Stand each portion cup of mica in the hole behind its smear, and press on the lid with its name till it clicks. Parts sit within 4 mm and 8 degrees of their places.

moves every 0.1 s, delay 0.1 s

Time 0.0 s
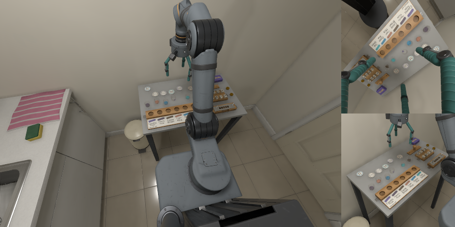C557 R513629402500600501402501479128e523551344

hold
B505500500
B518500500
B534501500
B542501500
B538500500
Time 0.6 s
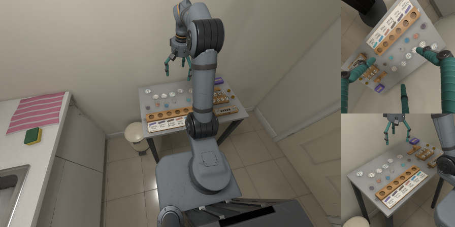C557 R513629403500600502402501479128e523551342

B525500500
hold
hold
hold
hold
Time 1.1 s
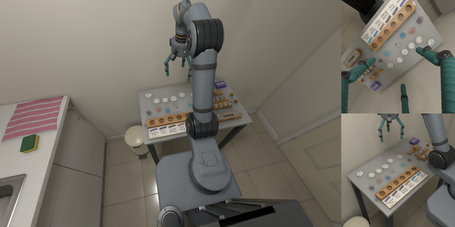C557 R513629403500600501402501479128e523551345

hold
hold
hold
hold
hold
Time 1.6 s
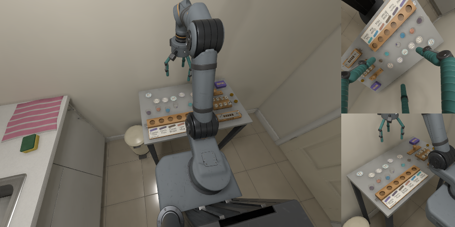C557 R513629402500600501402501479128e523551344

R499511499499500500460
R498523497499499500460
R497536496500493500460
R497546494500487501460
R497552493500484501460
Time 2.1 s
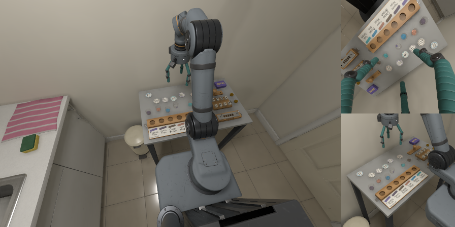C557 R512641401500600500404500472110e522551345

R497553493500484500460
R496553493501484500460
R496552493501484500466
R497551494501484500500
R498548496500485500500
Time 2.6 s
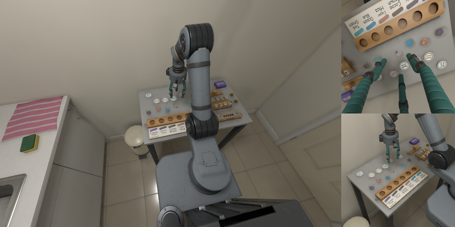C557 R510670397501600500416500445065e520557353

R499539498500488501500
R499527500501492501500
R501513500501496500500
hold
R500500500
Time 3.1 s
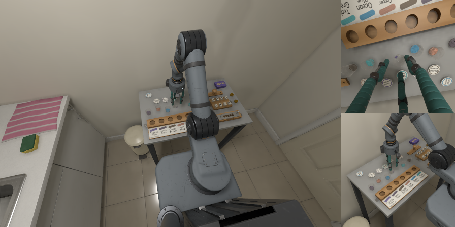C557 R509686396500600500427500432054e517565362

hold
hold
hold
R499506500
R498513500
R499515501
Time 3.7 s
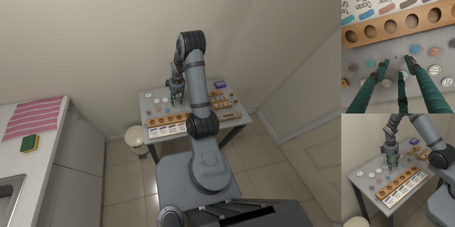C557 R509688396500600500426500432054e517566362

R500513500
R500509500
R500507499
hold
R500501500
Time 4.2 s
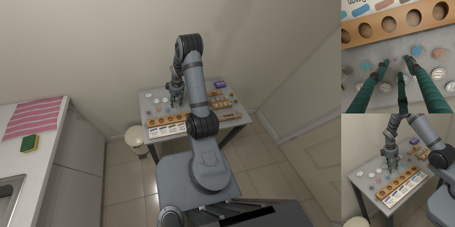C557 R509693396500600500426500432054e516570365

hold
R500500500500500500488
hold
hold
hold
hold
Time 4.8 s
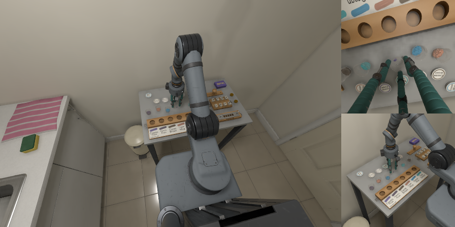C557 R509693396500600500426500432043e516570365

hold
hold
hold
R500490500
R499479499
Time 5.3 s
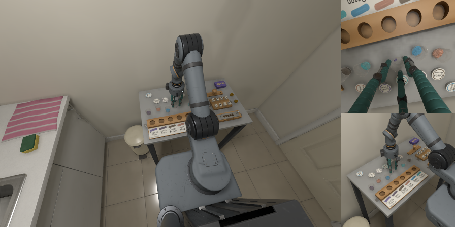C557 R509693396500600500426500432043e516570365

R492469492
R482467483
R470477473
R462490465
R458498462
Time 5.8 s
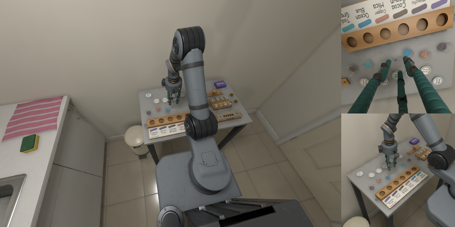C557 R502680390500600501426500432043e513560355

R458500462
R459500462
R460501462
R461503464
R465506467
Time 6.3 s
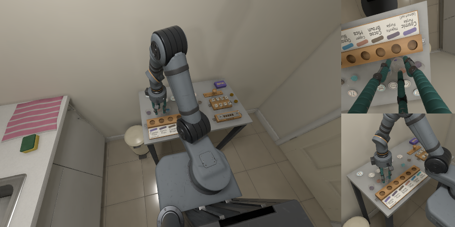C557 R479679369500600501426500432043e496556342

R477510477
R488513489
R496510497
hold
hold
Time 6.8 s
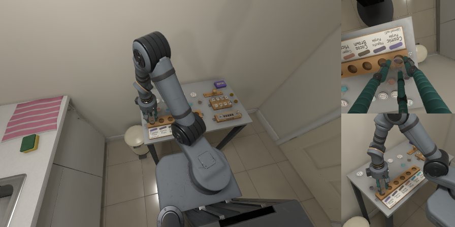C557 R468684358500600500426500432043e485558339

hold
hold
hold
R500501500
R499506500
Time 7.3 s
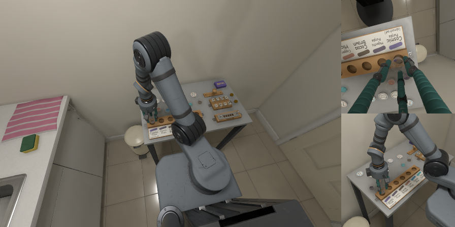C557 R468684359500600500426500432043e486558339

R498511500
R498513500
R499512500
R500509500
R500506500500500500511
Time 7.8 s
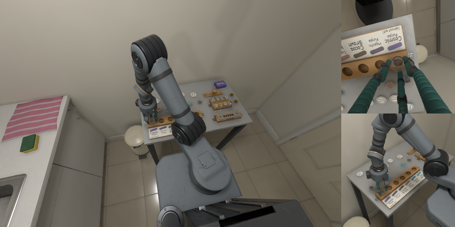C557 R467689359500600500426500432043e483561342

hold
R500501500
hold
hold
hold
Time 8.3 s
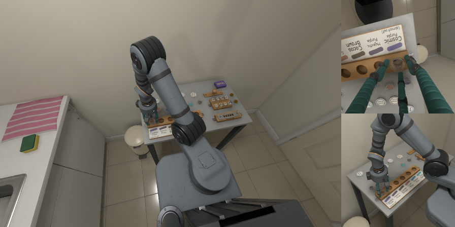C557 R467691359500600500426500432054e482562343

R500491501
R498483504
R493485519
R487493534
R483499543
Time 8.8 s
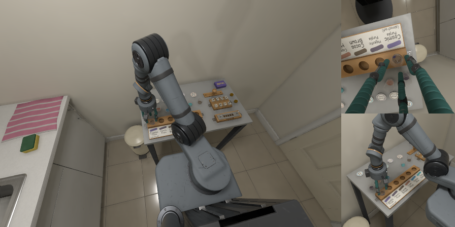C557 R466686362500600500427500432054e484560342

R483501542
R487503531
R492505520
R496504510
R499502503
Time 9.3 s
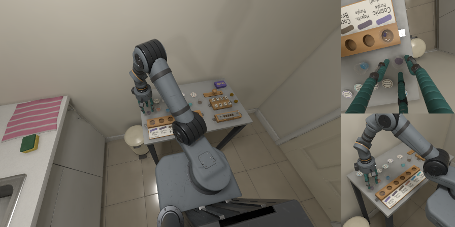C557 R459687380501600499426500432054e482569350

hold
hold
hold
hold
R500507500
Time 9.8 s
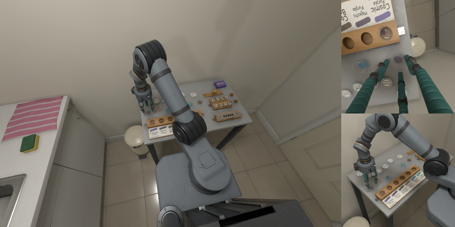C557 R459687381500600500426500432054e482569350

R501514500
R501515500
R500512500
R500507500
hold
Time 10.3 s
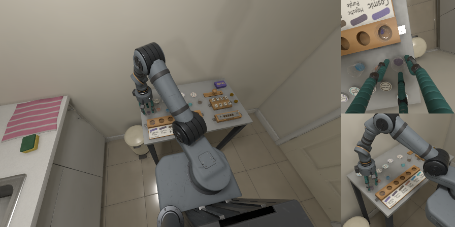C557 R459693381500600500426500432054e481572352

hold
R500500500500500500488
hold
hold
hold
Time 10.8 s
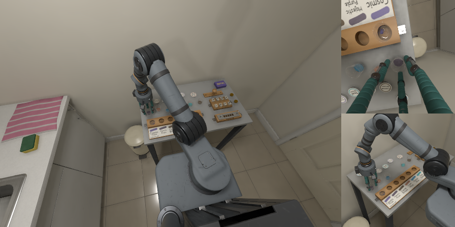C557 R459693381500600500426500432043e480573353

hold
hold
hold
R500490500
R502479498
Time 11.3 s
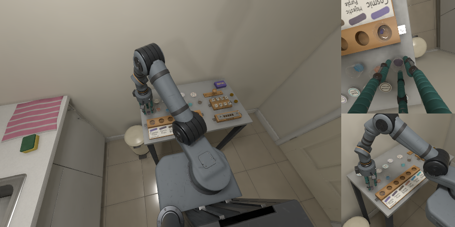C557 R459693381500600500426500432043e480573352

R509469493
R519466485
R531476476
R540491469
R542500468
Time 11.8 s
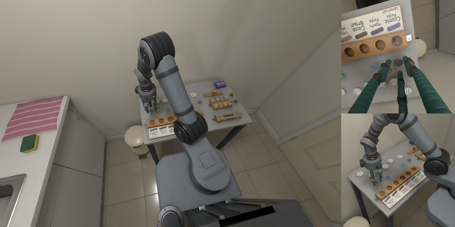C557 R469679373500600500427500432043e489560345

R537505471
R526511479
R513514489
R505510496
hold
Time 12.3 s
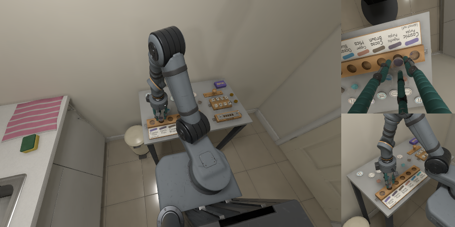C557 R483684362500600500427500432043e496556343

hold
R500500500
hold
hold
hold
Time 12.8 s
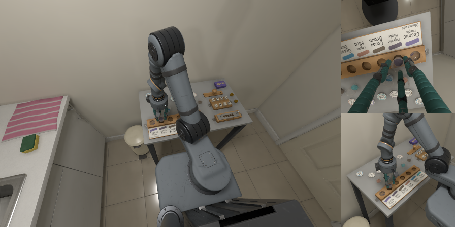C557 R483684362500600500426500432043e496556343

hold
R500506500
R499512501
R499513501
R499511500
R500509499
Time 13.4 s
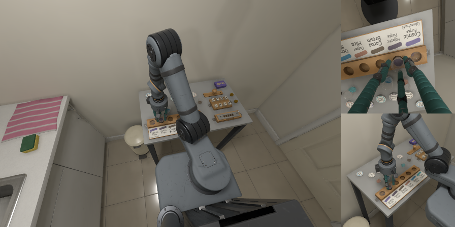C557 R483689362500600500426500432043e493560346

R500506500501500500511
R500503500
hold
R500500500
hold
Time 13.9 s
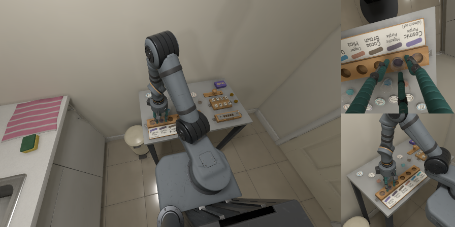C557 R483691362500600500426500432054e492561347

hold
R500498500
R501490502
R503483506
R510487522
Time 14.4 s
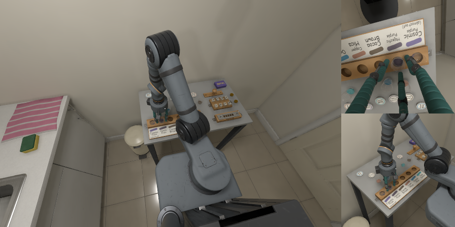C557 R483689362500600500426500432054e493559346

R517494537
R520499546
R519501545
R515504534
R510505522
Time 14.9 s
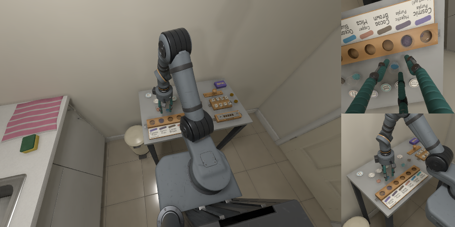C557 R491685381500600500426500432054e503561353

R505504511500500500500
hold
hold
hold
hold
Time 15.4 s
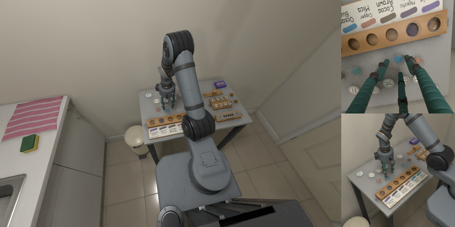C557 R494687387500600499426500432054e506564357

hold
R499508500
R499514500
R500515500
R500512500
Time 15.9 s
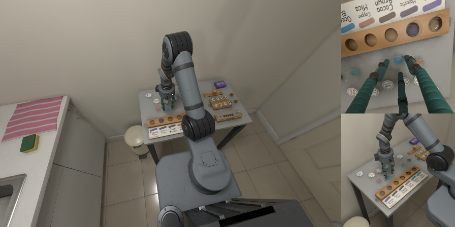C557 R494691387500600500426500432054e505567360

R501507499
hold
hold
R500500500500500500488
hold
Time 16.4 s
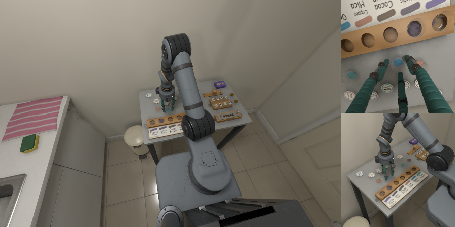C557 R494693387500600500426500432054e504568360

hold
hold
hold
hold
hold
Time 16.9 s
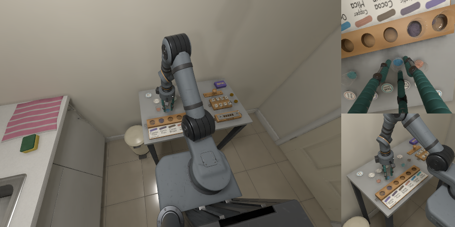C557 R494693387500600500426500432043e504568360

R500498500
R500491500
R501482499
R508471497
R518467493
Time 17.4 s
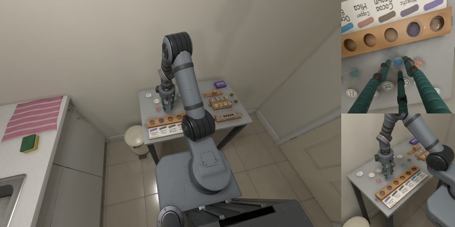C557 R494689387500600500426500432043e505565358

R532476487
R544489483500500500500
R549497482
R550500481
R546503481499500500500
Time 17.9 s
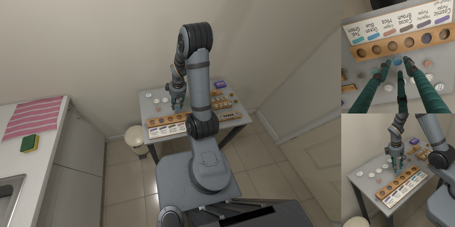C557 R515679379500600501427500432043e523554349

R540506484
R527510490
R513513494
R504509498
hold
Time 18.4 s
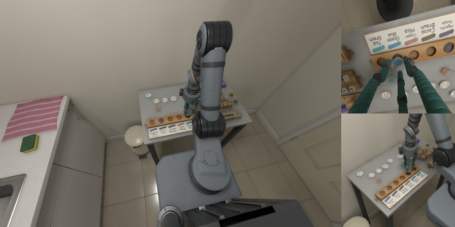C557 R530684372500600500427500432043e532555352

hold
R500500500
hold
hold
hold
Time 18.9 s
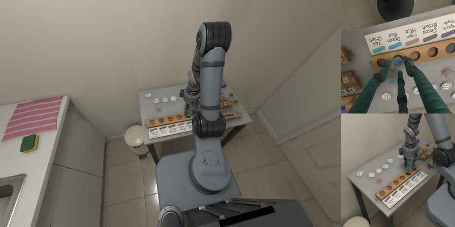C557 R530684373500600500427500432043e532555352

hold
R500506500
R500512500
R500513500
R500511500
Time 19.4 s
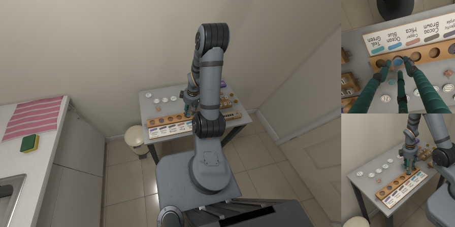C557 R530687373500600500427500432043e532557354

R500509500
R500506499500500500511
R500503500
hold
hold
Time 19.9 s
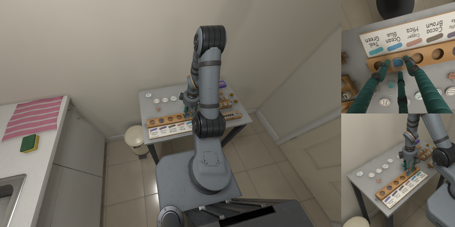C557 R530691373500600500427500432052e531560358

hold
hold
R500498500
R500490502
R502483507
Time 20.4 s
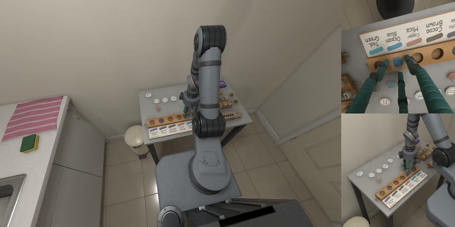C557 R530690373500600500427500432054e531560358

R506486525
R511494543
R513500551
R513502550
R510503538501500500500
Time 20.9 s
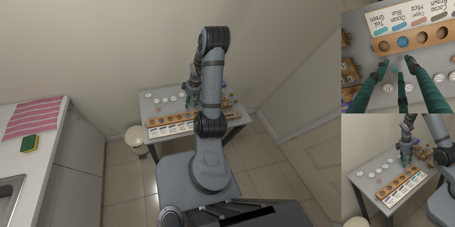C557 R535686393500600499427499432054e536563361

R507505526
R503504513
hold
hold
hold
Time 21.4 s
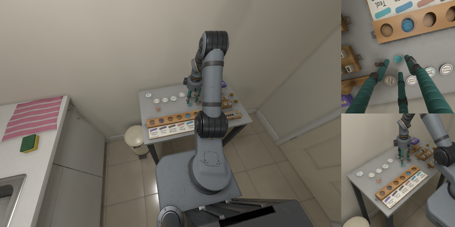C557 R538687401500600500427500432054e537567365

hold
hold
R500507500
R500514499
R500515499
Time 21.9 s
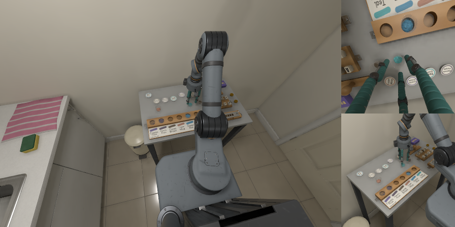C557 R537689401500600500427500432054e537567365

R500512500
R500507500
hold
hold
R500499500500500500488
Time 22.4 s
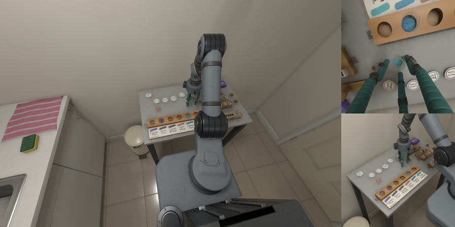C557 R537693400500600500427500432054e537571368

hold
hold
hold
hold
hold
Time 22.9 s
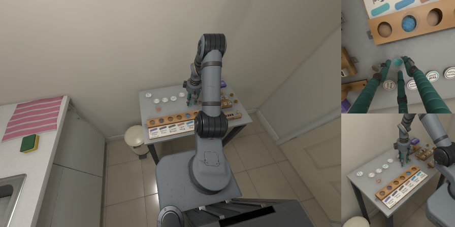C557 R537693400500600500427500432043e537570368

hold
R500499500
R500492500
R501483499
R503472492
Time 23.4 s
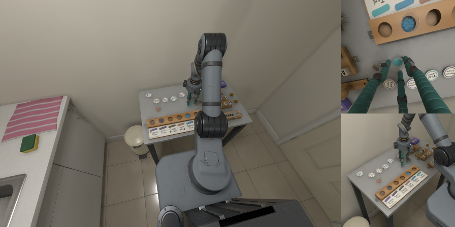C557 R538690400500600500427500432043e537568366

R505466484
R510474470
R515488458
R516499455
R514506460
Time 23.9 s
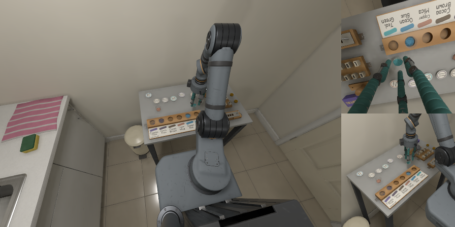C557 R543679386500600501427501432043e540557354

R509511474
R504513487
R502509496
R501504499
hold
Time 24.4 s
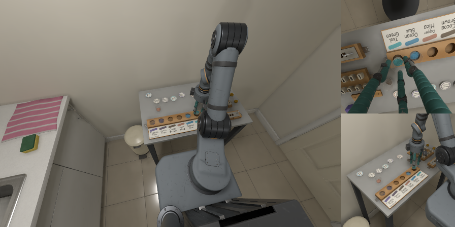C557 R546684376500600500427500432043e544556352

hold
hold
hold
R500506500
R500511499
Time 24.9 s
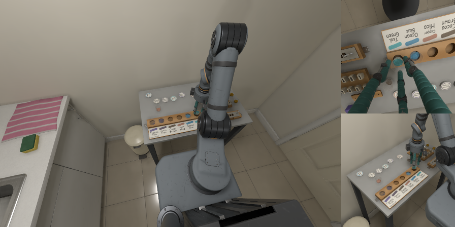C557 R546684376500600500427500432043e544556353

R501513500
R501512500
R500509500
R500506500501500500511
hold
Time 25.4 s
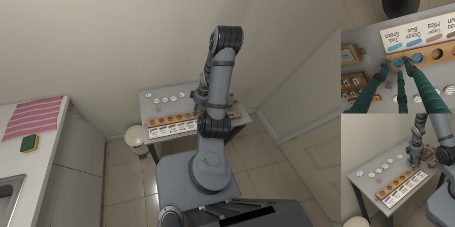C557 R546690376500600500427500432043e544560358

R500501500500500500500
hold
hold
hold
R500498500
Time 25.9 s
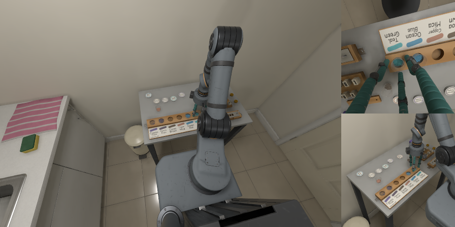C557 R546691376500600500427500432054e544561358

R500491500
R501485503
R506487517
R512493532
R515497542
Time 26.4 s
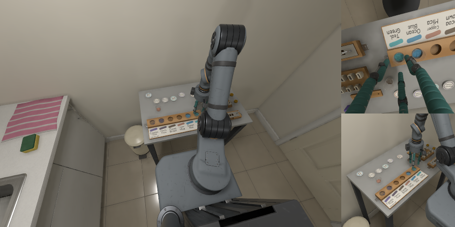C557 R549685383500600500427500432054e546559357

R515500544
R515501542
R514502539
R511504530
R507505520
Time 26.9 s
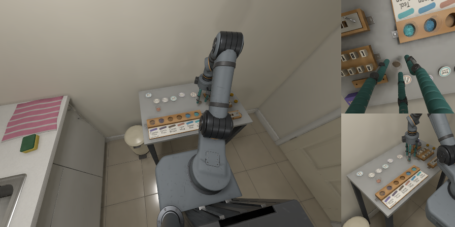C557 R556686403500600499427499432054e550567364

R503503510
hold
hold
hold
hold
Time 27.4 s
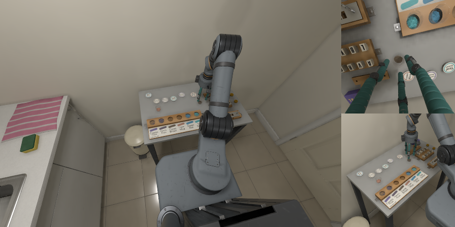C557 R557687406500600500427500432054e551570366

R499507500
R500514500
R500516501
R500512501
R500506500
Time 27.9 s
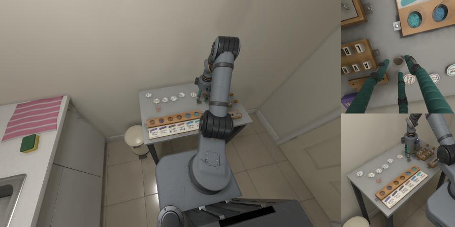C557 R557692406500600500427500432054e551573368

hold
hold
R500500500500500500488
hold
hold
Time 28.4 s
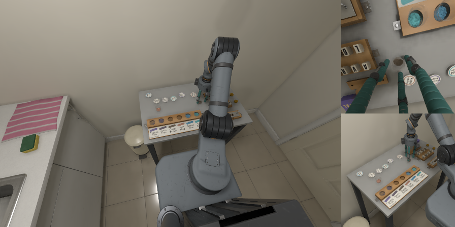C557 R557693406500600500427500432050e551574369

hold
hold
hold
hold
R500491500
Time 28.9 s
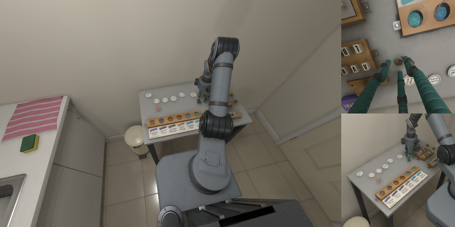C557 R557693406500600500427500432043e551574369

R499482500
R494472495
R486467490
R473475482
R463488474
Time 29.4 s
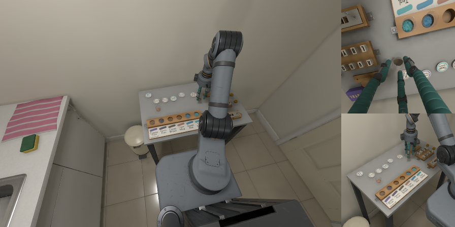C557 R551680402500600500427501432043e546564361

R458496470
R457499470
R458500470
R458500470
R458500471
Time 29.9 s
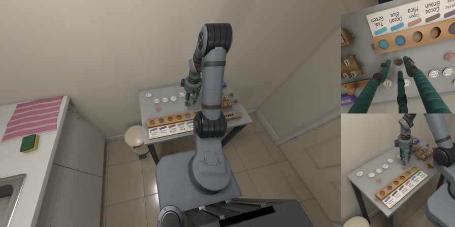C557 R530679388500600501427501432043e534557355

R458500470
R458500470
R459500471
R462503474
R467506476
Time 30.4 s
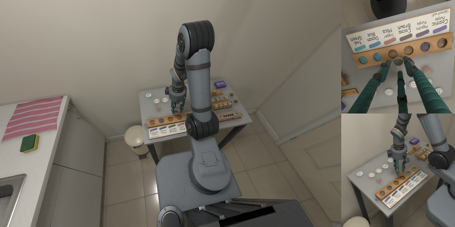C557 R507679372500600501427501432043e517553347

R477511484
R489513492
R497509497
hold
R500500501500500500500
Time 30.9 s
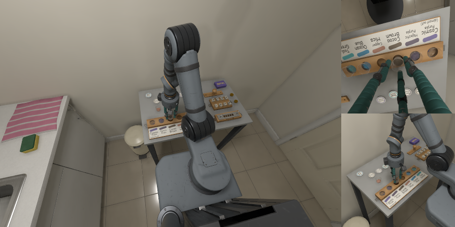C557 R499684365500600500427500432043e507555346

hold
R500500500
hold
hold
hold
R500506500
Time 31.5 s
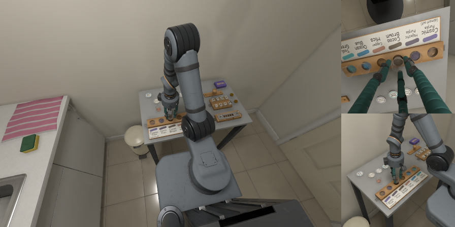C557 R499684365500600500427500432043e507555347

R500512500
R500513500
R500511500
R500509500
R501506500500500500511
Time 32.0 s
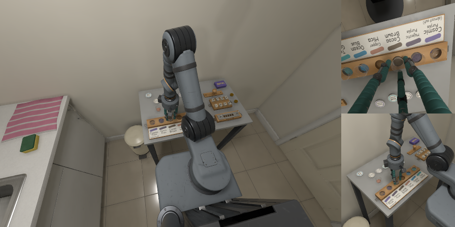C557 R499689365500600500427500432043e505559351

R500503500
R500501500
hold
hold
hold
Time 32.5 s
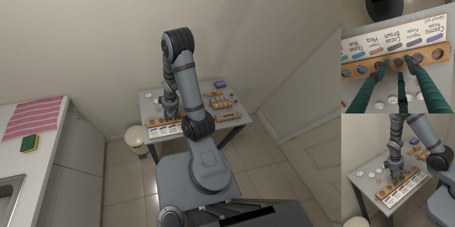C557 R499691365500600500427500432054e505560352

R500498500
R500491500
R497485502
R487487513
R476492526
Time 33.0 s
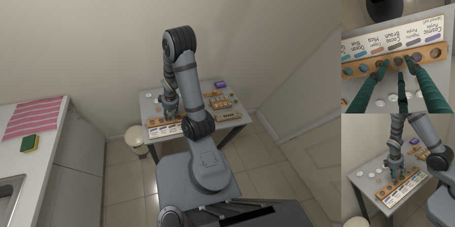C557 R498687366500600500427500432054e506557349

R469497533
R467500534
R468501533
R471502530
R478504523
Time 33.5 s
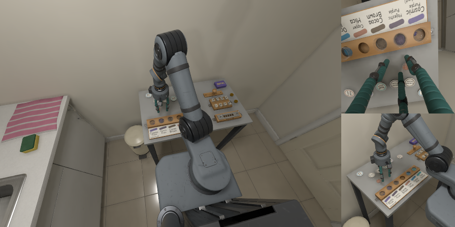C557 R483685382501600499427500432054e498563353

R486505515
R493503508
hold
hold
hold
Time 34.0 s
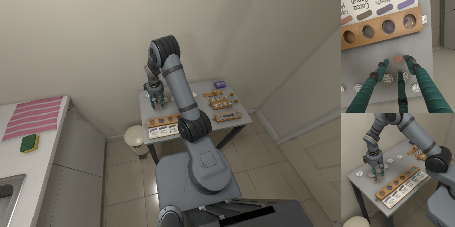C557 R476687389501600499427500432054e494568356

hold
R500508500
R500515500
R500516501
R500512500
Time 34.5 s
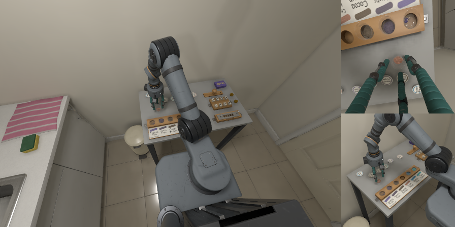C557 R476691389500600500427500432054e493571358

R501506500
hold
R500500500
R500500500500500500488
hold
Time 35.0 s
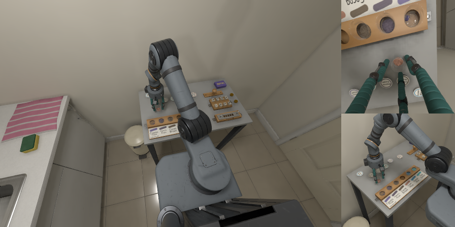C557 R476693389500600500427500432054e493572359

R500500500
hold
hold
hold
hold
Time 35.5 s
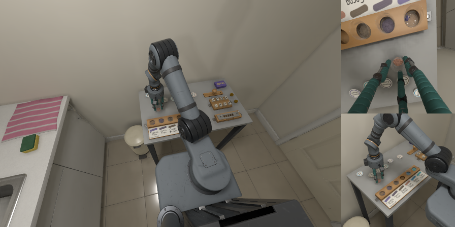C557 R476693389500600500427500432043e493572359

R500499500
R500490500
R502480499
R510470494
R521466489
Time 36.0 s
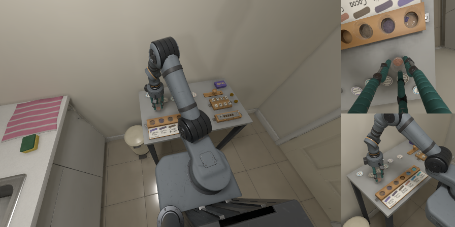C557 R477687389500600500427500432043e496566355

R535476482
R545491476
R550499473
R550500473
R547502475
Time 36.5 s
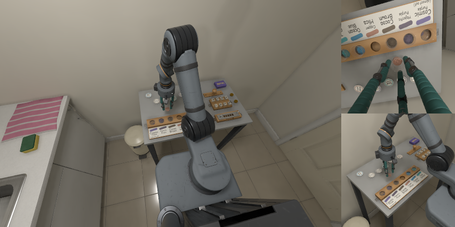C557 R496679379500600500427500432043e509556349

R542505478
R528510485
R514514492
R505511497
hold
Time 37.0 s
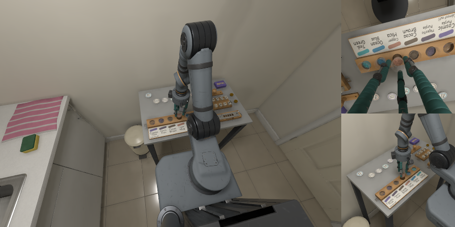C557 R514683369500600500427500432043e519554349

R501500500500500500500
hold
hold
R499500500
hold
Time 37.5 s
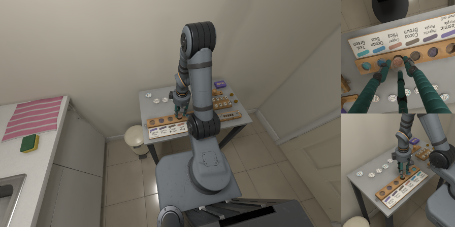C557 R515684369500600500427500432043e520555350

hold
R500506500
R499512500
R499513501
R500511501
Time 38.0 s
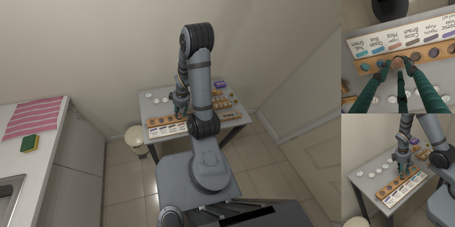C557 R514687369500600500427500432043e518558353

R500509500
R500506500500500500511
R500503500
hold
hold
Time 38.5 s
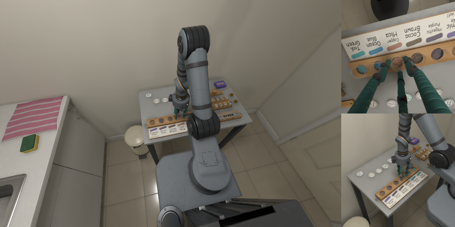C557 R514691369500600500427500432047e518560356

hold
hold
R500498500
R500490502
R499483506500499500500
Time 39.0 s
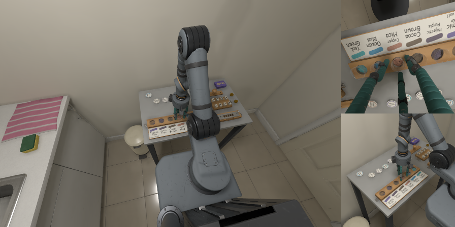C557 R514691369500600500427500432054e518560355

R495486524500497500500
R491493542500496500500
R490499551500496500500
R490501553500496500500
R490501553501496500500
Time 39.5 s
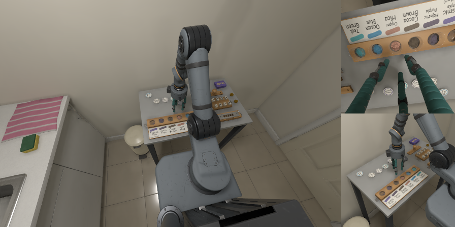C557 R511685384500600499430500428054e518560356

R490502552501496501500
R489507551501497501500
R491514547501497500500
R493518531502497500500
R496518516
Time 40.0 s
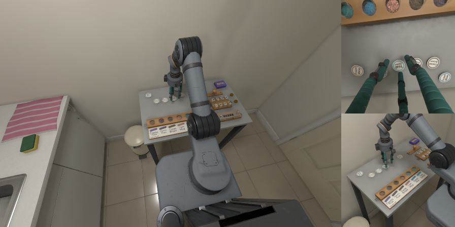C557 R506688411500600498435499424054e516576369

R498511506502499501500
hold
R500500501
hold
hold
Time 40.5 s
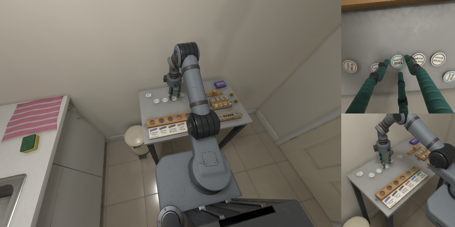C557 R505693416500600500437500422054e515581372

R500507500
R500513500
R500513500
R500510500
R500506500
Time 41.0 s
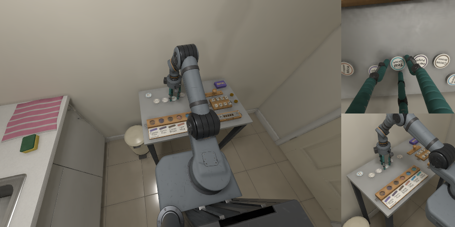C557 R505698416500600500437500422054e515584373

hold
hold
R500499500500500500492
hold
R500500500
hold
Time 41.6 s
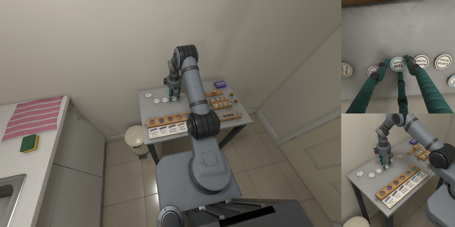C557 R505699416500600500437500422050e515585374

hold
hold
R500491500500501500500
R502481498
R509471492500502500500
R518468484500503500500
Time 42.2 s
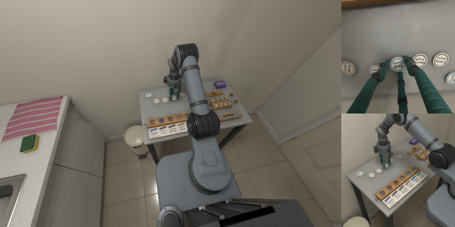C557 R506693415500600500436500423048e517578371

R528475477500504500500
R534485471499504500500
R537493468499504500500
R537498468499503499500
R537500468499503499500
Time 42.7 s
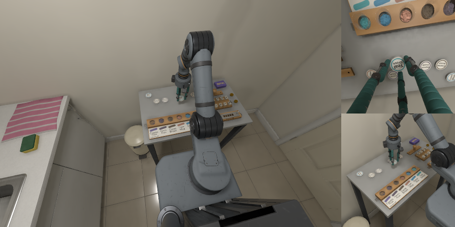C557 R520684403499600501431500428048e526566363

R537500468499504500500
R537500468499504500500
R534500470499503500500
R526501477499503500500
R517501485
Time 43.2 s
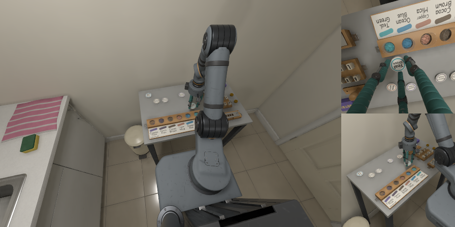C557 R540684386500600501427500432048e540559356

R509501492
R503501498
R500501500499500499500
hold
hold
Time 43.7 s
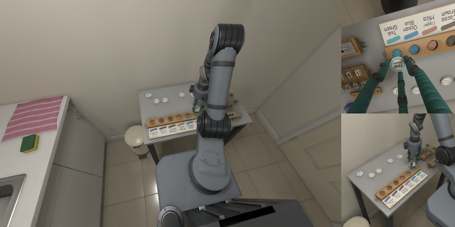C557 R545684382500600500426500433048e543558355

hold
R501503494493500499500
R501505489487500497500
R501506491486500497500
R501505495489500497500
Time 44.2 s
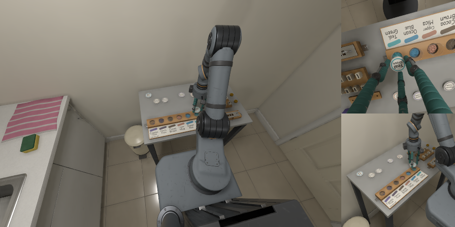C557 R545685379502599490426495433048e542560358

R501504497494500499500
R500502498498500500500
R501501498
R501501497501500500500
R501502497507500501500
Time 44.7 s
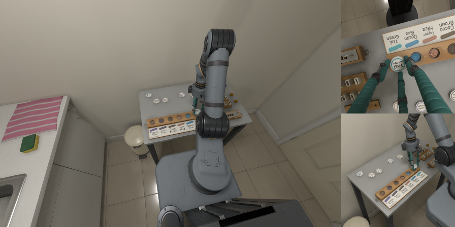C557 R546687377504598479425489434048e541564362

R500503497513500502500
R500504497514500503500
R501504499511500503505
R501503500506500501500
R500501500502500500500
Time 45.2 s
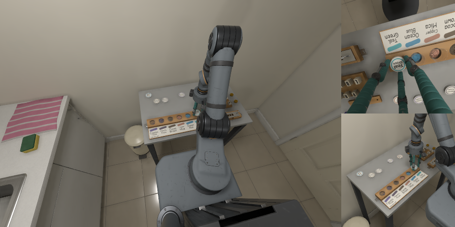C557 R546689376500600499426500433052e544560357

hold
R500498500
R501493501
R500489501
R500492500
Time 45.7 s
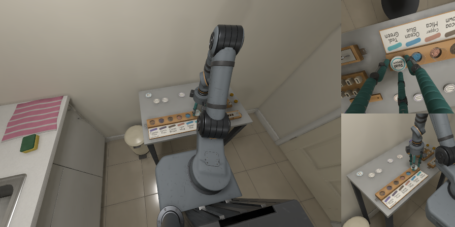C557 R546688376500600500425500433053e544559356

hold
R500500500
R500500500500500500476
hold
hold
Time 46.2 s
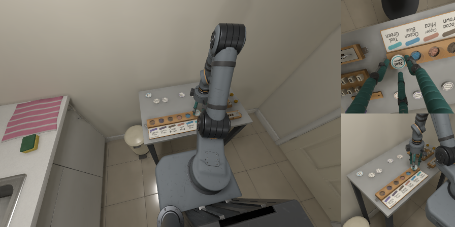C557 R546686376500600500426500433053e544557354

hold
hold
hold
hold
hold
R500504499
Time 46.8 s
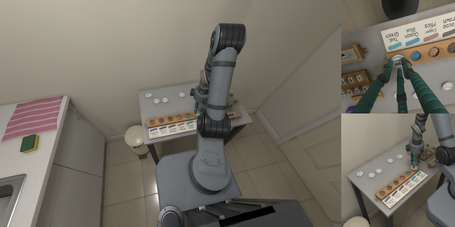C557 R546686376500600500426500433029e544557354

R499508499
R499509499
R500508500
R500511500
R500513500
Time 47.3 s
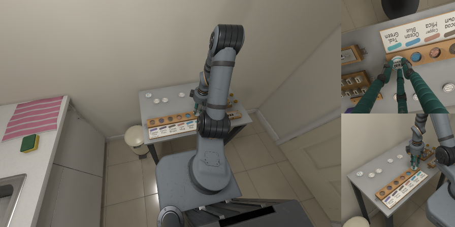C557 R546688377500600501426501433029e544559357

R500513500
hold
hold
R500503500
R499494503499500501526
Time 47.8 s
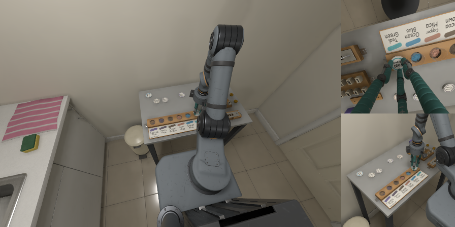C557 R546688376500600501426501433029e544559356

R491489518499499500500
R483489534500498500500
R478495544500498500500
R478500548
R479500548500498500500
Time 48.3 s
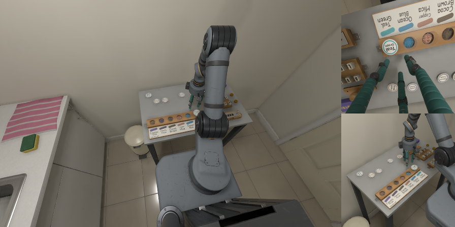C557 R539684391500600499427500432056e539560358

R478500547501498500500
R477501547
R477503547502498500500
R479509546
R482515540501498501500
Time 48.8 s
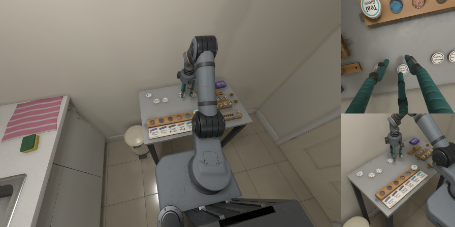C557 R526686418501600499429500429056e529577372

R488519527
R495519514
R499512506
hold
hold
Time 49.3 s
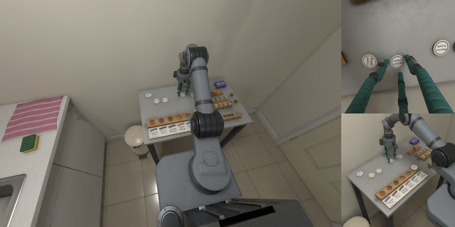C557 R522693426500600499430499428056e527588377

hold
hold
R501506500
R501512500
R501514501
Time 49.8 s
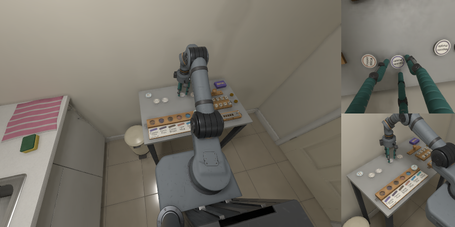C557 R522695426500600500430500428056e527588377

R500511501
hold
R500501500
hold
R500500500500500500491
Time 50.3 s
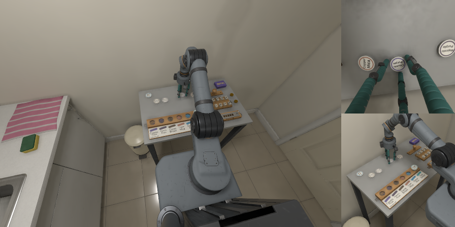C557 R522699426500600500430500428056e527591378

hold
hold
hold
hold
hold
R500489500
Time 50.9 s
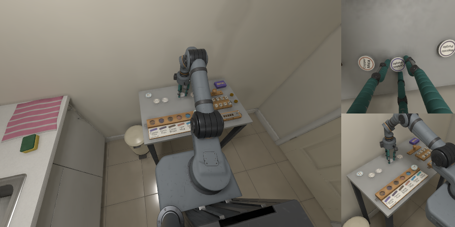C557 R522699426500600500430500428048e527591378

R498478497
R489469488
R479467477500501500500
R470476468
R466487462499501499500
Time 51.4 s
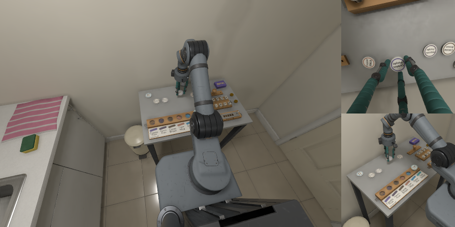C557 R516685419499600501430500429048e524579373

R464495460499501499500
R464499459
R464500459499501500500
R464500460
R464500460499501500500
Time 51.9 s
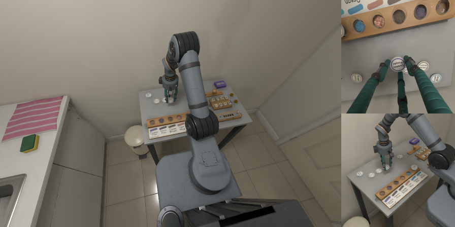C557 R497683398500600501428500430048e511567361

R464500460
R463500459499501500500
R465500460
R465500461
R467500463500501500500
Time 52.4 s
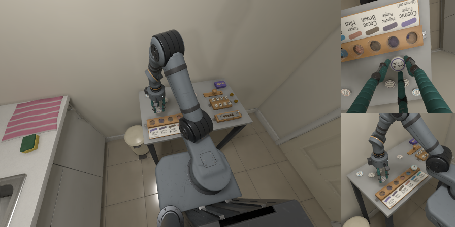C557 R477683376500600500427500431048e497561349

R474501471
R482502480
R491501490499500500500
hold
hold
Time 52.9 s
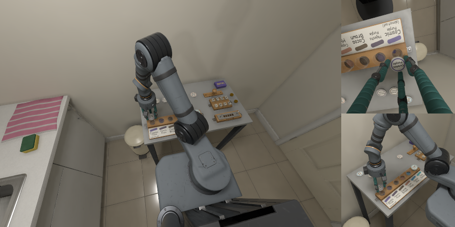C557 R467684364500600500427501432048e487559341

hold
hold
R501504495493500499500
R502506490486500497500
R501506491485500497500
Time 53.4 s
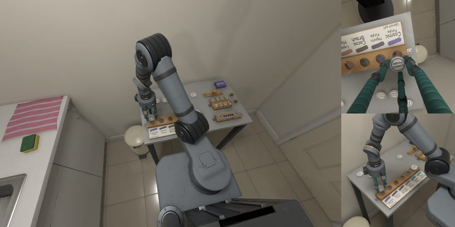C557 R467685363502600493427497432048e486561343

R500505494488500498500
R500504497
R501502498
R501501497
R501501497501500500500
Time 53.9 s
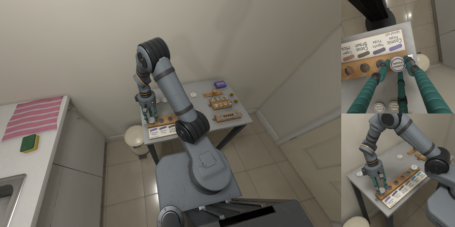C557 R467687360505598480427490433048e485567349

R501502497507500501500
R501503498513500503500
R501504498514500503500
R501504499511500502505
R500503500506500501500
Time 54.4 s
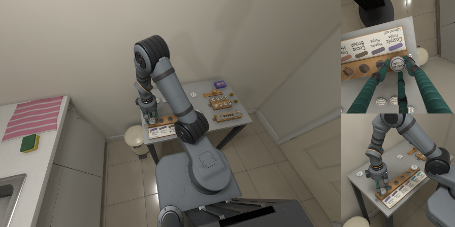C557 R468689359500600498427499432049e484562343

hold
R500500500
R500498500
R500493500
R500488500
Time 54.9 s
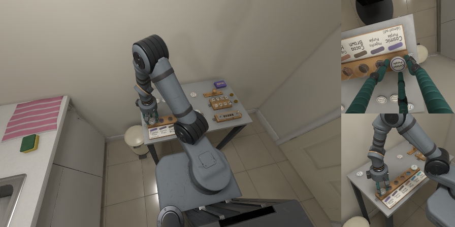C557 R468688359500600500427500432053e485560341

R500491500
hold
hold
R500500500500500500476
hold
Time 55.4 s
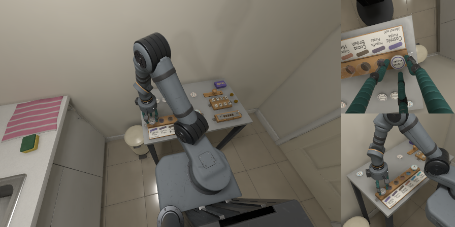C557 R468686359500600500427500432053e486559340

hold
hold
hold
hold
hold
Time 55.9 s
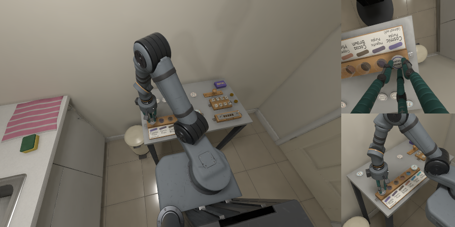C557 R468685359500600500427500432029e486559340

hold
R500504500
R500509500
R500510500
R500509500
R500510500
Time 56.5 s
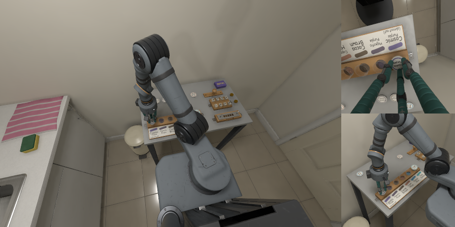C557 R468688359500600500427500432029e484561341

R500512500
R500513500
hold
hold
R500501501499501499500
R501491505499503499526
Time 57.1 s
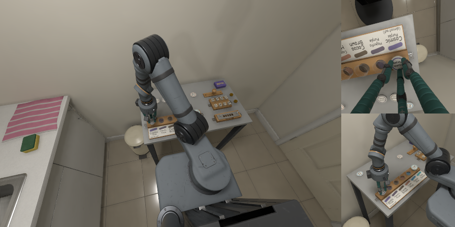C557 R467688359500600500427500432029e484561342

R502488525500504500500
R504490544500505501500
R505496555500506500500
R504500558500506500500
R504501557500505500500
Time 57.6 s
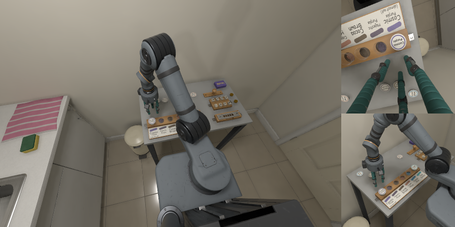C557 R469684378500600499421500439054e489563347

R504502556501505500500
R504508555501506501500
R503515551501505501500
R502520536502504500500
R500520518502503500500
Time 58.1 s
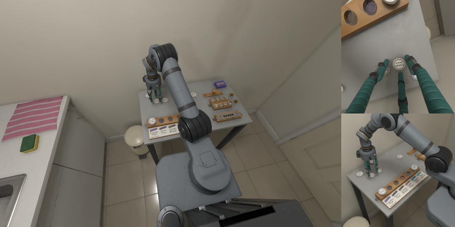C557 R472689406500600498415499447056e493578363

R499513506
R499504502
hold
hold
hold
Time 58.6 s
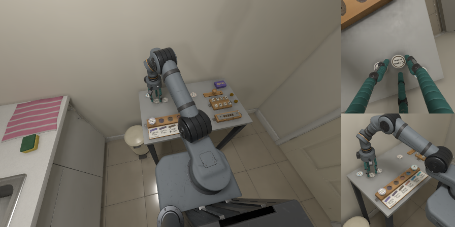C557 R472693409500600500414500449056e493584367

R499507500
R499513501
R500514501
R500511500
R500506500
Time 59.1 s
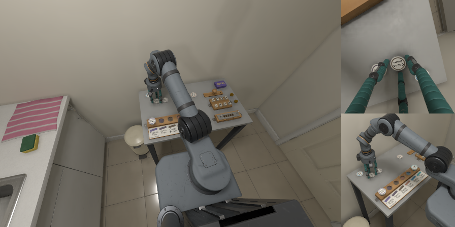C557 R472698409500600500414500449056e492587368

hold
hold
R500500500500500500491
hold
hold
hold
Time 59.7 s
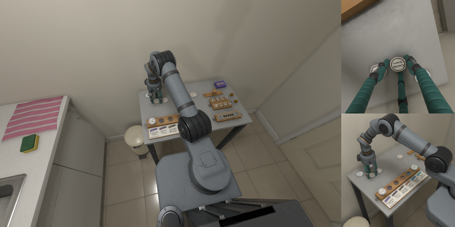C557 R472699409500600500414500449052e492588368

hold
hold
R500489500500499500500
R502478497500498500500
R509469487500497500500
R516468476500496500500
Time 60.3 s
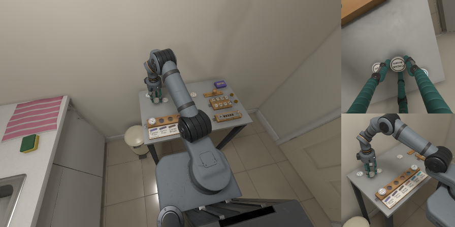C557 R472694409500600500415500447048e493585367

R523475466500495500500
R527486459499494500500
R529494457499494500500
R530499456499495499500
R529500456499495499500
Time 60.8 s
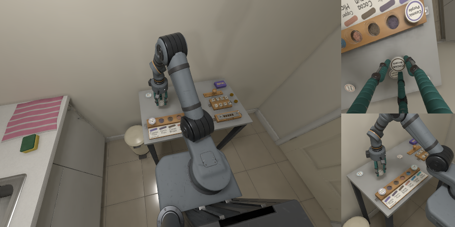C557 R484683391499600501420500439048e501565356

R528500458499495499500
R522501467499496500500
R515502478
R507502489498499499500
hold
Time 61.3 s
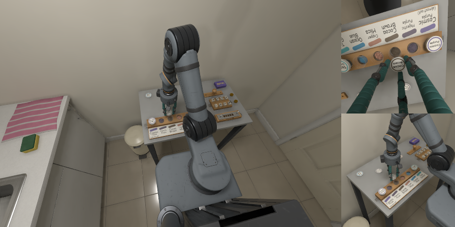C557 R497684372499600501425500434048e508556349

hold
R500500500
hold
hold
hold
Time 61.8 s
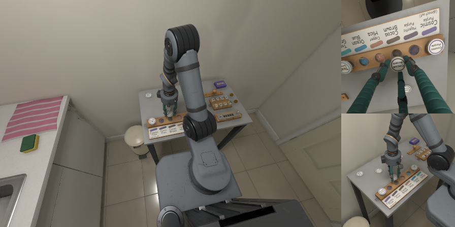C557 R497684371500600500426500433048e508557349

R502504494493500499500
R503507489486500497500
R502507492486500497500
R501505495489500498500
R501503497494500499500
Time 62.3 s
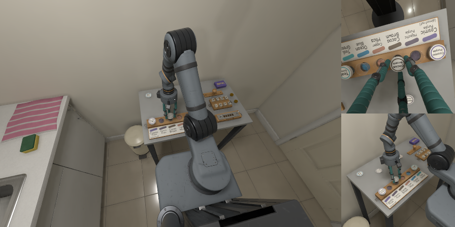C557 R498686367504598483425492434048e507561354

R501502498
R500501497
R500501496501500501500
R501502497507500502500
R502504498513500502500
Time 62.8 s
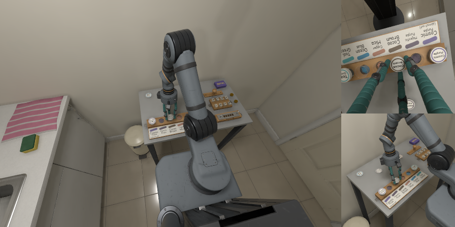C557 R499688366504598481425490434048e507563356

R501504498514500502500
R500504499511500502505
R500502500506500501500
hold
hold
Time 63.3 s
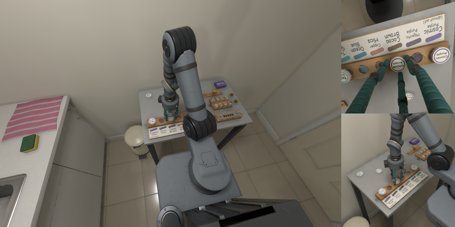C557 R499689365500600500425500433053e506559351

R499499500500500500500
R499494500
R500488500
R500490500
hold
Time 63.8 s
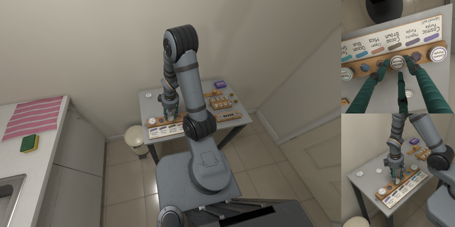C557 R499686365500600500425500433053e507556348

hold
R500501500500500500476
hold
hold
hold
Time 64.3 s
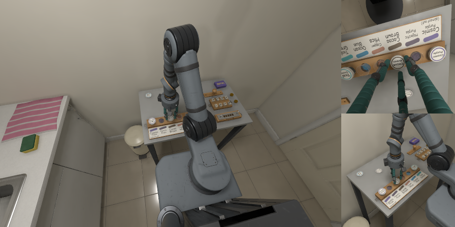C557 R499686365500600500425500433046e507556348

hold
hold
hold
hold
R500504500
R501508500
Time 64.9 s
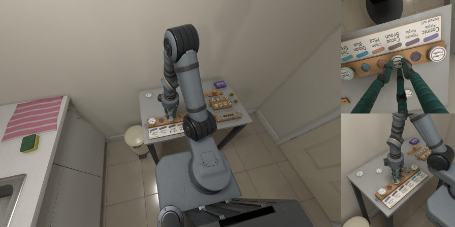C557 R499686365500600500425500433029e507556348

R501509500
R500508500
R500510500
R500512500
R500512500
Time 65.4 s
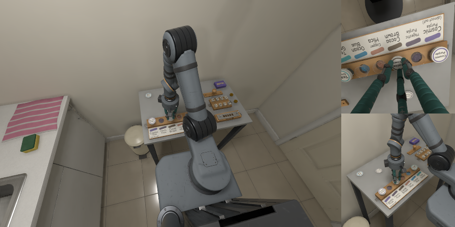C557 R499688366500600501425500433029e506558351

hold
hold
R500501500
R499492504499500500526
R495488522499501500500
R491490540
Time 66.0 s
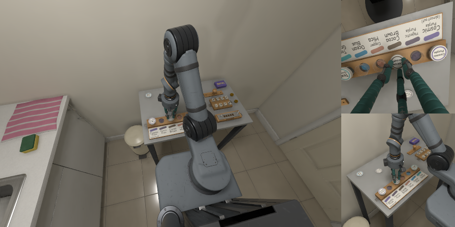C557 R499686367500600500425500434032e507557348

R489496551500502500500
R487500555
R488501555501501500500
R488502553501501500500
R488508551501501501500
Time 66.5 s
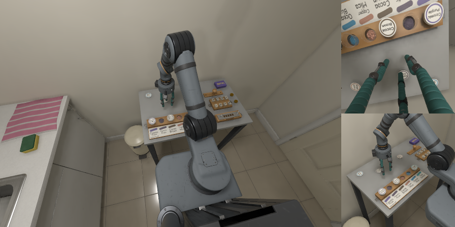C557 R492685398501600499423500436056e506568361

R489515547502501501500
R492520533502501500500
R495520517
R498513506
hold
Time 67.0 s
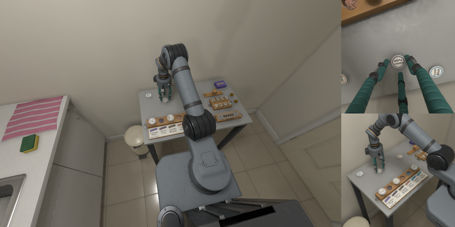C557 R489693412501600499422500437056e504581369

R500500500
hold
hold
R500507500
R500512500
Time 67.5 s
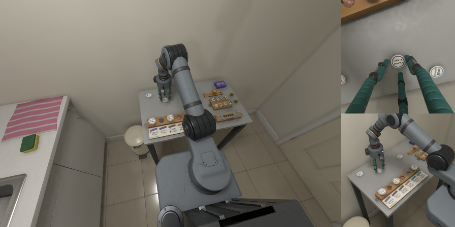C557 R488693412500600500422500437056e504582370

R500513500
R499510500
R500506500
hold
hold
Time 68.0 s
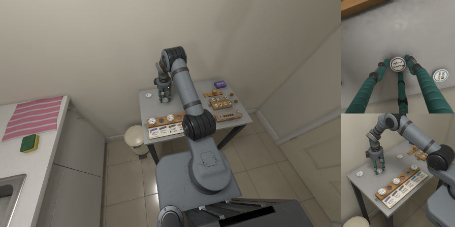C557 R488699412500600500422500437056e503585371

R500500500500501500491
hold
hold
hold
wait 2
R500490499500499500500
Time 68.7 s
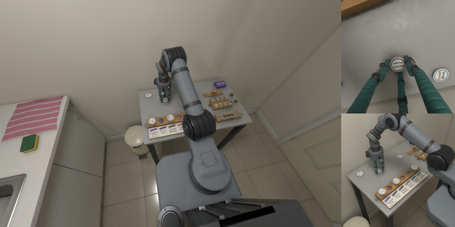C557 R488699412500600500422500438048e503585371

R500479496
R498470486500499500500
R496468473500498500500
R493475461500498500500
R493486453499498500500
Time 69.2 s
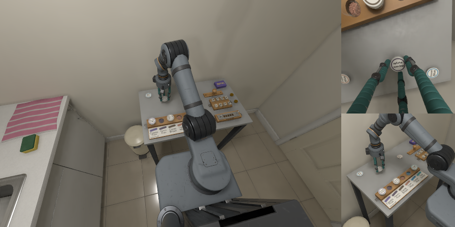C557 R487686404500600501423501436048e503570362

R493494450499498500500
R493498449499498500500
R492500449499498499500
R493501452
R494501463499499500500
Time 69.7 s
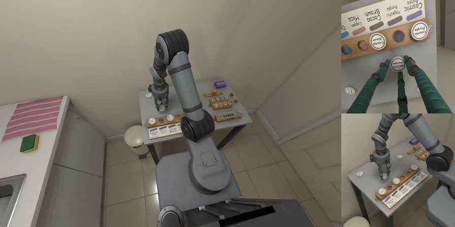C557 R483683379500600501426501433048e500560350

R497501475
R499501488
R499501496
hold
hold
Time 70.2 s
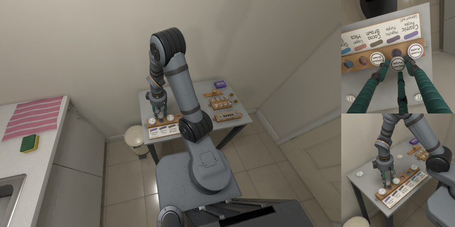C557 R482684367500600501426500432048e497558345

R501500500499500500500
hold
hold
hold
R502503495493499498500
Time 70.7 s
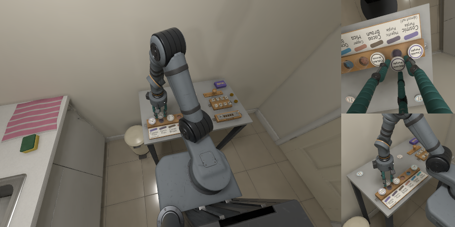C557 R482684367500600500426500432048e497558345

R503506490487499497500
R502507491486500497500
R501505495489501498500
R501503497494500499500
R501502498
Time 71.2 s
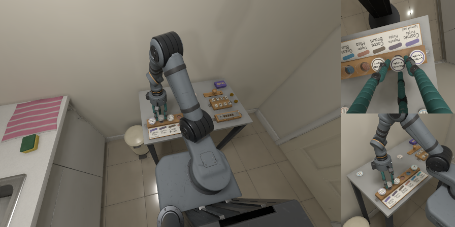C557 R483687364504598480426490433048e496564352

R501501498500500500500
R501501497501500500500
R501502497507500501500
R501504497513500503500
R501504497514500503500
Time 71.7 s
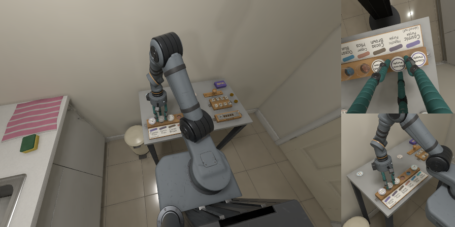C557 R483688363504599484427492433048e496563351

R501504499511500502505
R500503500506500501500
R499502500
hold
R500499500
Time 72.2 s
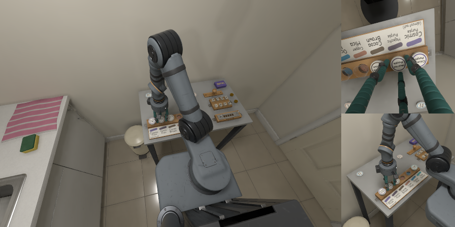C557 R483689362500600500427500432054e495560346

R500493500
R500488500
R500491500
hold
hold
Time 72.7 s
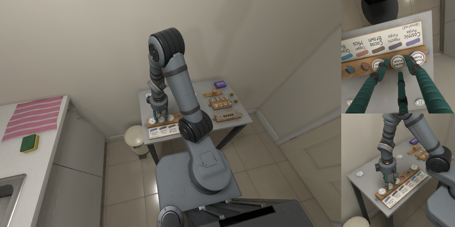C557 R483686362500600500427500432053e496557344

R500501500500500500475
hold
hold
hold
hold
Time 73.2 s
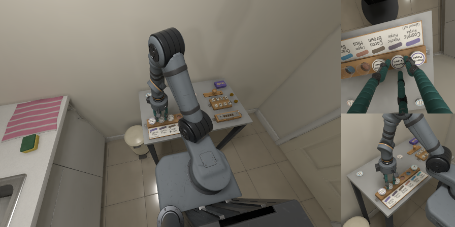C557 R483686362500600500427500432043e496557344

hold
hold
hold
R500504500
R499508499
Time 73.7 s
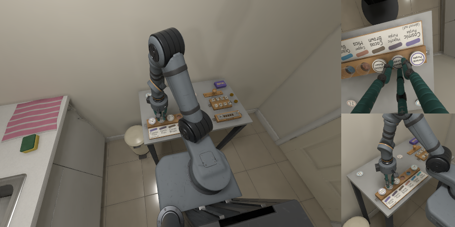C557 R483686362500600500427500432029e496558345

R499509500
R499508500
R500511500
R500513500
R499513500
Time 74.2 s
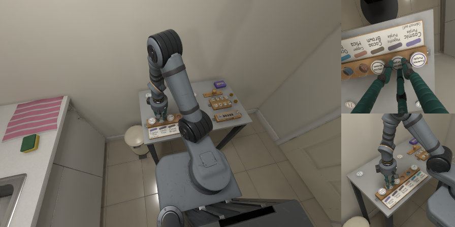C557 R483688363500600501427500432029e494559347

hold
hold
R499502500
R499492502499502500527
R495488510499509500500
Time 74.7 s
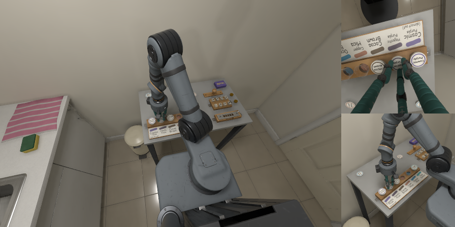C557 R483687362500600500427500432029e495559345

R492489518500516500500
R489495524500519501500
R487499527500519501500
R487500527500519501500
R488500526500519501500
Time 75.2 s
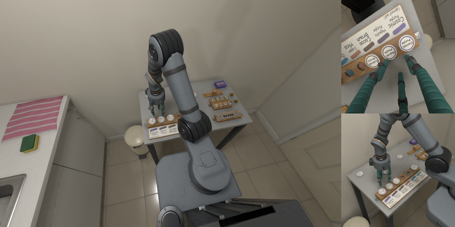C557 R478684373499600499409499458056e496559347

R489500526500519501500
R488501526501519501500
R488501526501519501500
R488500526500518501500
R488500526501518501500
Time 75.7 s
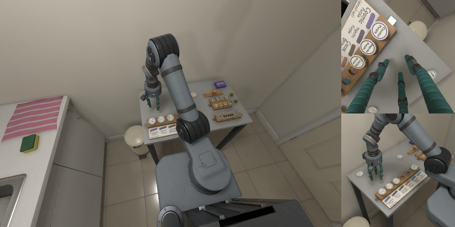C557 R471684389497600499400497496056e493567355

R488500526501519501500
R487500526501519501500
R488500526501519501500
R488501526501519501500
R488500527501519501500
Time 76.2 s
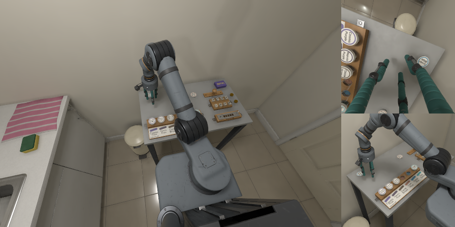C557 R464684403496600501405495532056e489575360

R488500526501518500500
R488501526501518500500
R488503526502519501500
R488505526502519501500
R489509525502519501500
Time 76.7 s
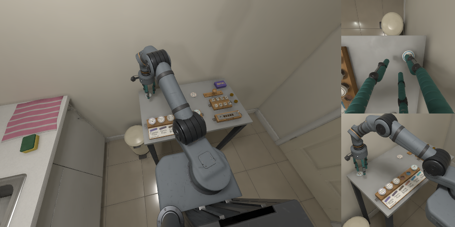C557 R458685417496600504423494563056e486588365

R489513523501518501500
R492517517501517500500
R495518511501515500500
R497511505502508501500
hold
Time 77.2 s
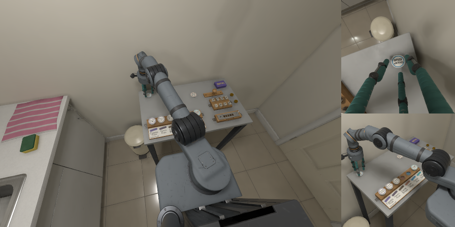C557 R455693424497600506443493582056e483604368

R500499501501500500500
hold
R499501501
hold
hold
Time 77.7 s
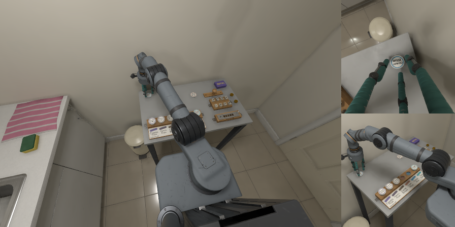C557 R455693424497600507443493582056e483604368

hold
R499507500499500500500
R499513500
R499515500
R500512500
R500506500
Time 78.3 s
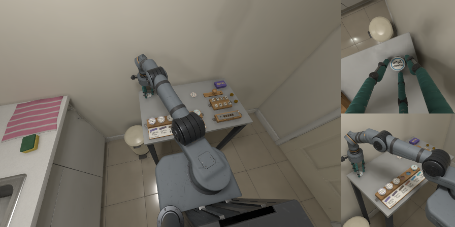C557 R454697424497600506443494582056e483609369

hold
hold
R500500500500500500491
hold
hold
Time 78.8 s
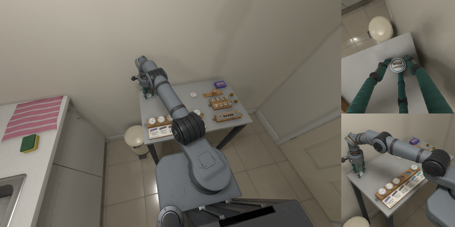C557 R454699424497600506443493582052e483610369

hold
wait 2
R501490500
R502479499500498500500
R507472496500492500500
R513473492500486500500
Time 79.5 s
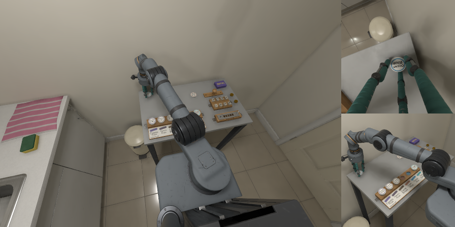C557 R455694424497600506442493581048e483606369

R520478488500483500500
R524484485499482500500
R526490483499481500500
R528495482499482500500
R528498481499482499500
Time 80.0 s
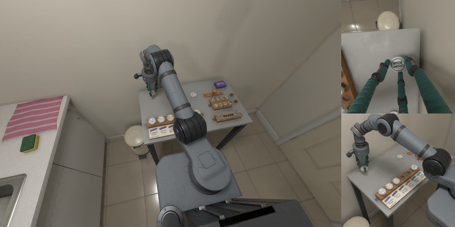C557 R466684417494600505418493557048e492581365

R529499481499482499500
R528500481499482500500
R529500482499482500500
R528500483499482500500
R528500482499482500500
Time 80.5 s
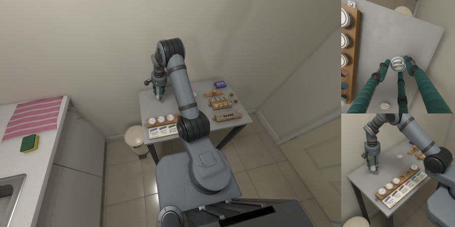C557 R481683408494600503405493529048e501572363

R529500482500482500500
R528500482500483500500
R528500482499482500500
R528500483499482500500
R528500483499482500500
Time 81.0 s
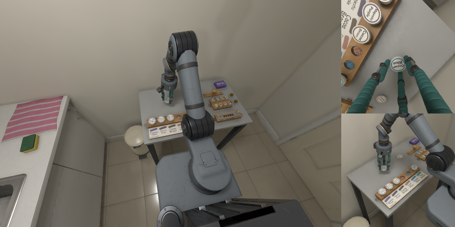C557 R496683398493600501400493495048e511565360

R528500482499482499500
R528500482500482499500
R528500483500482500500
R529500483499482500500
R529500483499482500500
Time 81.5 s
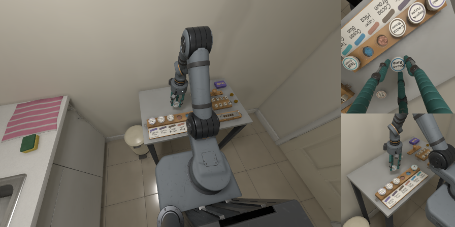C557 R513683388494600499409494459048e524560357

R527500482499482500500
R526500483500483500500
R524501485500485500500
R520502488499487500500
R511501493
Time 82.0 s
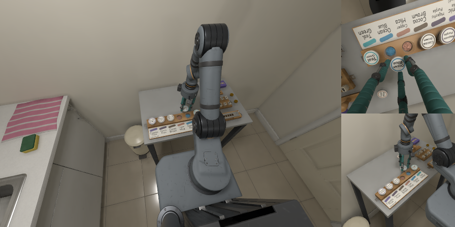C557 R526683380494600497425494435048e532558355

R503501498500498499500
hold
R500500500
hold
hold
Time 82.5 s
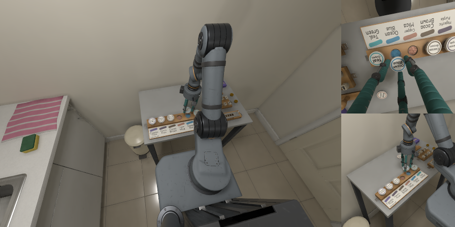C557 R529684378495600496429494430048e534557355

hold
hold
R501504495493500499500
R504507490486499497500
R504507491486499496500
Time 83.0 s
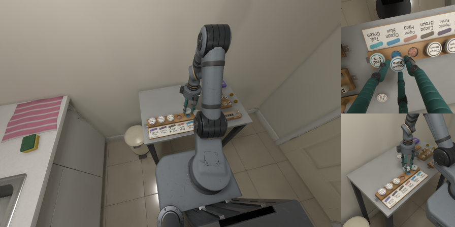C557 R529685377496599489429490430048e534559357

R502506494489500497500
R500504496494500498500
R500502498
R500501498
R501501497501500501500
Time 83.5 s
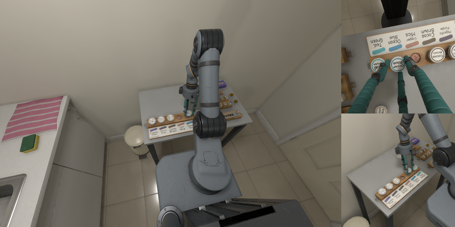C557 R530687374501597476429483432048e532565363

R501502497507500502500
R501503497513500503500
R500504498514501504500
R500504499511501503505
R502502500506500501500
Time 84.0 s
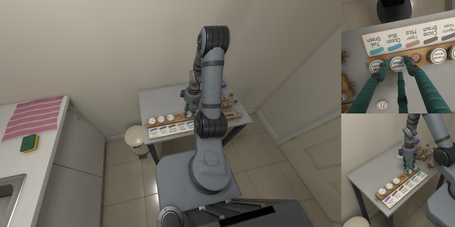C557 R530689373496600493429492430048e534560359

hold
hold
R499499500
R500494500502500497500
R500488500504500495500
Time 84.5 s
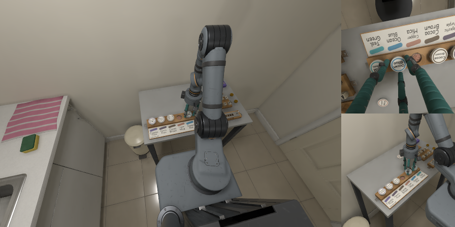C557 R531689373496600496429495430053e535559357

R499491499
R499497500
R501500501500500499500
R501500501500500499476
R499500499500500500500
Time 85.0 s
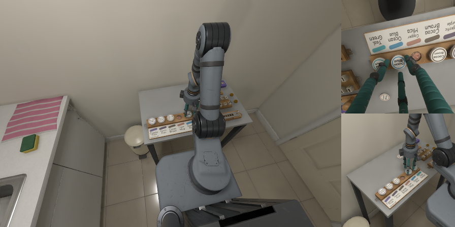C557 R531686373500600500429500429053e532556353

hold
hold
hold
hold
hold
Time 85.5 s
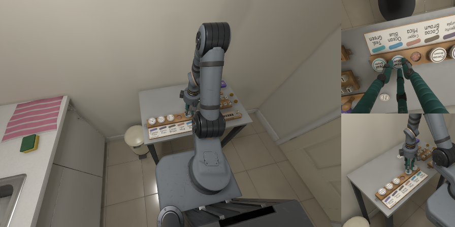C557 R531686373500600500429500430029e532556353

hold
R500504500
R499508500
R499509500
R500508500
R500511500
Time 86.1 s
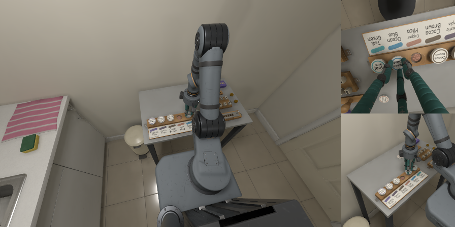C557 R530688373500600500429500429029e532558356

R500513500
hold
hold
R500502501
R501493504499501500526
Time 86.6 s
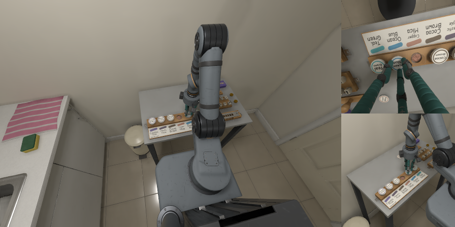C557 R530688373500600501429501429029e531558357

R506489520500506500500
R511489536500512500500
R514495546500515500500
R515500551500516500500
R515501551500516500500
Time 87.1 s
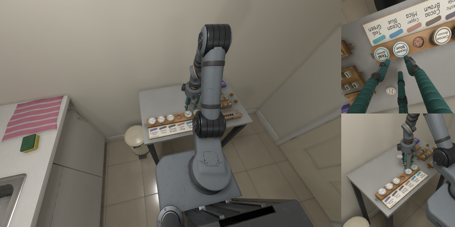C557 R534684386500600500419500441054e535559357

R515500551501516500500
R515500551501515500500
R515503550501515500500
R514509548502515499500
R512516543502514499500
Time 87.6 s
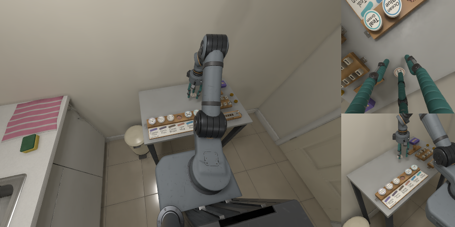C557 R543685413500600498405499467056e540573370

R508519529502511500500
R504519515502510500500
R501511506502521499500
R500503502501535499500
R499500501501546499500
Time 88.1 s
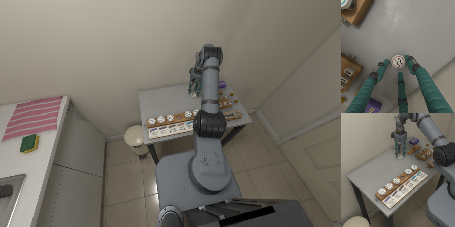C557 R546693426500600499400500496056e542588377

R500500501500551500500
R500500500500554500500
R500500500500552499500
R499500500500541499500
R500500500500528500500
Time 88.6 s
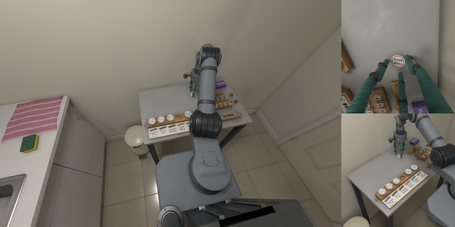C557 R546693426500600500437500578056e540588377

R501500500500515500500
hold
hold
hold
hold
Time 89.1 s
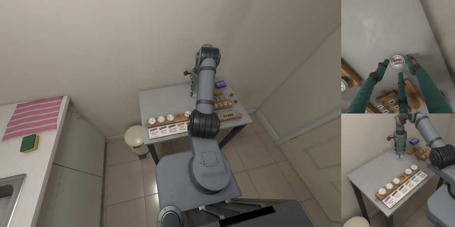C557 R547693426500600500460500592056e540588377

hold
R499507499
R499513499
R499514499
R500511500
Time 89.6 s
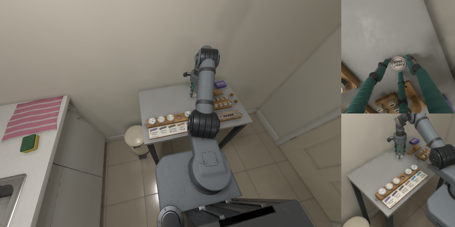C557 R546697426500600500460500591056e540591378

R500506500
hold
hold
R500500500500500500491
hold
hold
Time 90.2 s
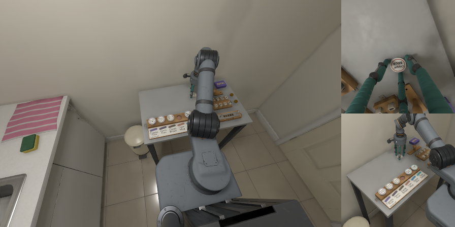C557 R546699426500600500460500592055e540592378

hold
hold
hold
R500489499
R498477497500499500500
R491468486500494500500
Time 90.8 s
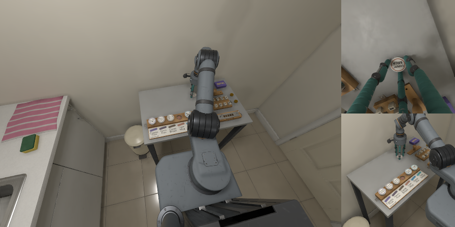C557 R546696425500600500460500591048e539588376

R483467474500488500500
R476475463500486500500
R472487456499486500500
R470495453499485500500
R470499453499485500500
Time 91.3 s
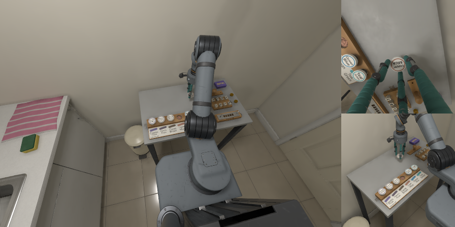C557 R535684408500600501440499580048e530567364

R470500453499486500500
R470500453499486500500
R471500454499486500500
R473500456498486500500
R478501465498489500500
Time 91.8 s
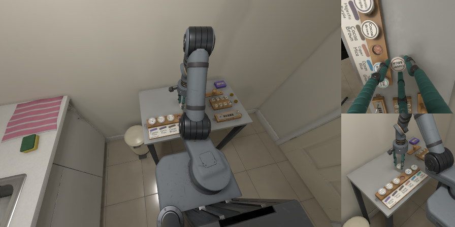C557 R520683386500600501422499563048e521559355

R484502476499490500500
R493502488499479500500
R499500497499465500500
R501500501499455500500
R500500500499449501500
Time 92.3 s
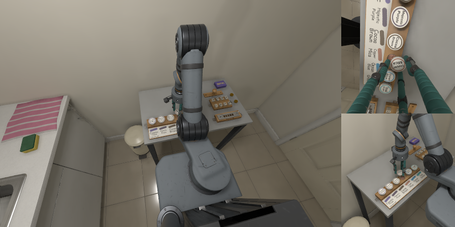C557 R513684375500600500404500530048e515556350

R500500500499446501500
R500500500500448501500
R500500500500458501500
R500500500500472501500
R500500500500486500500
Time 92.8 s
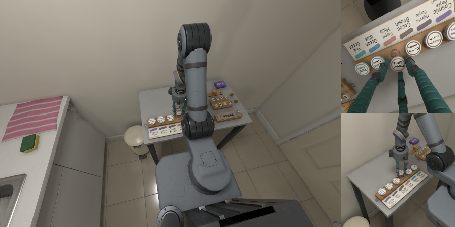C557 R513684374500600500418500442048e517556351

hold
hold
R500500500500500500500
hold
hold
R501504494493500499500
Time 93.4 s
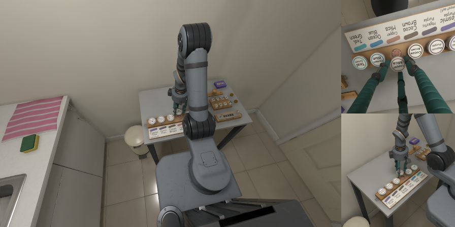C557 R513684375500600500427500432048e517556351

R503507490486500497500
R503507492486500497500
R501506495489500498500
R500504497494500499500
R500502498
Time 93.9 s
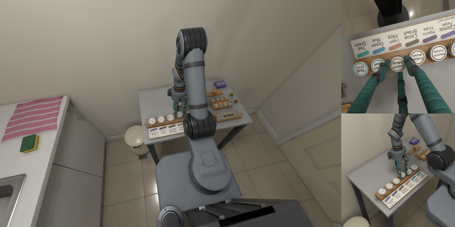C557 R514687371504598479426489433048e516563359

R500501498
R501500497502500500500
R501502497507500501500
R501504497513500502500
R501504497514500503500
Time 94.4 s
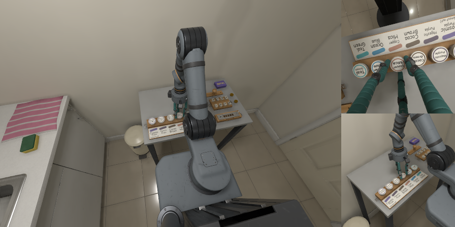C557 R515688370503599486427493433048e517561357

R500503499511500503505
R500502501506500501500
hold
hold
R500499500
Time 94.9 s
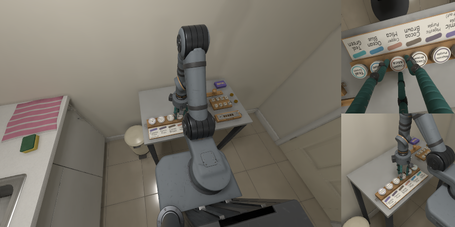C557 R515689369500600500427500432053e517558354

R500493499
R500488500
R500491500
hold
R500500500
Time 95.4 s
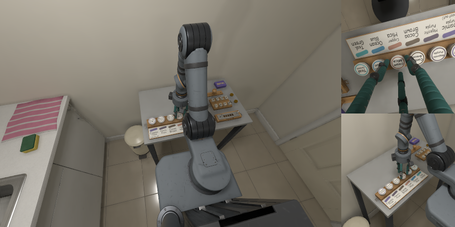C557 R514686369500600500427500432053e517556351

R500500500500500500476
hold
hold
hold
hold
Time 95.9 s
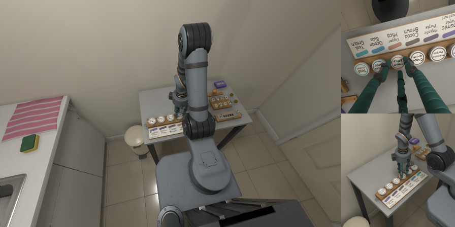C557 R514686369500600500427500432038e518556351

hold
hold
hold
R500504500
R500508499
R500509499
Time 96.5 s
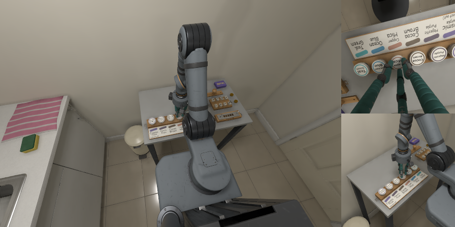C557 R514687369500600500427500432029e517556352

R500508500
R500511500
R500513500
hold
hold
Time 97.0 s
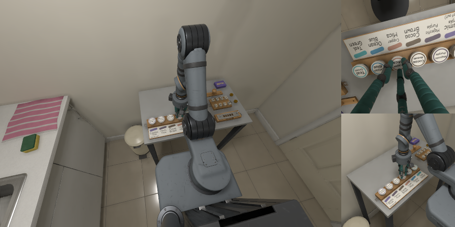C557 R514688370500600501427501432029e517558355

R500503500499500500500
R500491501499500500540
R499473503499500500540
R497457506500500500540
R493453511500500500540
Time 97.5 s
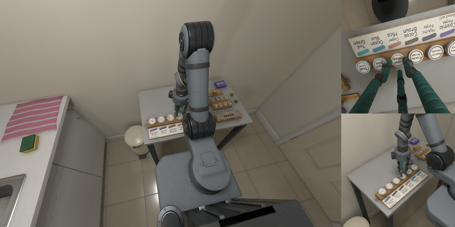C557 R514680370500600500427500432041e518554348

R490454517500500500540
R488457522499500500535
R488461522
R490469517
R493479512
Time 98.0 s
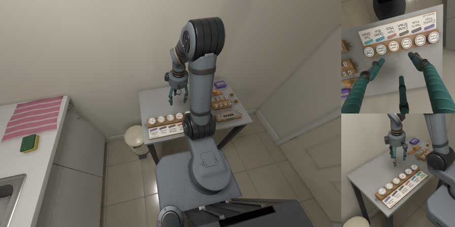C557 R509657379500600500426500432086e520547335

R496489507
hold
hold
hold
hold
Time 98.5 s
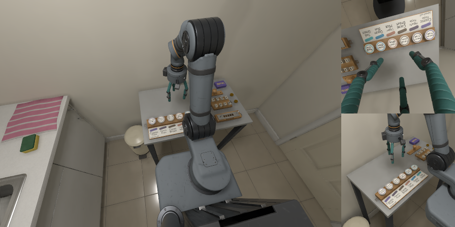C557 R508653382500600499426500432089e520547335

hold
hold
hold
hold
hold
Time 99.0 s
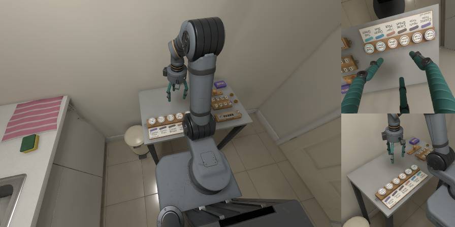C557 R508653382500600500426500432089e520547335

hold
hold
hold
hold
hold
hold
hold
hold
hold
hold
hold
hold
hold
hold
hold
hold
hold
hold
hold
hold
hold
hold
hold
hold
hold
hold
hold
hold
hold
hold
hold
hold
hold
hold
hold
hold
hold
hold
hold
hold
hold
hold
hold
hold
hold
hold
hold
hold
R500499500
hold
R500500500
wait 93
done
